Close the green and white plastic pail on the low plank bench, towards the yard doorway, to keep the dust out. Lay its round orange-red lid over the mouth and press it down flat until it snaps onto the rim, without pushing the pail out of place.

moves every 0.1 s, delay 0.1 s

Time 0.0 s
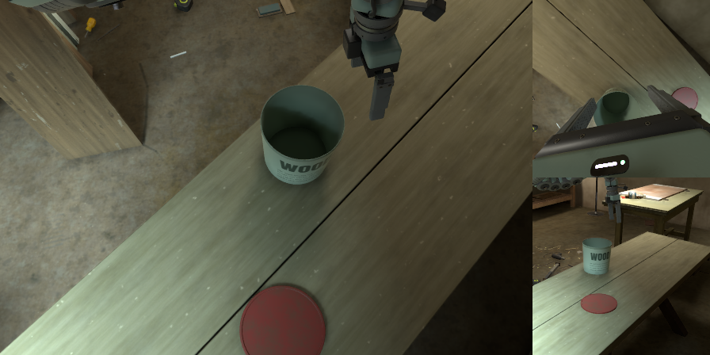C570 R550669355514599491517488402110e491609383

hold
B499495500
B497483500
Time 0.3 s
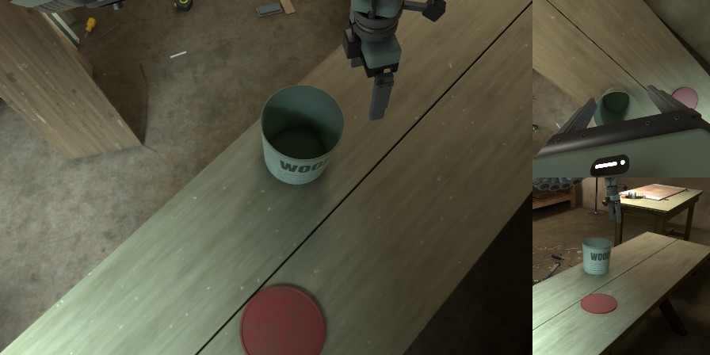C570 R550668355514599491517488402110e491609383

B495467500
B493455500
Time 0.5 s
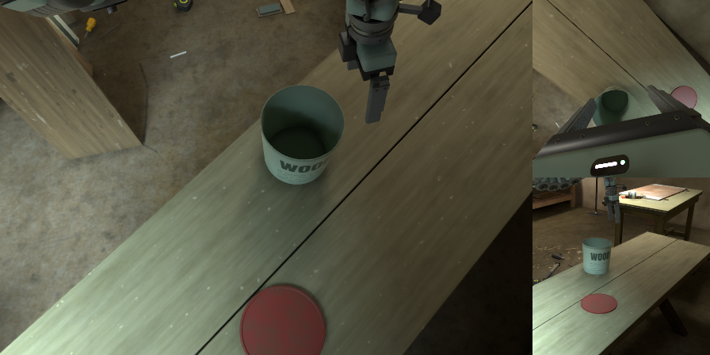C570 R546668352514599491517488402110e489609381

B492449500
B492451500
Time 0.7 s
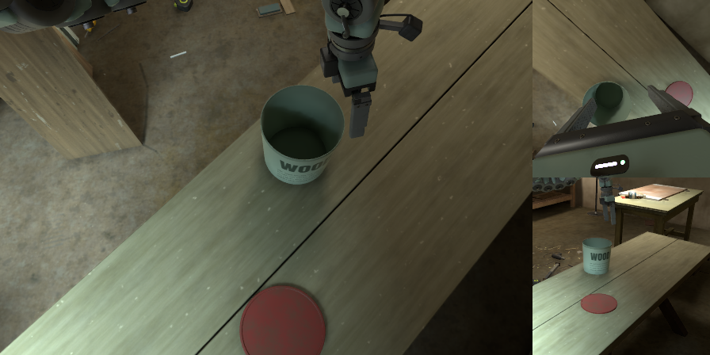C570 R536668342514599490517488402110e477609370

B493460500
B496475500
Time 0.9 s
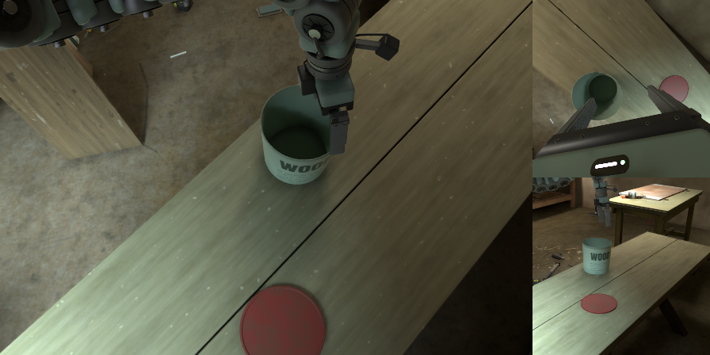C570 R528669336514599490517488402110e470609364

B498491500
hold
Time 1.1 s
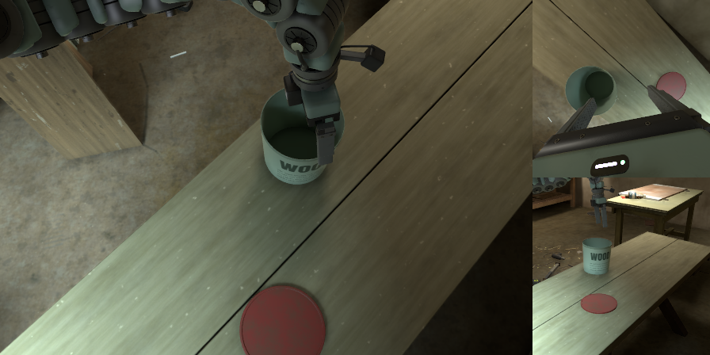C570 R526669334514599491517488402110e468609362

hold
hold
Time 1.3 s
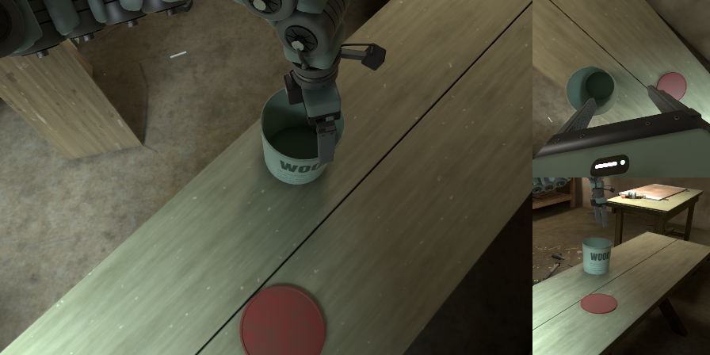C570 R527668335514599491517488402110e468609362

hold
hold
R500500499
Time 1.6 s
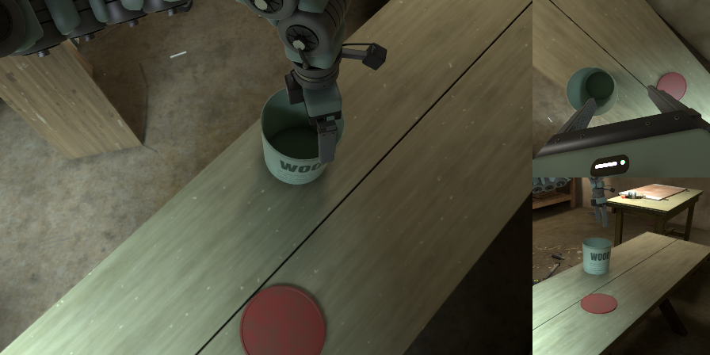C570 R527668335514599491517488402110e468609363

R500499493498498499500
R499499485497496498500
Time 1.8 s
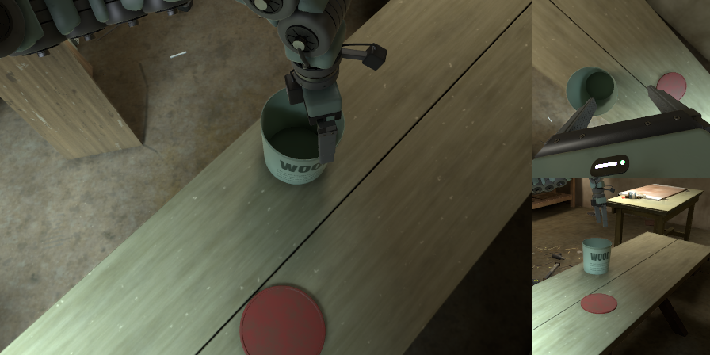C570 R527668333515598490518487402110e468609362

R498500473494494497500
R497501461491491497500
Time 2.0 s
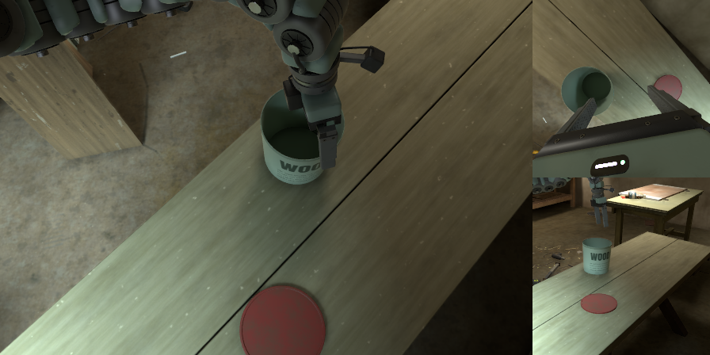C570 R527668330516598488520485403110e468609362

R497504452489489496500
R497507448488488495500
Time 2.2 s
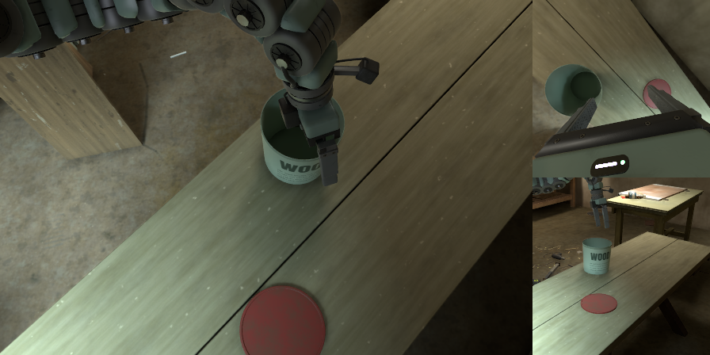C570 R526669318521596481529476407110e466613360

R497511447487488494500
R497515448488488494500
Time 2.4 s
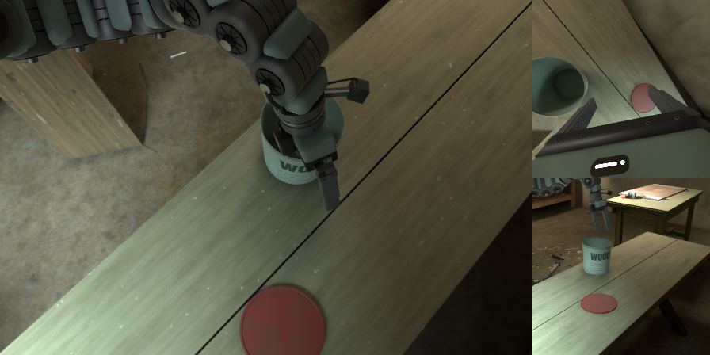C570 R525670310525594476534469411110e465615358

R497519449488489494500
R498522450488489494500
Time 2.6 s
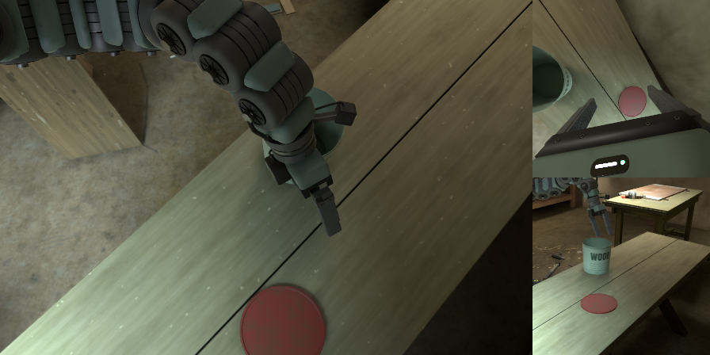C570 R525674299531591471540460418110e462620355

R498525453488489495500
R498528454489489495500
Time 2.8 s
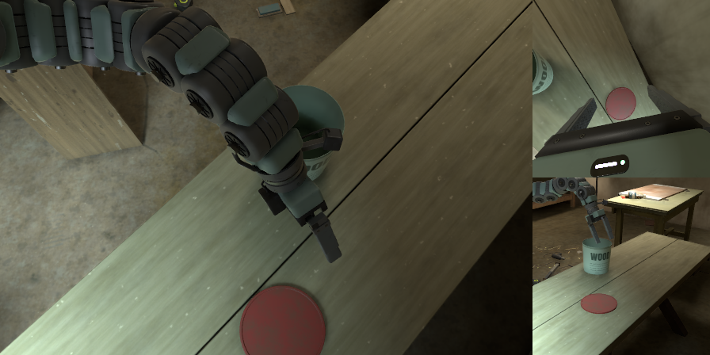C570 R524678289537587466545452425110e458626350

R498529455489489494500
R497532456490489494500
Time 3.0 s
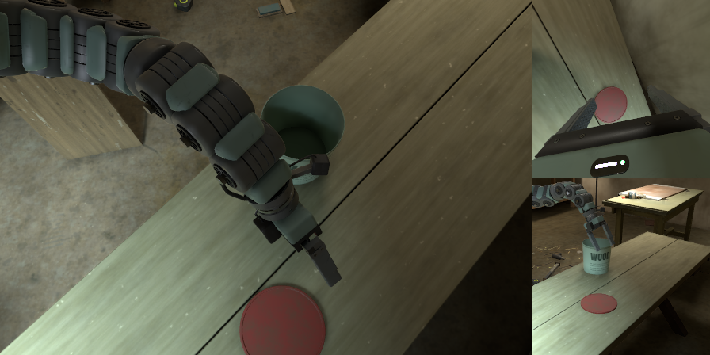C570 R524686276544582462550443435110e453635343

R498533458490490495500
R499534459491491495500
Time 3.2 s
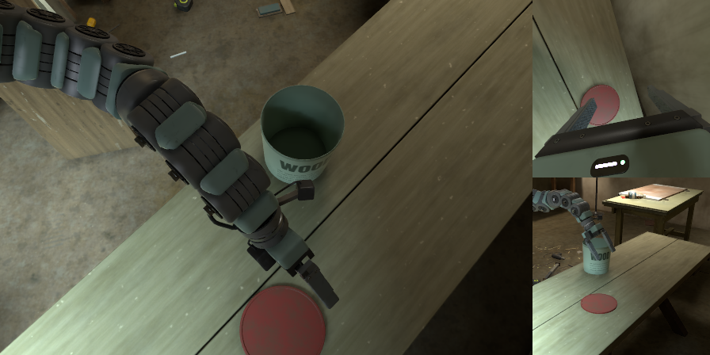C570 R523693267549577460553437443110e449641337

R498536464492491495500
R497535466492492495500
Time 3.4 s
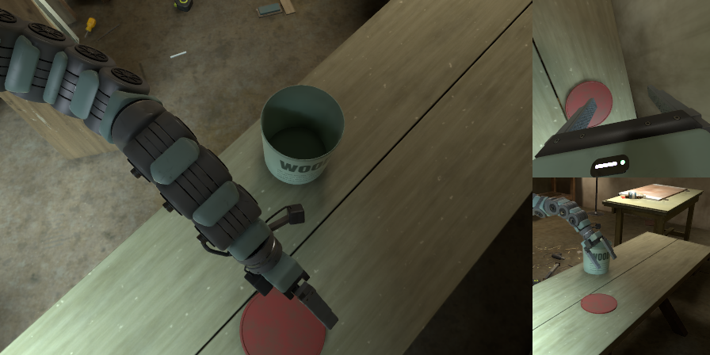C570 R523700259554573458554432451110e445647330

R498531472494493496500
R498524478495494497500
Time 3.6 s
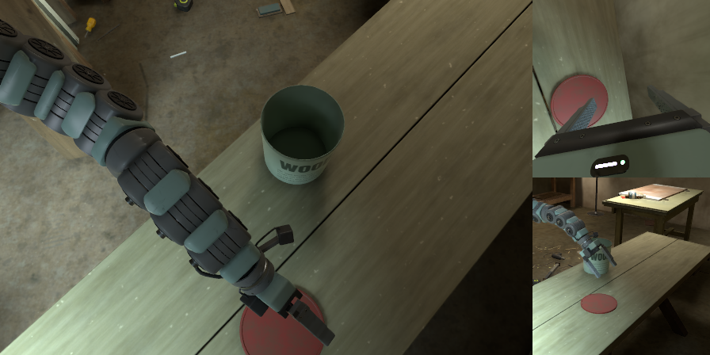C570 R522707253558570458555428457110e441652324

R499517485497496498500
R499512491498498498500
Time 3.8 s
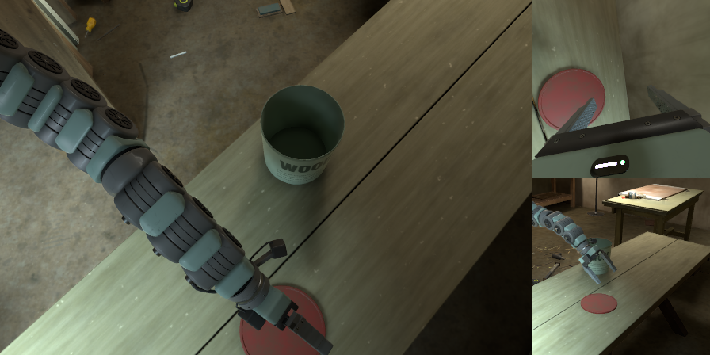C570 R522711249560568457556427461110e439654320

R501506496
hold
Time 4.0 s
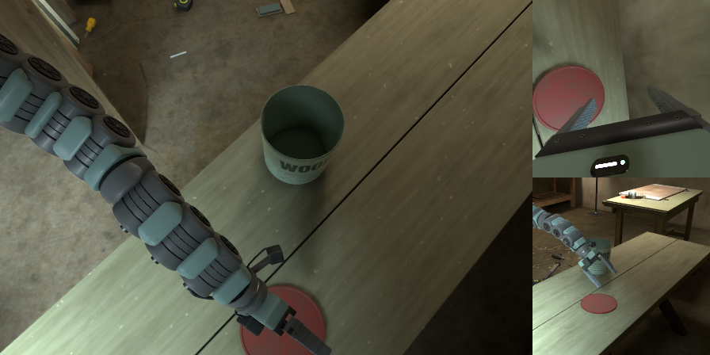C570 R522712248561567457555426462110e439655319

hold
hold
hold
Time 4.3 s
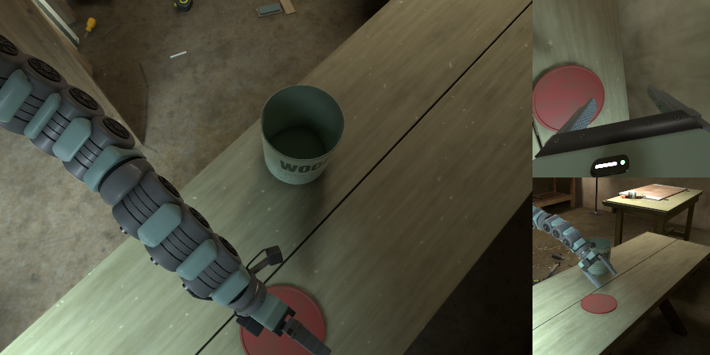C570 R522712248561567457555425462110e438655319

R499502500
R500509500e501508500
R500518500e501516500
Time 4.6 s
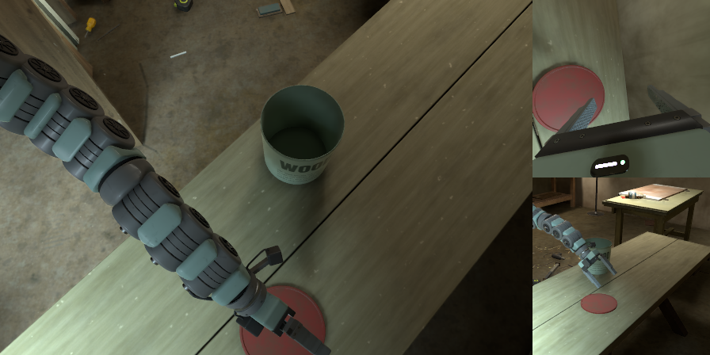C570 R522713248561567457555425462110e438655319

R500523500e500521499
R500523500e500521499
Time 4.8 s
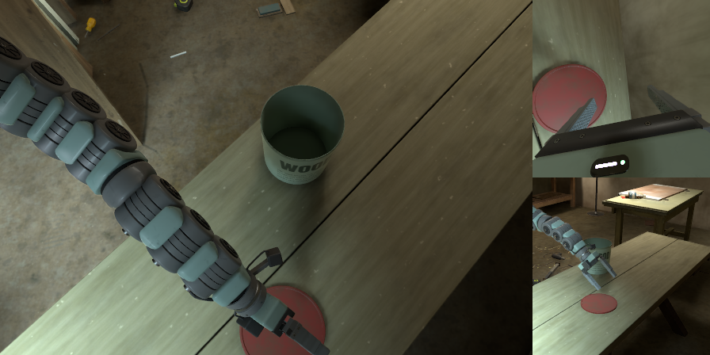C570 R522718248561567457555426462110e438661319

R500521500e500521500
R500516501e500519501
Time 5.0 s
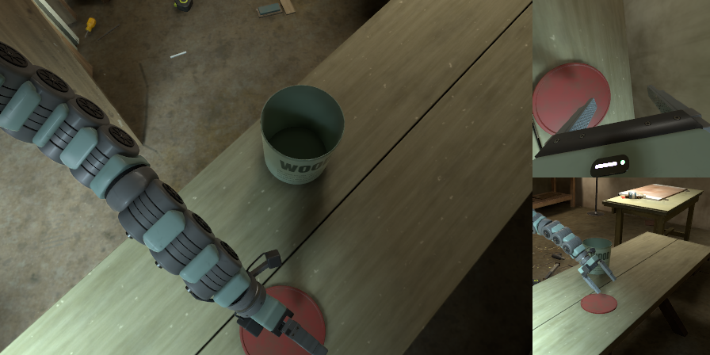C570 R522721248561567457555426462110e438663319

Re501512501
hold
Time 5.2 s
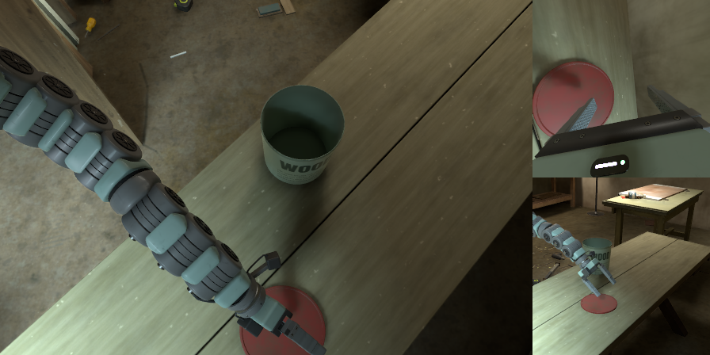C570 R522726248561567457555426462110e438668319

hold
hold
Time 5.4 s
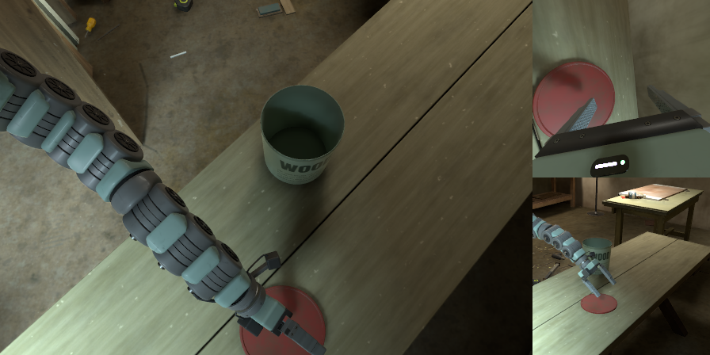C570 R522725248561567457555425462110e438668319

hold
hold
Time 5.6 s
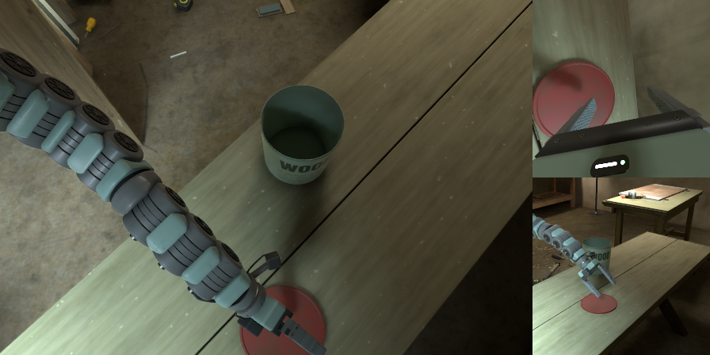C570 R522725248561567457555425462110e438668319

R500505499
R501511498
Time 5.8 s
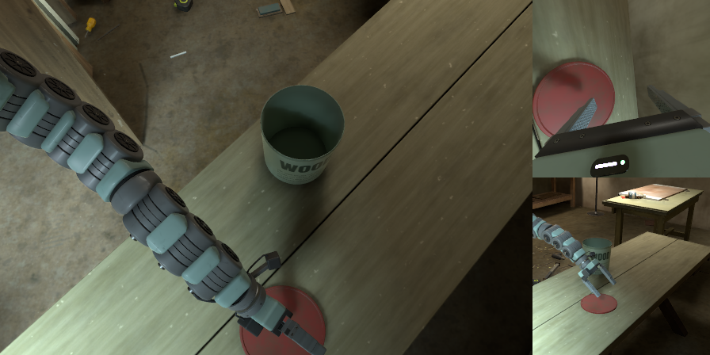C570 R522726248561567457555425462110e438668319

R501514498
R502514498
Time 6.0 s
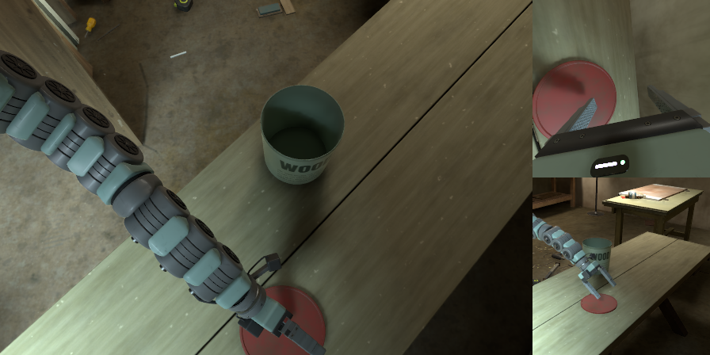C570 R522729248561567457555425462110e438669318

R501514499
R500511500
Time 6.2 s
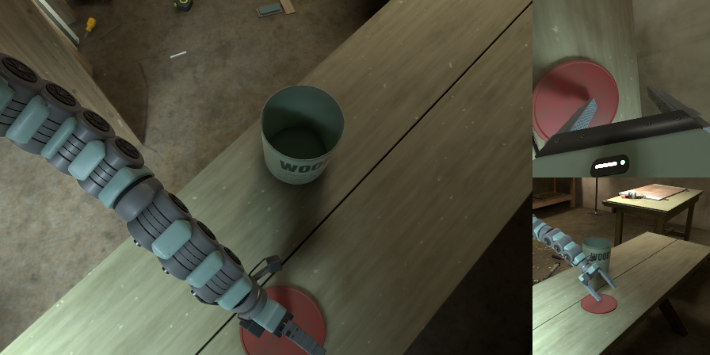C570 R523732247561567457555425462110e439670316

R497507506500499500500
R493503515
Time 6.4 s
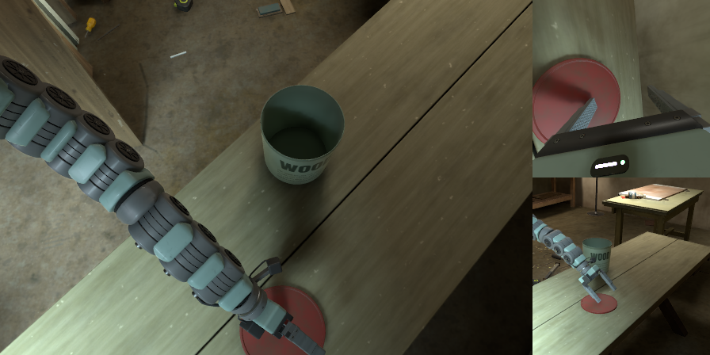C570 R522733247561566457555425462109e438670316

R486503528500498500500
R480503538500497499500
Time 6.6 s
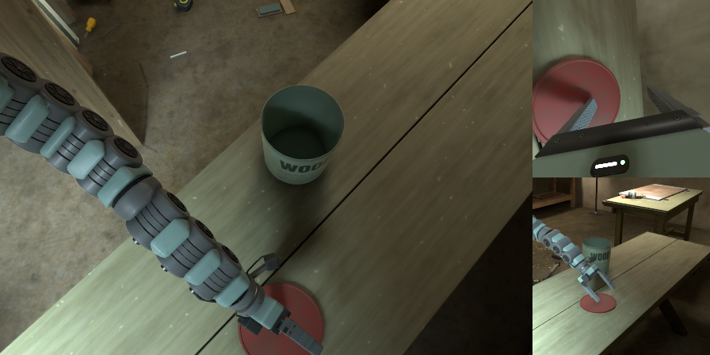C570 R520733252562566458555425463110e436671322

R477503543500497499500
R476503545500497499500
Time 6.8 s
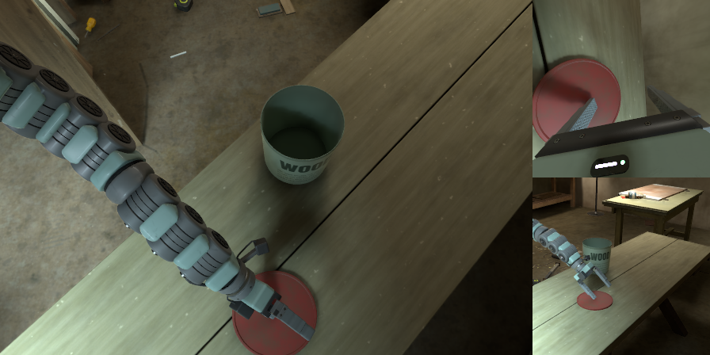C570 R517733258563565458555424465110e433672326

R476503547500497499500
R474503547500497499500
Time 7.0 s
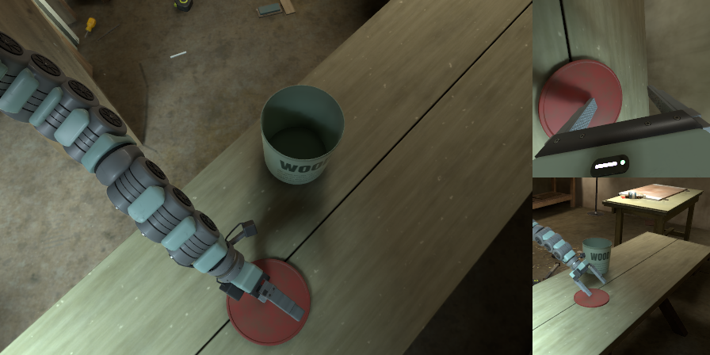C570 R512732267565564459555424466109e428674334

R475502546500496498500
R475503547499496498500
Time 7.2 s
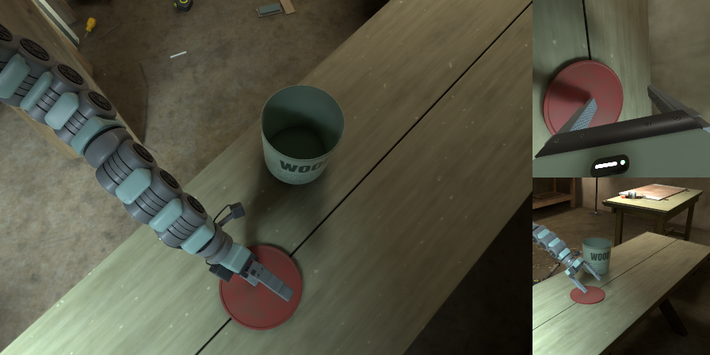C570 R507732276566564461555423468109e422675343

R475503546499497499500
R475503548500497499500
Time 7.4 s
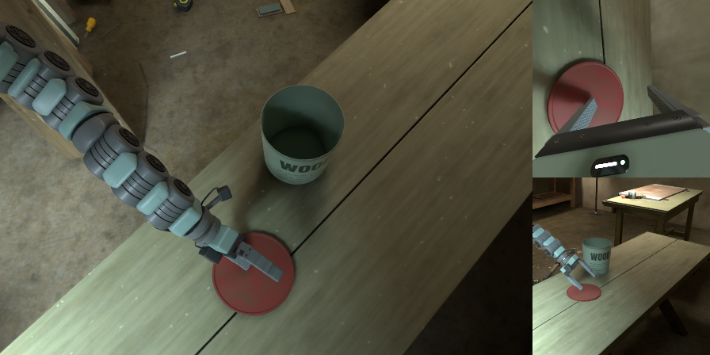C570 R502732285568562461554421470109e415675351

R475503548501497499500e464498531
R474503547500496499500e463497529
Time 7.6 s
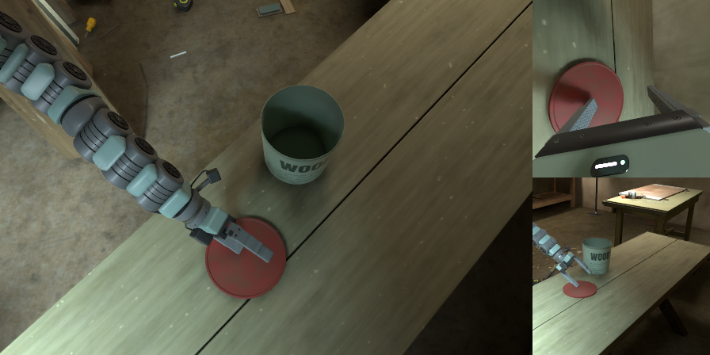C570 R496732297570561463554421472109e405674362

R474503546500496499500e465495528
R476503547500496499500e466493527
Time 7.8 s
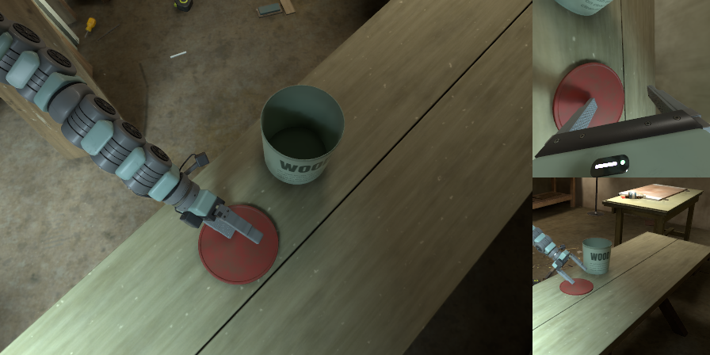C570 R492732304571560464554420474109e401674365

R475503547501497499500
R475502546501497499500
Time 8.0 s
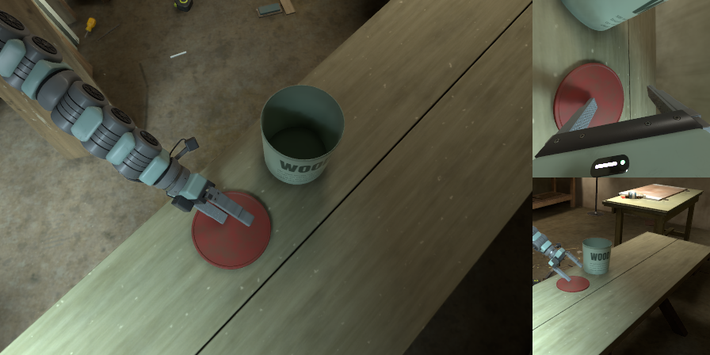C570 R486732315573558465553419476109e390671374

R478503540501497499500
R481503533500497499500
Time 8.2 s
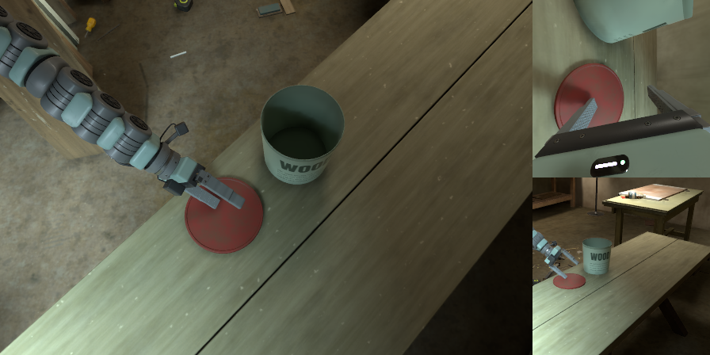C570 R482732323575558466553418477109e385669378

R487503524
R490503517
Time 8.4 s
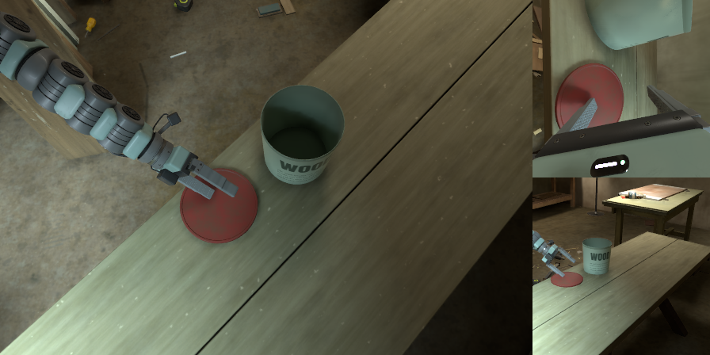C570 R480732327575557467552418478109e382668379

R494503510
R496503506501499501500
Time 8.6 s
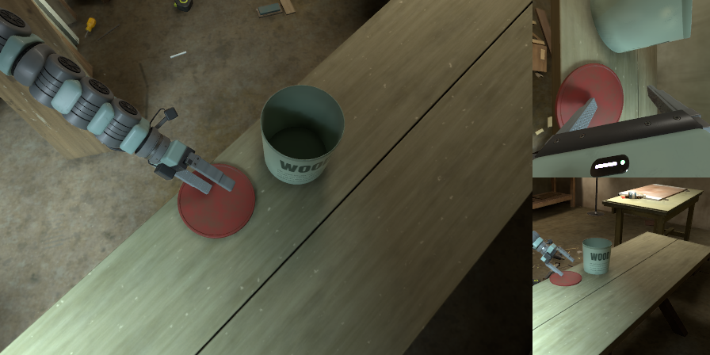C570 R479732330576556467552417478109e380667381

hold
hold
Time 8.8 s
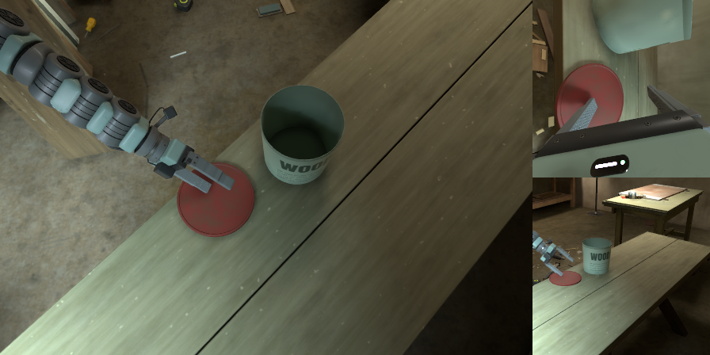C570 R479732330576557467553418479109e380667381

hold
R496502505
R492502508
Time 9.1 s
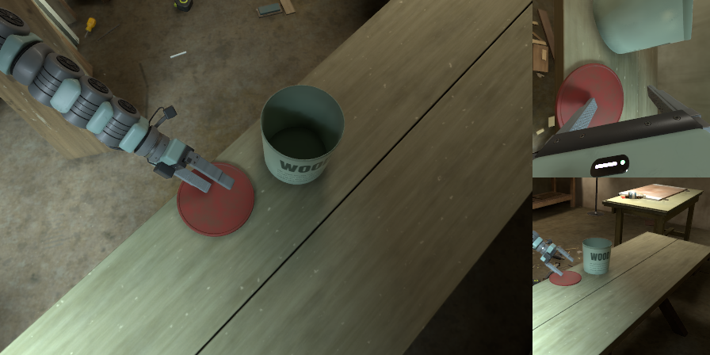C570 R478732330576557467553418478109e379666382

R488503511
R487503512
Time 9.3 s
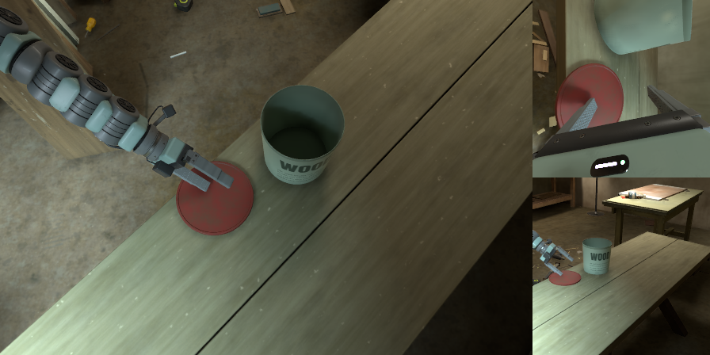C570 R478732331576557468553418478109e379666382

R488503511
R491503509
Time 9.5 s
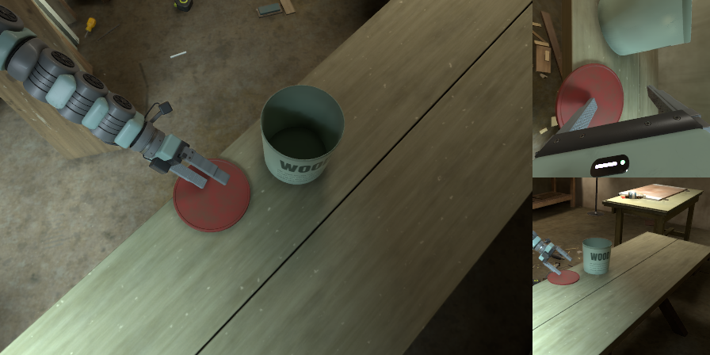C570 R475732334576557467552418478109e376665383

hold
hold
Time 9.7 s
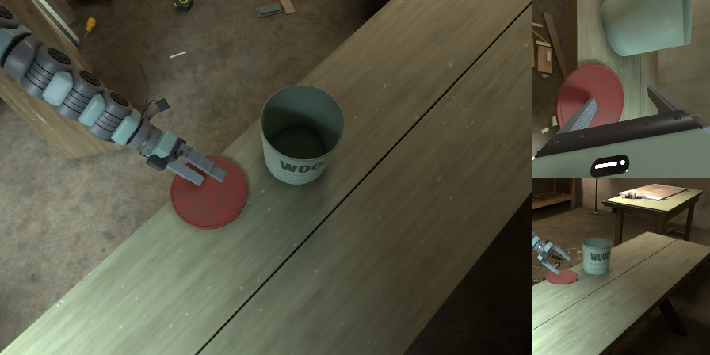C570 R474732335576557467552418479109e375664384

hold
R497495502501500500460
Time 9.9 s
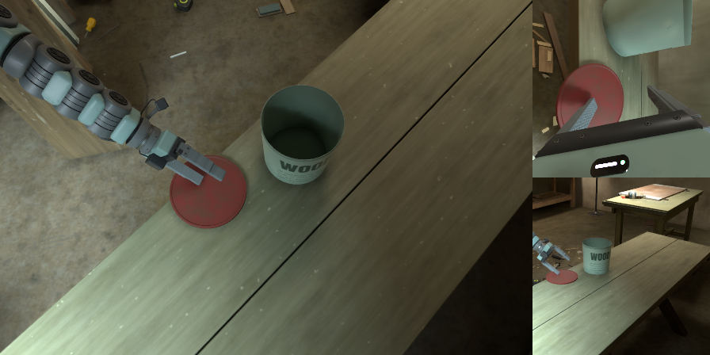C570 R474732335576557468553418479109e375664384

R495488502501499499460
R486487502499498495460
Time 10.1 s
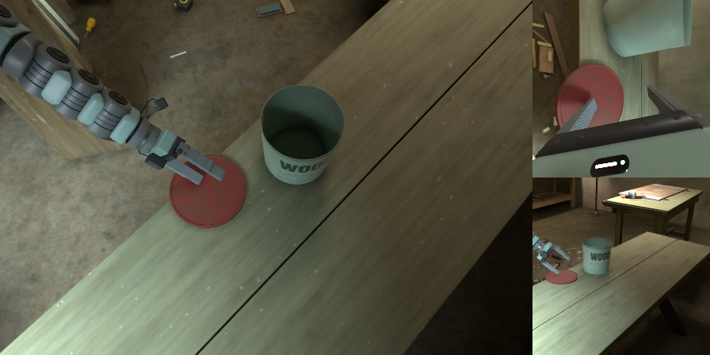C570 R473730336576557468553418478110e373663384

R474493503497497490500
R461501506495495486500
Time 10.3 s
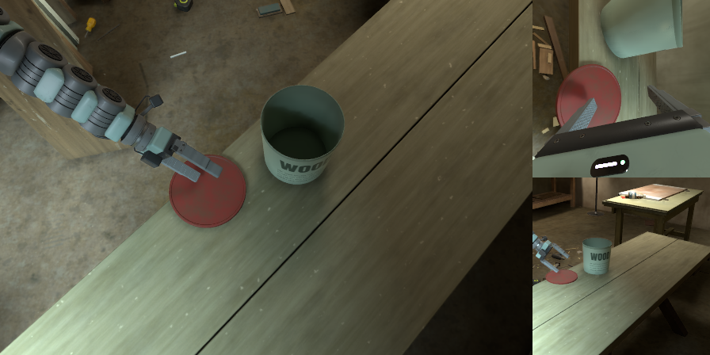C570 R470727336579553469549415480110e364664380

R455506506494495483500
R455509505494495482460
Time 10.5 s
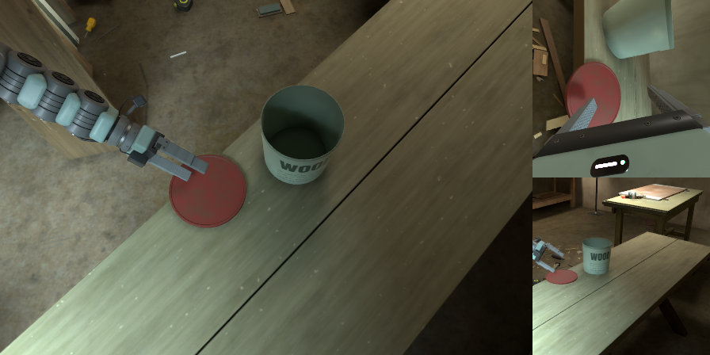C570 R464728338583546470543411483106e356667375

R459512505494495482460
R470515503495496485460
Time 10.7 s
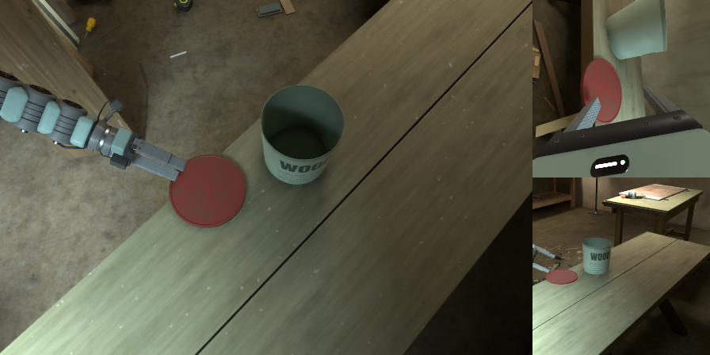C570 R452730339591531473529405490084e341673359

R481518501496498487460
R487519501496499489460
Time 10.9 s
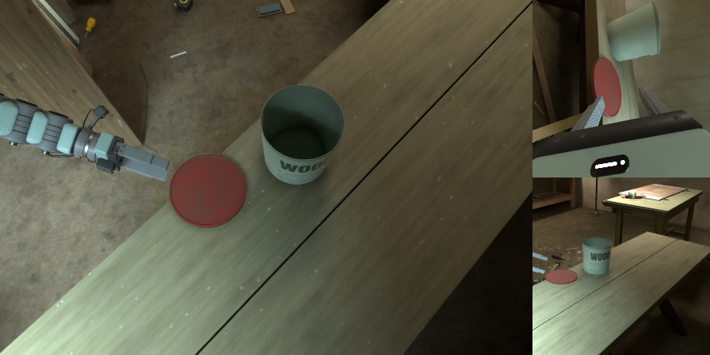C570 R446733339595520475519402494066e341678354

R493518501497500491464
R497518500498500493500
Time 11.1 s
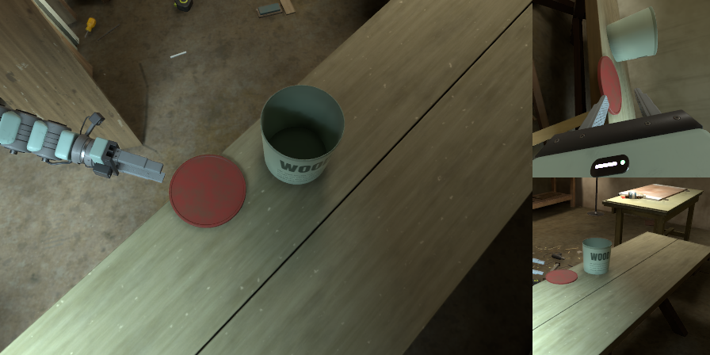C570 R444736340596513475513401496052e343681353

R501518500498500494500
R502517499499500495500
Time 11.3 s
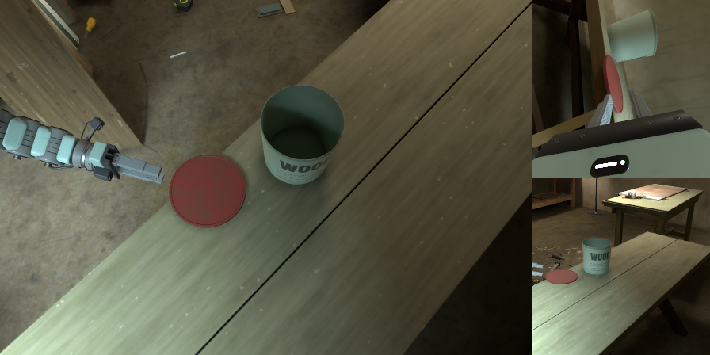C570 R443741340597506475506400498030e351687352

R502515500499501496500
R502510500499501497500
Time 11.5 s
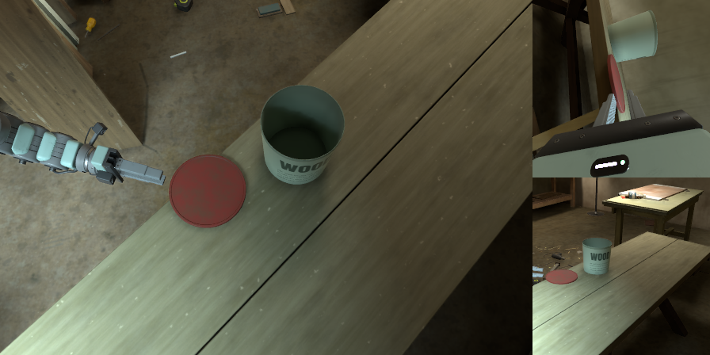C570 R443744340597502475502400499025e359690352

hold
R501501499500500499500
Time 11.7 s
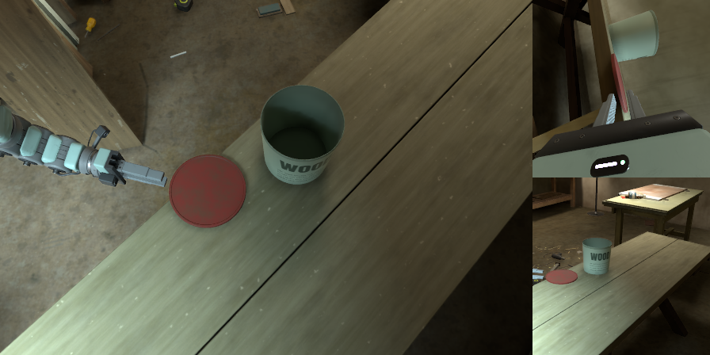C570 R444746340597500475500400500025e364692353

hold
hold
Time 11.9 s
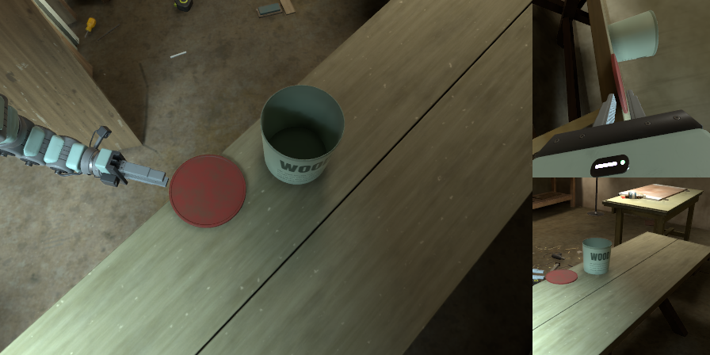C570 R444746340597500475500400500025e366692353

hold
R505500499
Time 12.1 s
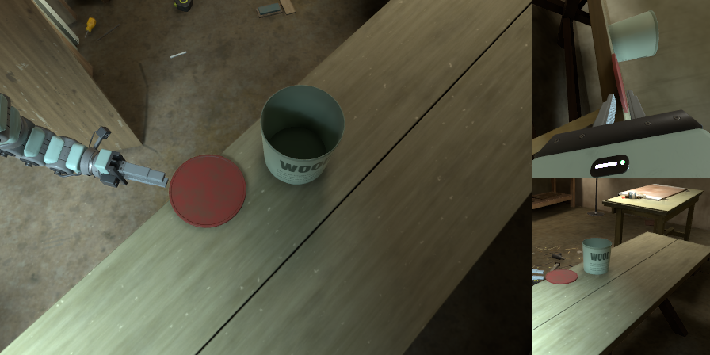C570 R444746339597500475500400500025e366692353

R512500498
R515500497
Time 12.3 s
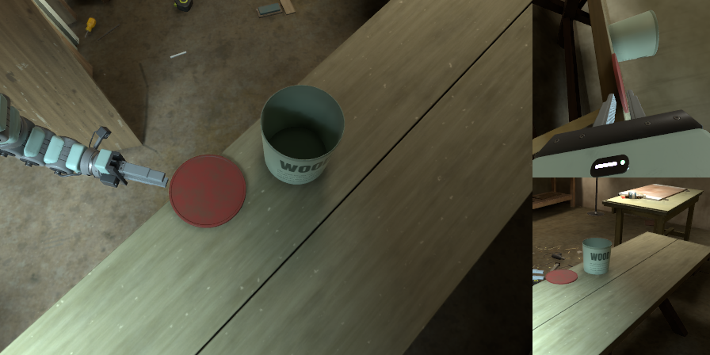C570 R444746339597500475500400500025e366692353

R512501498
R507501499
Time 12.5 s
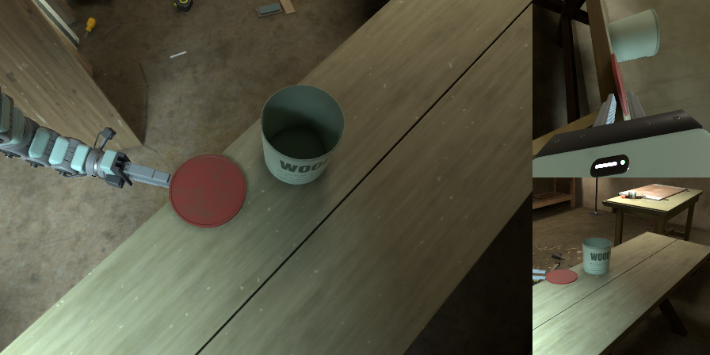C570 R449746339597500475500400500025e369692352

hold
hold
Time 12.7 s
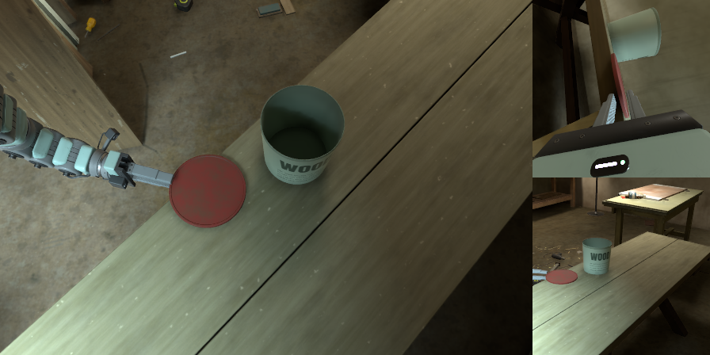C570 R450746338597500475500400500025e369692352

R499501500500500500494
hold
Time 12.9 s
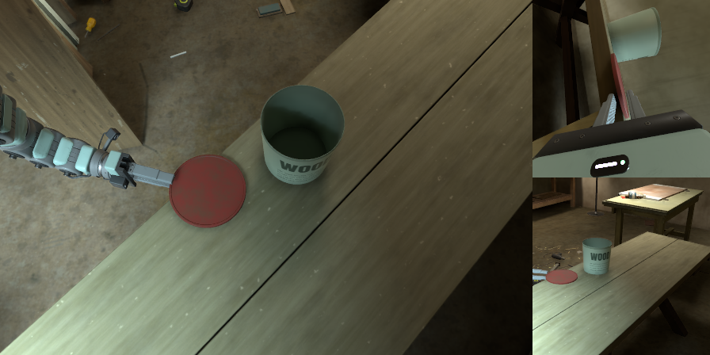C570 R450746338597500475500400500025e369692352

hold
hold
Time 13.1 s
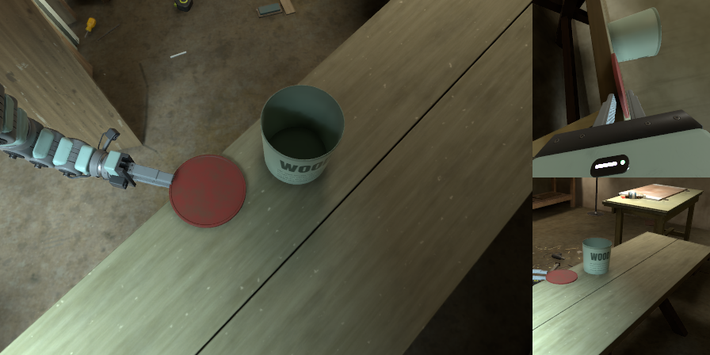C570 R450746338597500475500400500025e369693352

R500499500500500500494
R500499500500500500494
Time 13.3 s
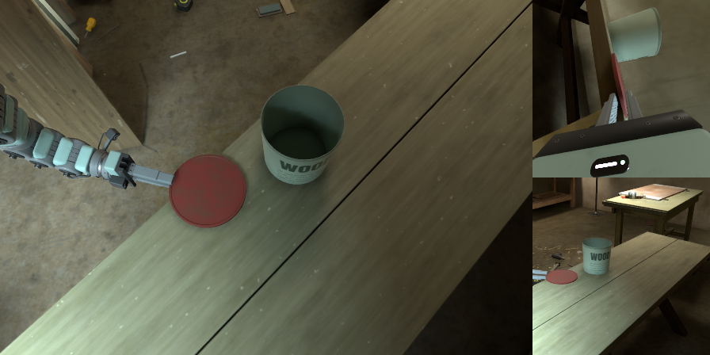C570 R450746338597500475500400500017e369692352

R500500500500500500494
R500501500500500501495
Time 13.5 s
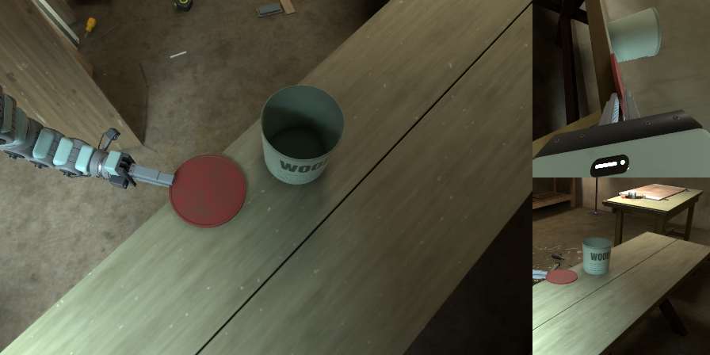C570 R450746338597500475500400500013e369692352

hold
R498500500500500500497
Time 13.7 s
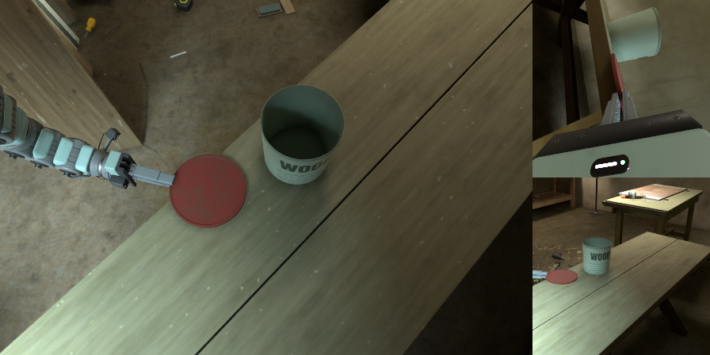C570 R450746338597500475500400500009e368692352

hold
hold
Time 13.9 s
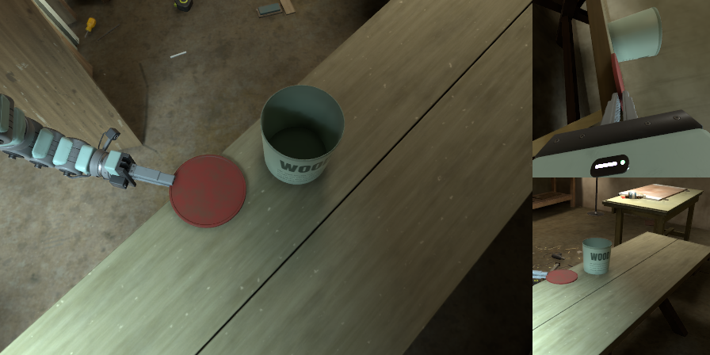C570 R450746338597500475500400500008e368692352

hold
hold
hold
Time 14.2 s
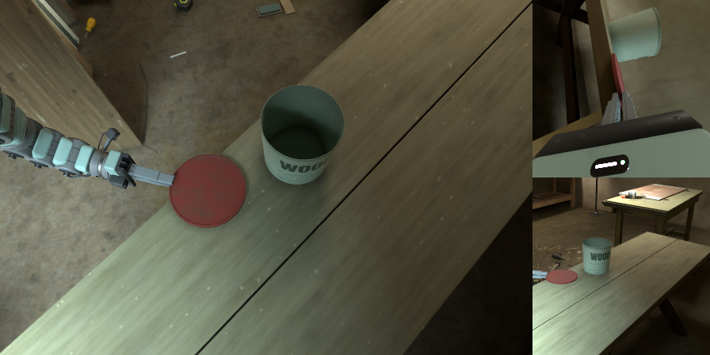C570 R450746338597500475500400500008e368692352

R500494500
R500486500
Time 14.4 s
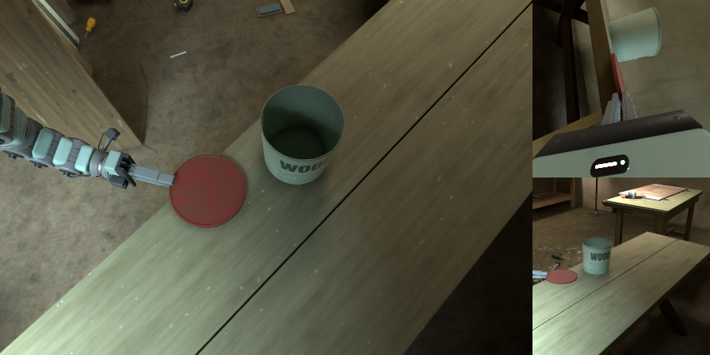C570 R450746338597500475500400500008e368692352

R499478500
R501472500
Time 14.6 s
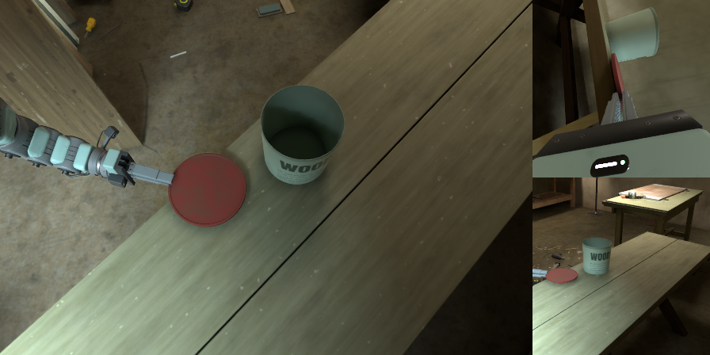C570 R450743338597500475500400500008e362691352

R501469500500499500500
R500463500500498500500
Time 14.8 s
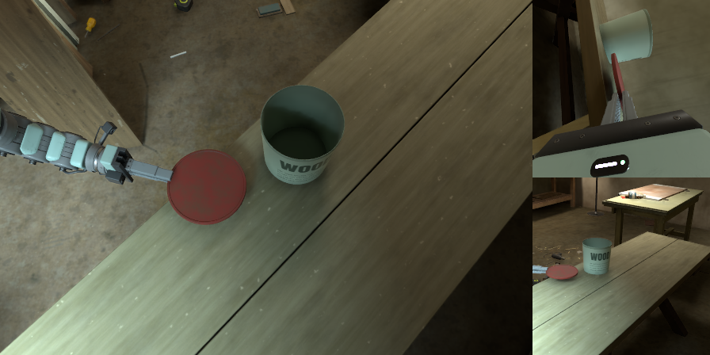C570 R450735338597501475501400500008e352686351

R501456501
R502450502
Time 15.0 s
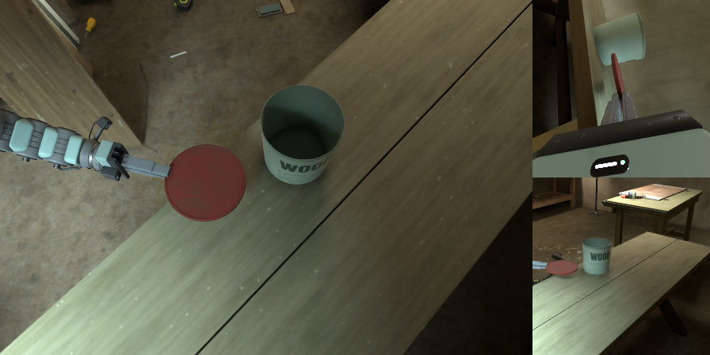C570 R450729338597501476501400500008e348684351

R502448502500499499500
R503447501500498499500
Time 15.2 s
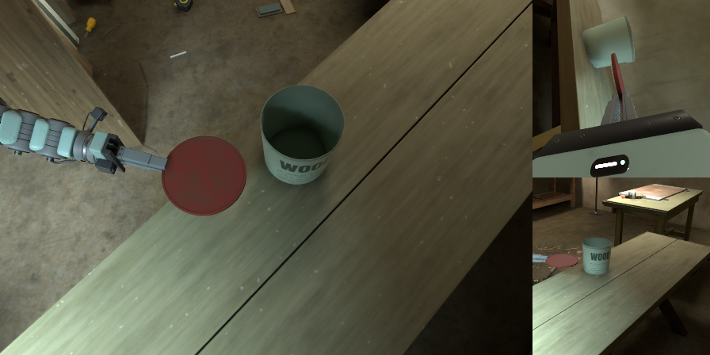C570 R451715339597501476501400500008e339676353

R505446501500497499500
R513448503499496499500
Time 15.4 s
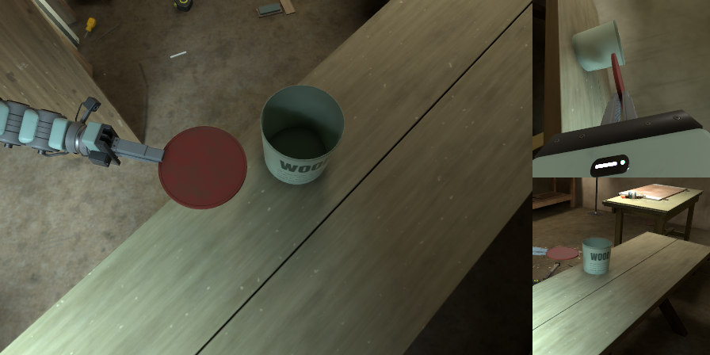C570 R451707339597501477501400499008e337673353

R522453505499494500500
R536467509500491501500
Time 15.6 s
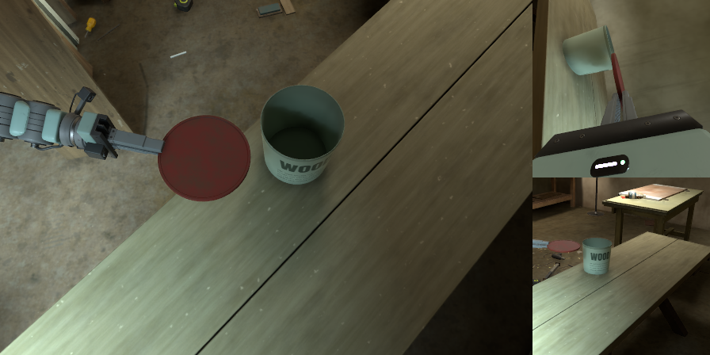C570 R456694340598502482502400500008e335665353

R546483512500488502500
R552494515500487502500
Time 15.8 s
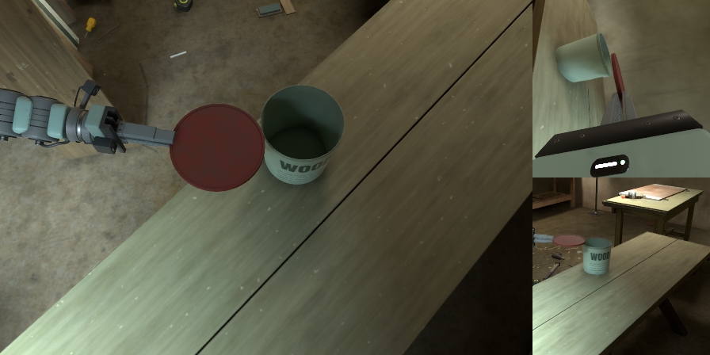C570 R465690342599504489504400500008e340667349

R553498515500486503500
R553501514500486504500
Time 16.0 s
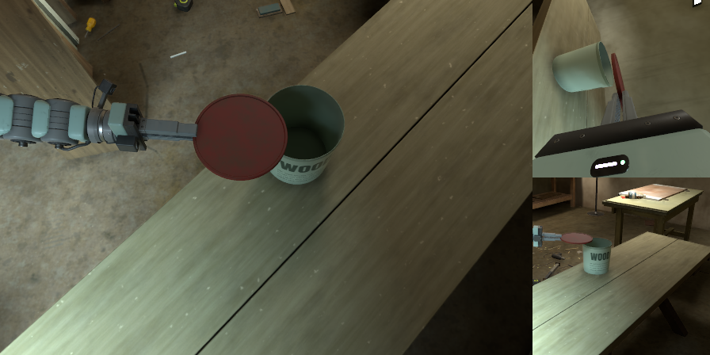C570 R476690345600505499505400500008e349671343

R552501513500487504500
R547504512500489504500
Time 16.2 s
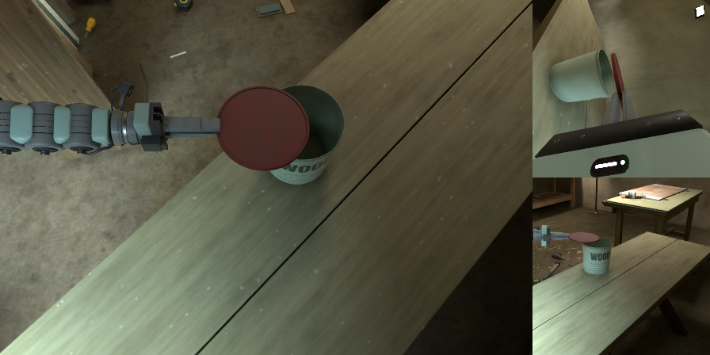C570 R485690347600507506507400501008e354673339

R540506510500490503500
R532508508500493503500
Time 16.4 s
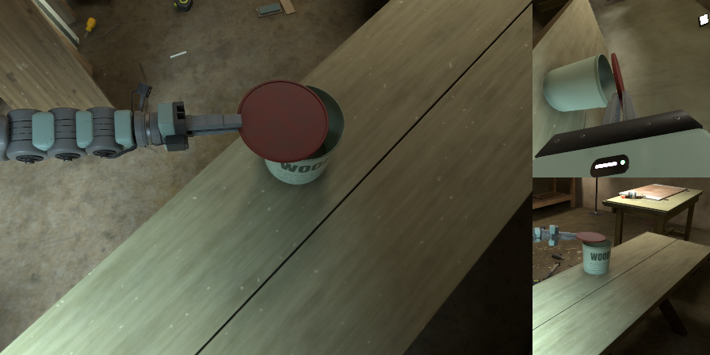C570 R494690350599509514509400501008e365675333

R526509507500495502500
R517511506
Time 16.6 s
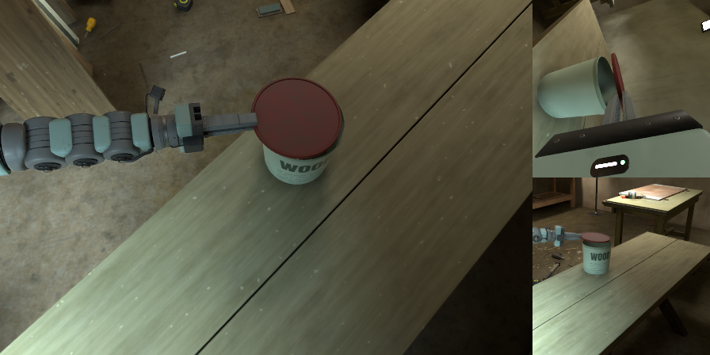C570 R501692351598510519510400502008e373676328

R511510503500499501500
hold
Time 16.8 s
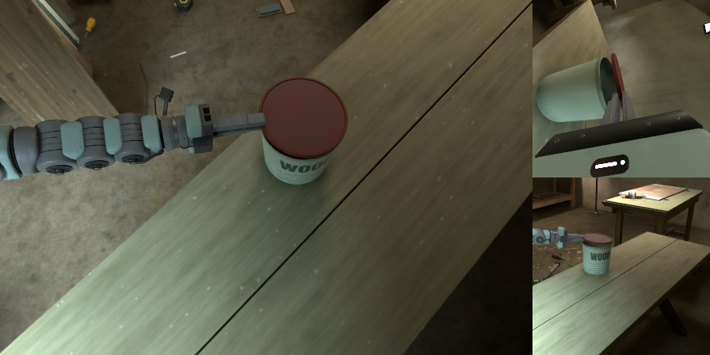C570 R505695353597511520511401502008e379678326

R501501501
hold
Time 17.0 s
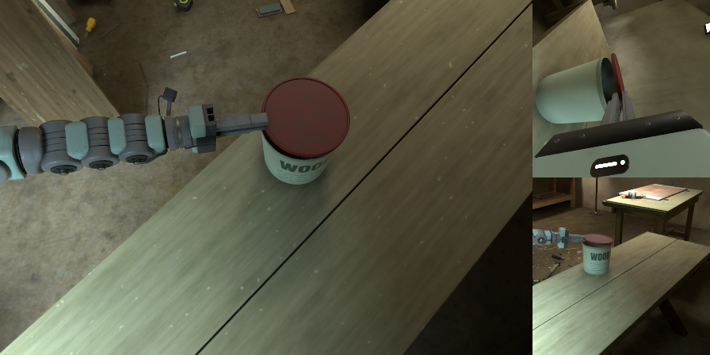C570 R505695353597511520511401502008e379678326

hold
R500503499499499500500
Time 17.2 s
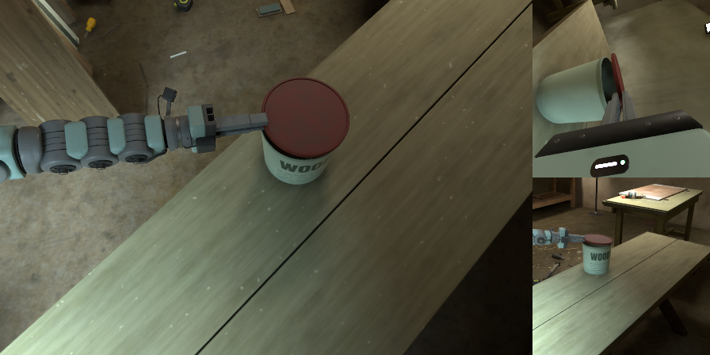C570 R505695353597511520511401502008e379678326

R500506498
R500507498
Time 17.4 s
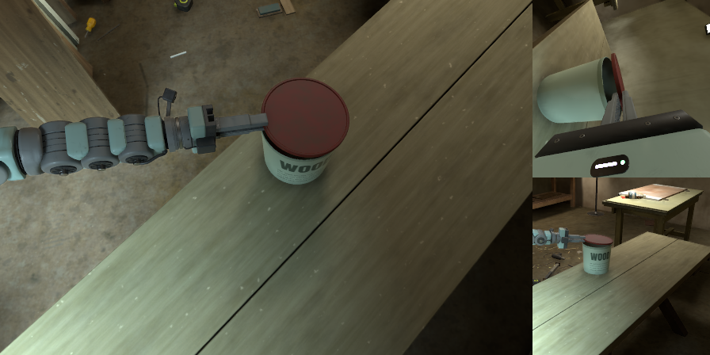C570 R505696353597511521511401503008e380678326

R499507500
R498505500
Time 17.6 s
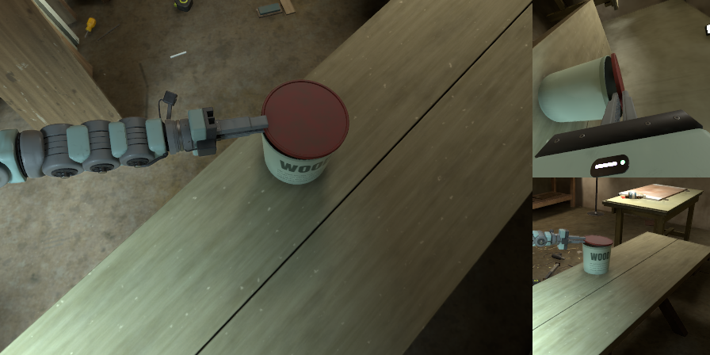C570 R505697353597511521511401503008e380678325

R497502499
R497501499
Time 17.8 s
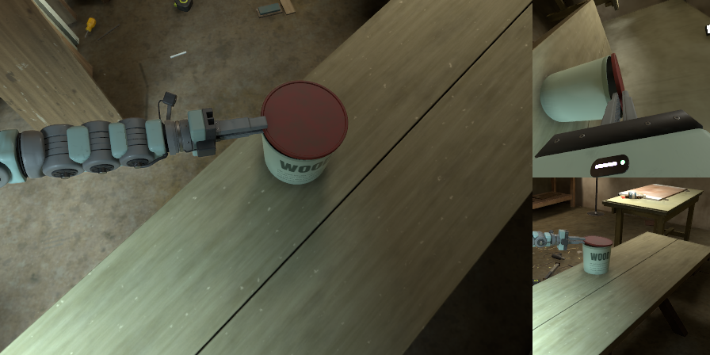C570 R504698352597511521511401503008e379678325

R497501499500500500506
R498500500
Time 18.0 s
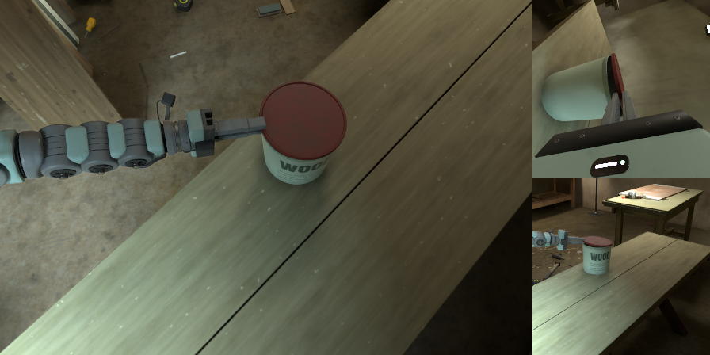C570 R504698352597511521511401503008e379678325

hold
hold
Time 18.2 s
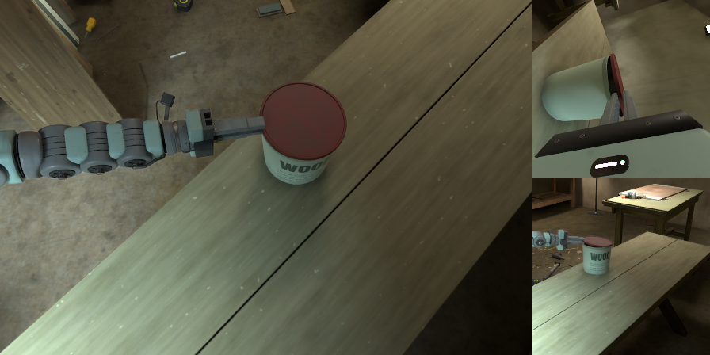C570 R503698352597511521511401503014e379678324

hold
R497500499
R493501498
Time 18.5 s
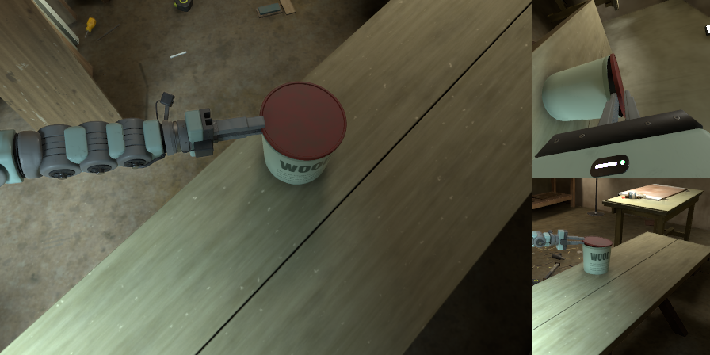C570 R503698352597511521511401503014e378678324

R494503498
R497505499
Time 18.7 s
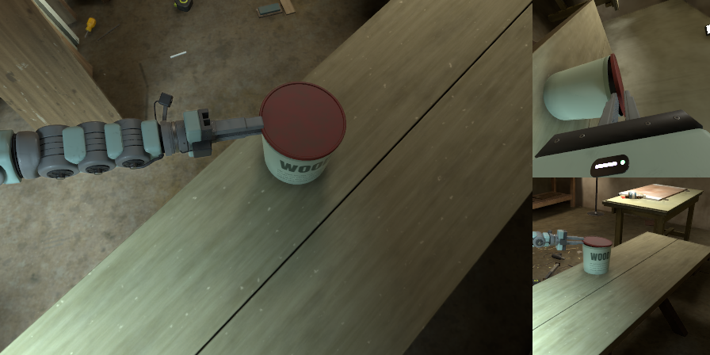C570 R502698352597511521511401503014e377678324

R499505500
R497505500
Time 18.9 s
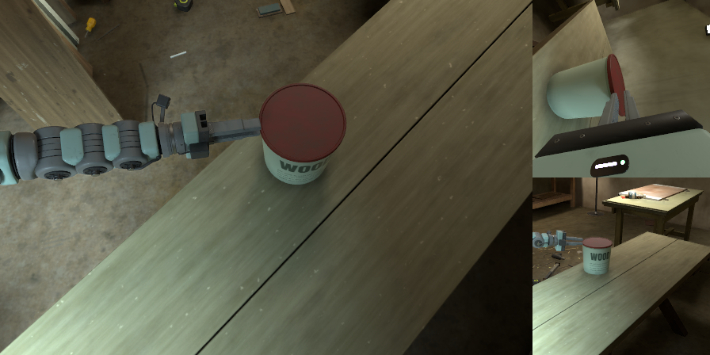C570 R501699352597511521511401503014e377678324

R494503499
R491501498
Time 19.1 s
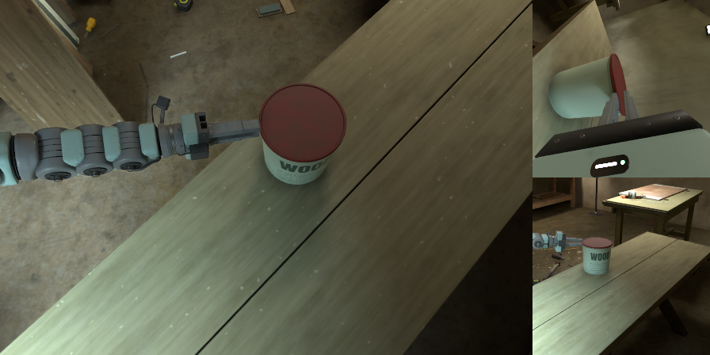C570 R501700352597511521511401503014e376678324

R493500498
hold
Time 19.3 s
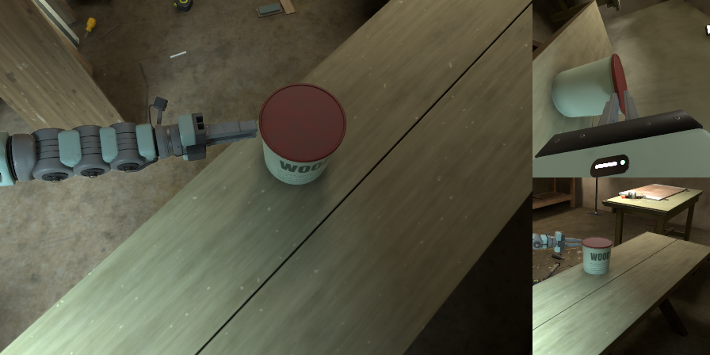C570 R498701351597511521511401503014e374678323

hold
hold
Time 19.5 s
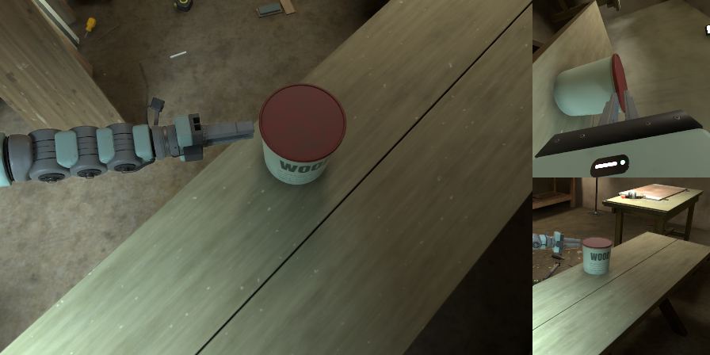C570 R498700351597511521511401503014e374678323

hold
R500495500500500502495
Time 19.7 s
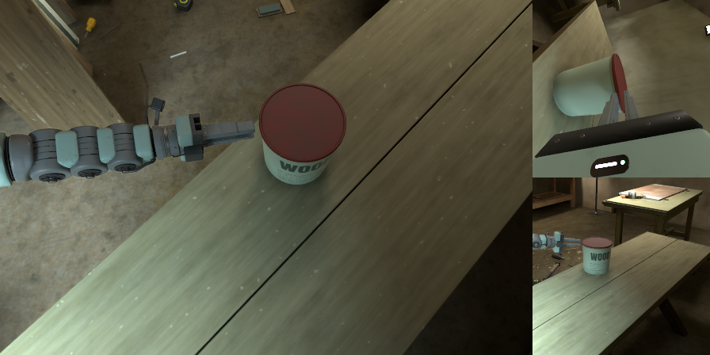C570 R498700351597511521511401503014e374678323

R500490500499500505500
R502485500498500509500
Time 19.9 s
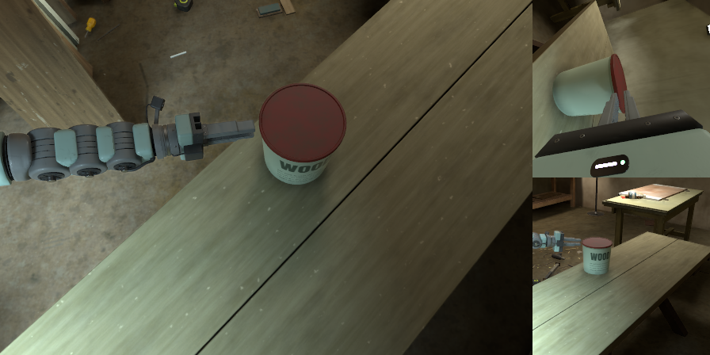C570 R498699351597515521514401503011e374677324

R506481502498500513496
R516486504497500516497e523488508
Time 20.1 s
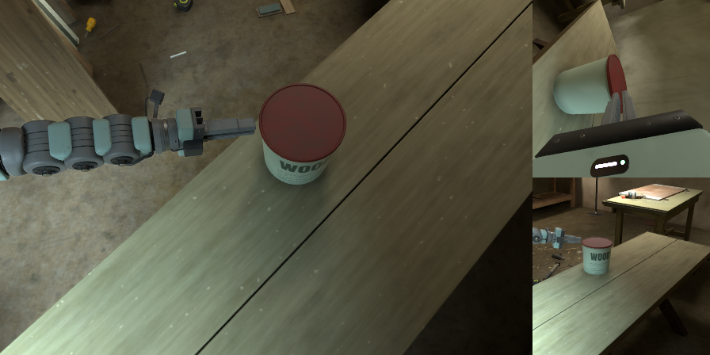C570 R499695351595523520523403505005e375674326

R526493506496499518500e541491509
R533497506495499518500e554494511
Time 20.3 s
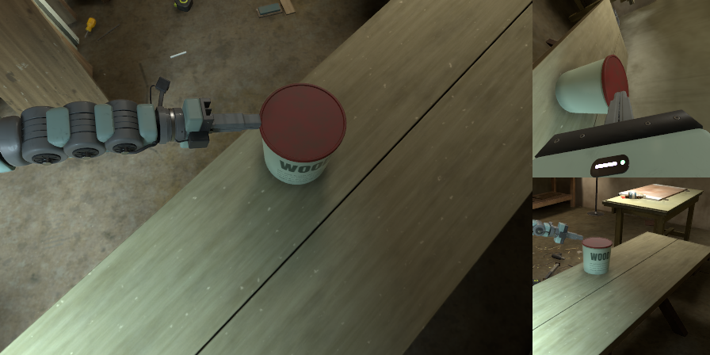C570 R504693352591536520535407507000e383672328

R535499508496500518500e561493512
R534500508496500518500e566491513
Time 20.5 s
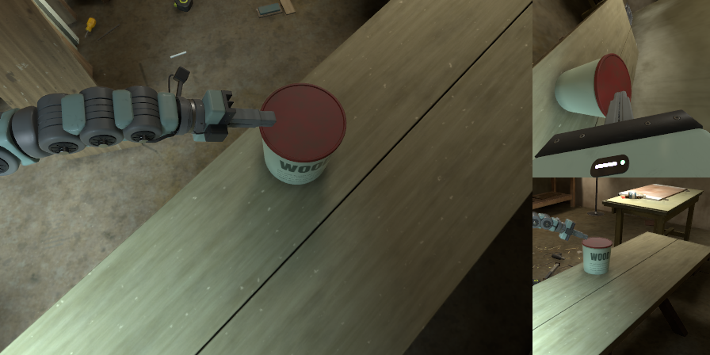C570 R510693354587545519544411510000e388672329

R533501508496500519500e568488512
R529502507496500517500
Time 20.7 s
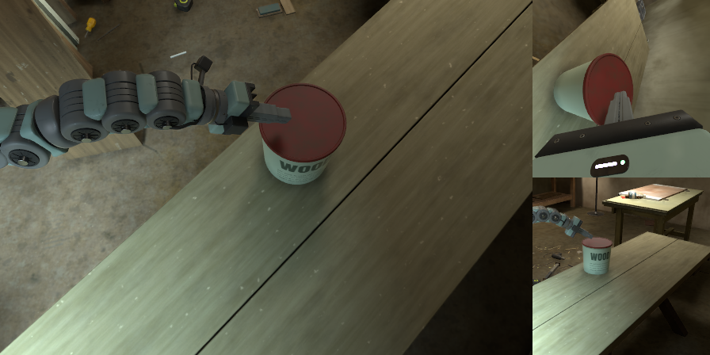C570 R519693355579559517557419513000e409669333

R524503506497500514500
R515509503498500508500
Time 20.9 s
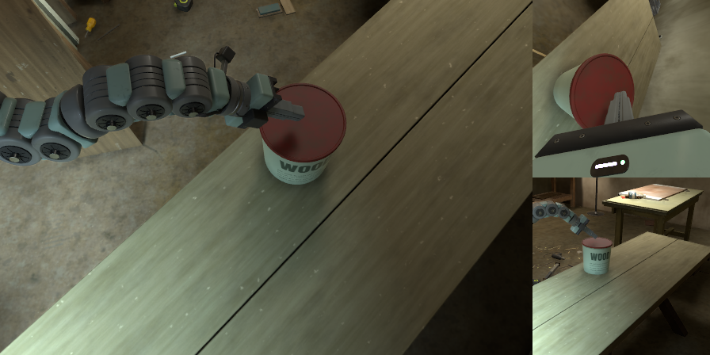C570 R524694357573567516565426514000e421666335

R506514502499500504500
R499516501
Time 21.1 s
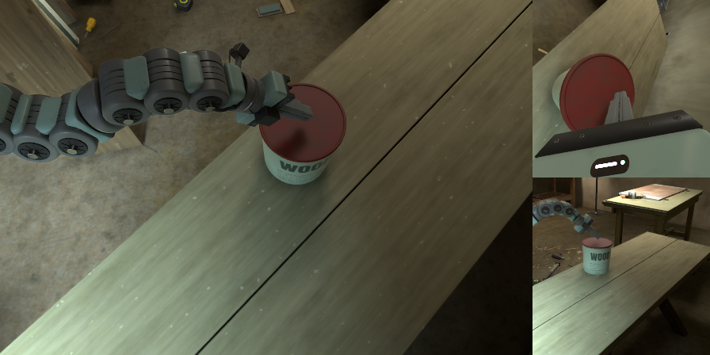C570 R526697357570569515568428515000e423666335

R500512500
R500510500
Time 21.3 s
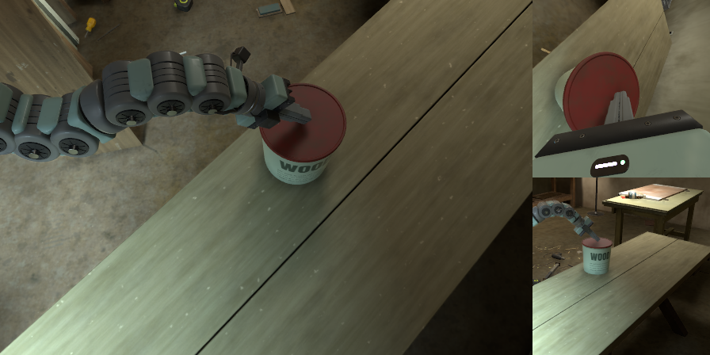C570 R526700357570570515568428515000e423667336

R499510500
R498513500
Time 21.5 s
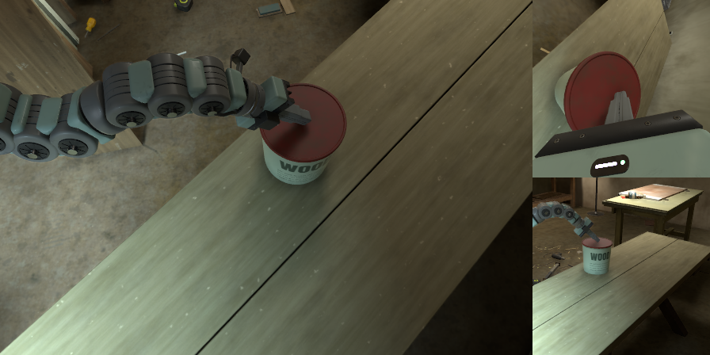C570 R526700357571569515567428515000e422667336

R498516500
R498519500
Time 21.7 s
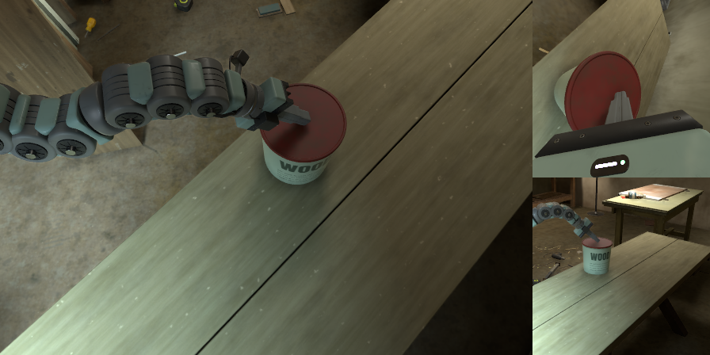C570 R526700357572568515567427515000e421668336

R498521500
hold
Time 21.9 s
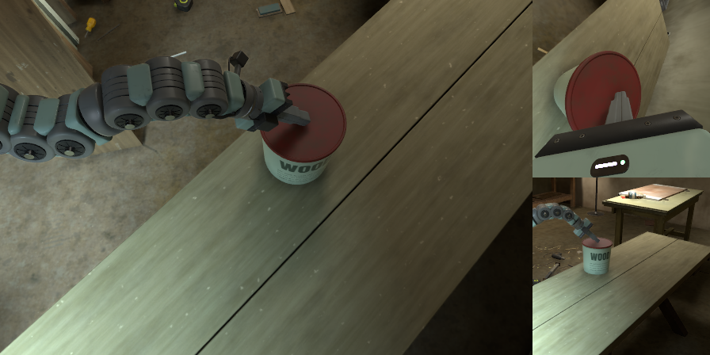C570 R526701357572568516566426515000e420668336

R498519500
hold
hold
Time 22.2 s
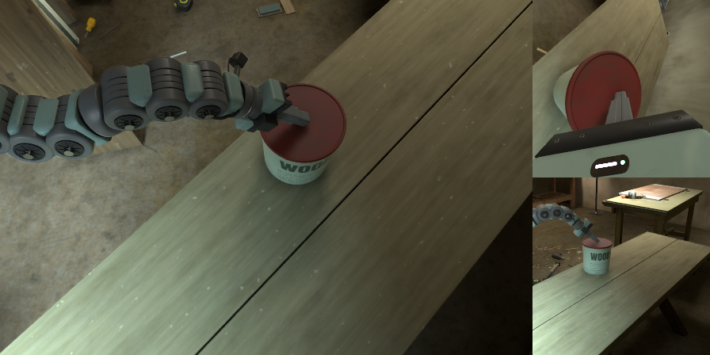C570 R526701357572567516566426515000e420668336

R499513500
R499507500
R500500500
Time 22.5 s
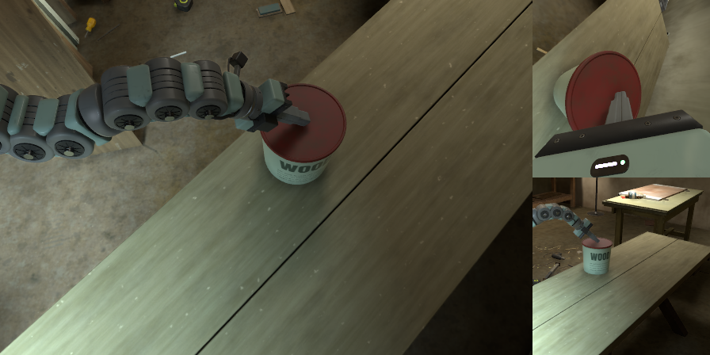C570 R526701357572568515566426515000e420668336

R500492500500500502540e508494497
R497482499501500498540
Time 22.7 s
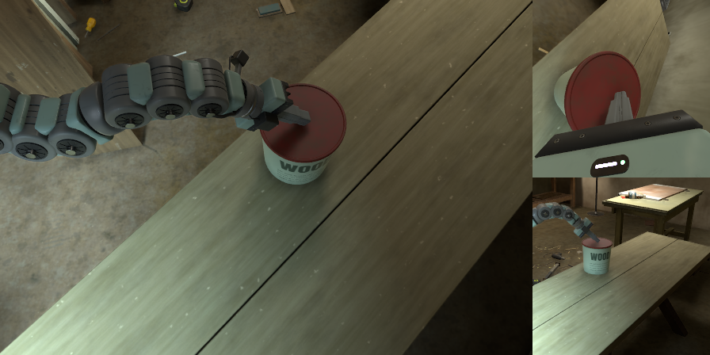C570 R526700357571569515567428515000e422667336

R493472498502500492540
R488470497503500487540
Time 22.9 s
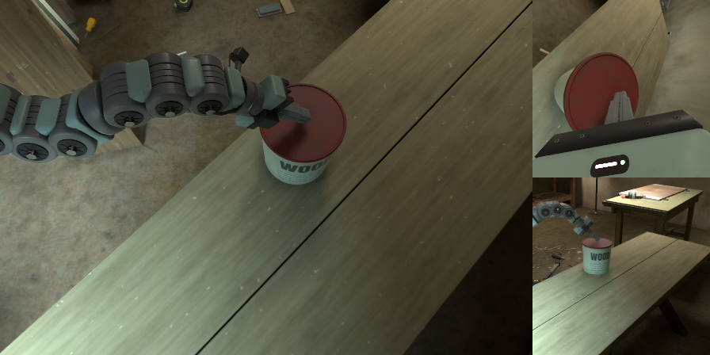C570 R525695357573567516565426514000e419667335

R484469497503500484540
R482471496504500483540
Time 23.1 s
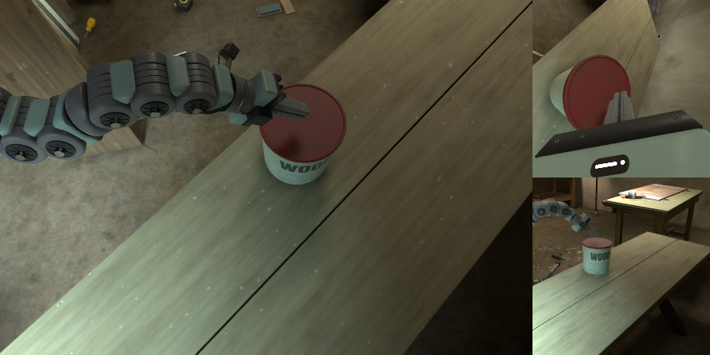C570 R523690357577561517560421513007e416667334

R483472496504500483540
R486475496503500484540e464503491
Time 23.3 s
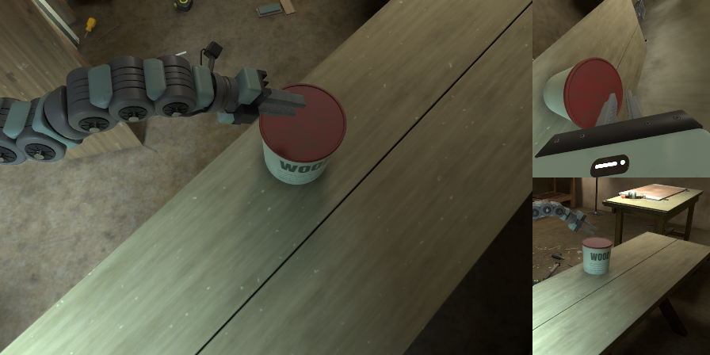C570 R518683356585549519548413510029e403668333

R489480498503500487540
R492486498502500491540
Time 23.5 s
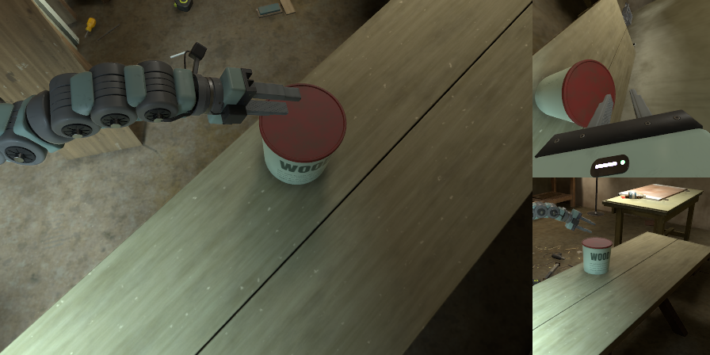C570 R516679355589542519541409509043e400669332

R495491499501500494540
R498496500501500497540
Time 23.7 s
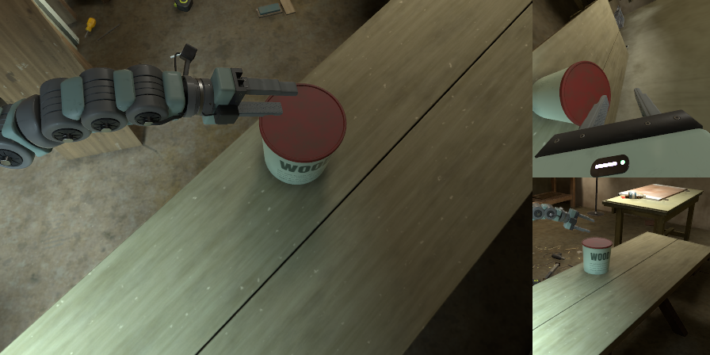C570 R514675355592534520534406507065e395669331

R499500500501500499540
hold
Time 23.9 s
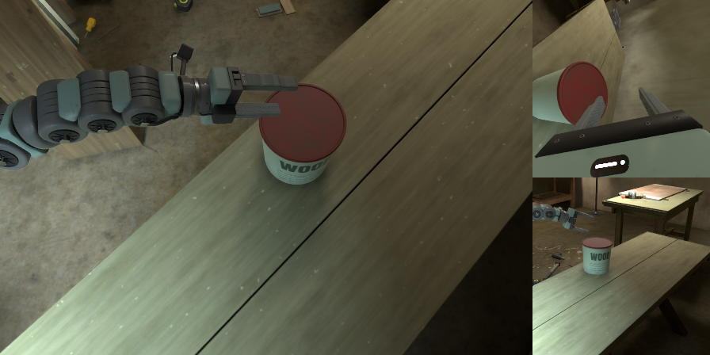C570 R514674355592533520532406507083e394669331

hold
hold
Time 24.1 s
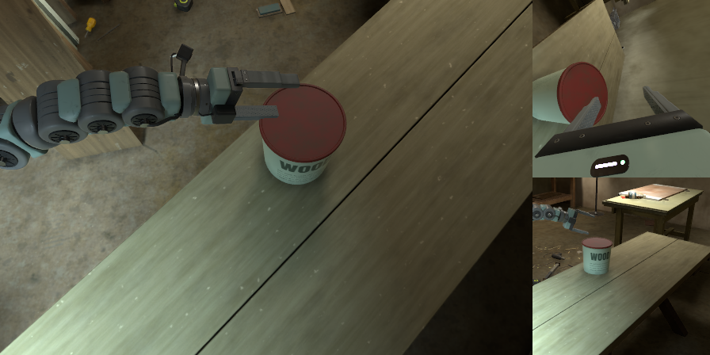C570 R514674355592533520532405506101e394669331

hold
hold
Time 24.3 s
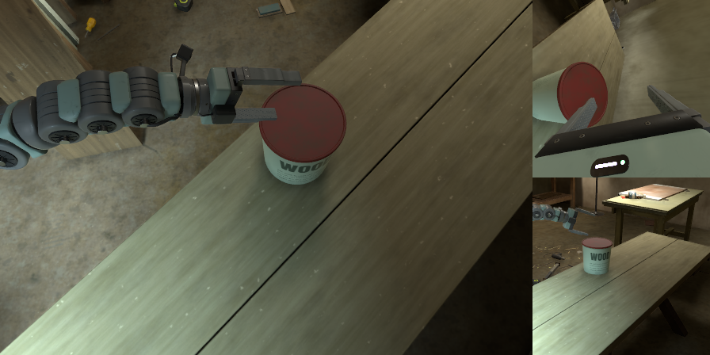C570 R514675355592533520532405506110e394669331

hold
hold
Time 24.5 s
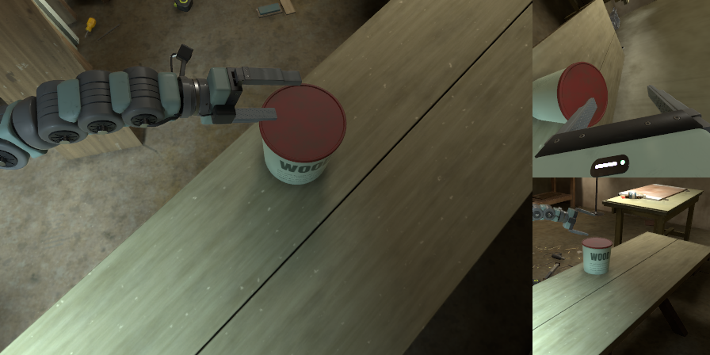C570 R514675355592533520532405506110e394669331

hold
hold
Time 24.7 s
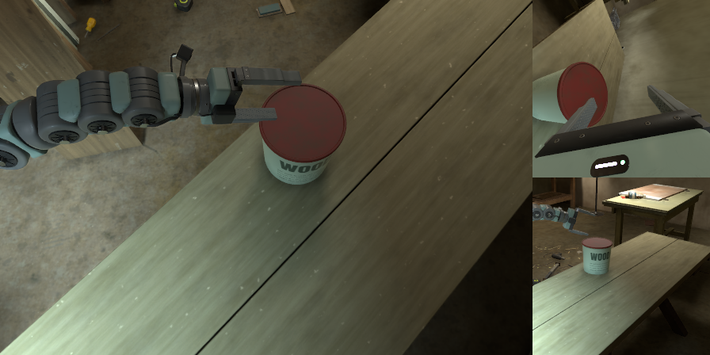C570 R514675355592533520532405506110e394669331

hold
hold
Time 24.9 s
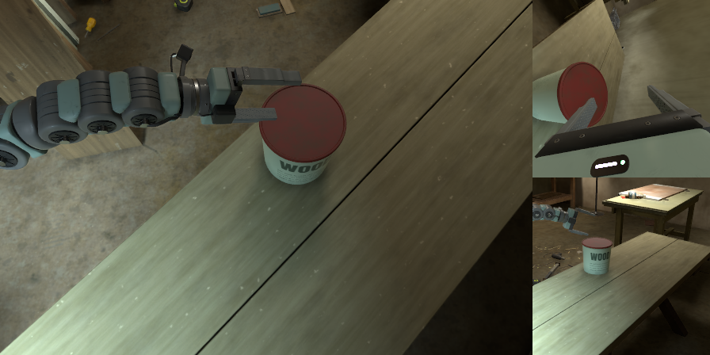C570 R514675355592533520532405506110e394669331

hold
hold
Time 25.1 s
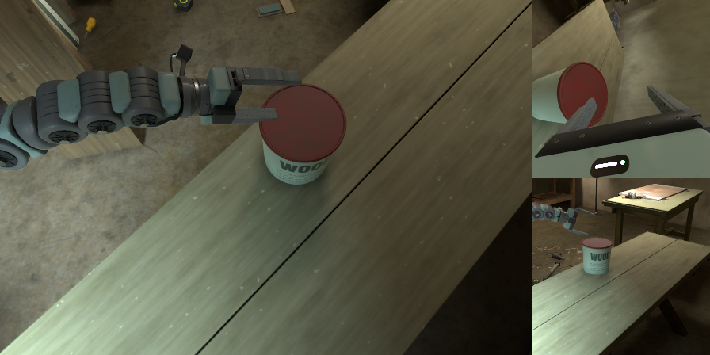C570 R514675355592533520532405506110e394669331

done
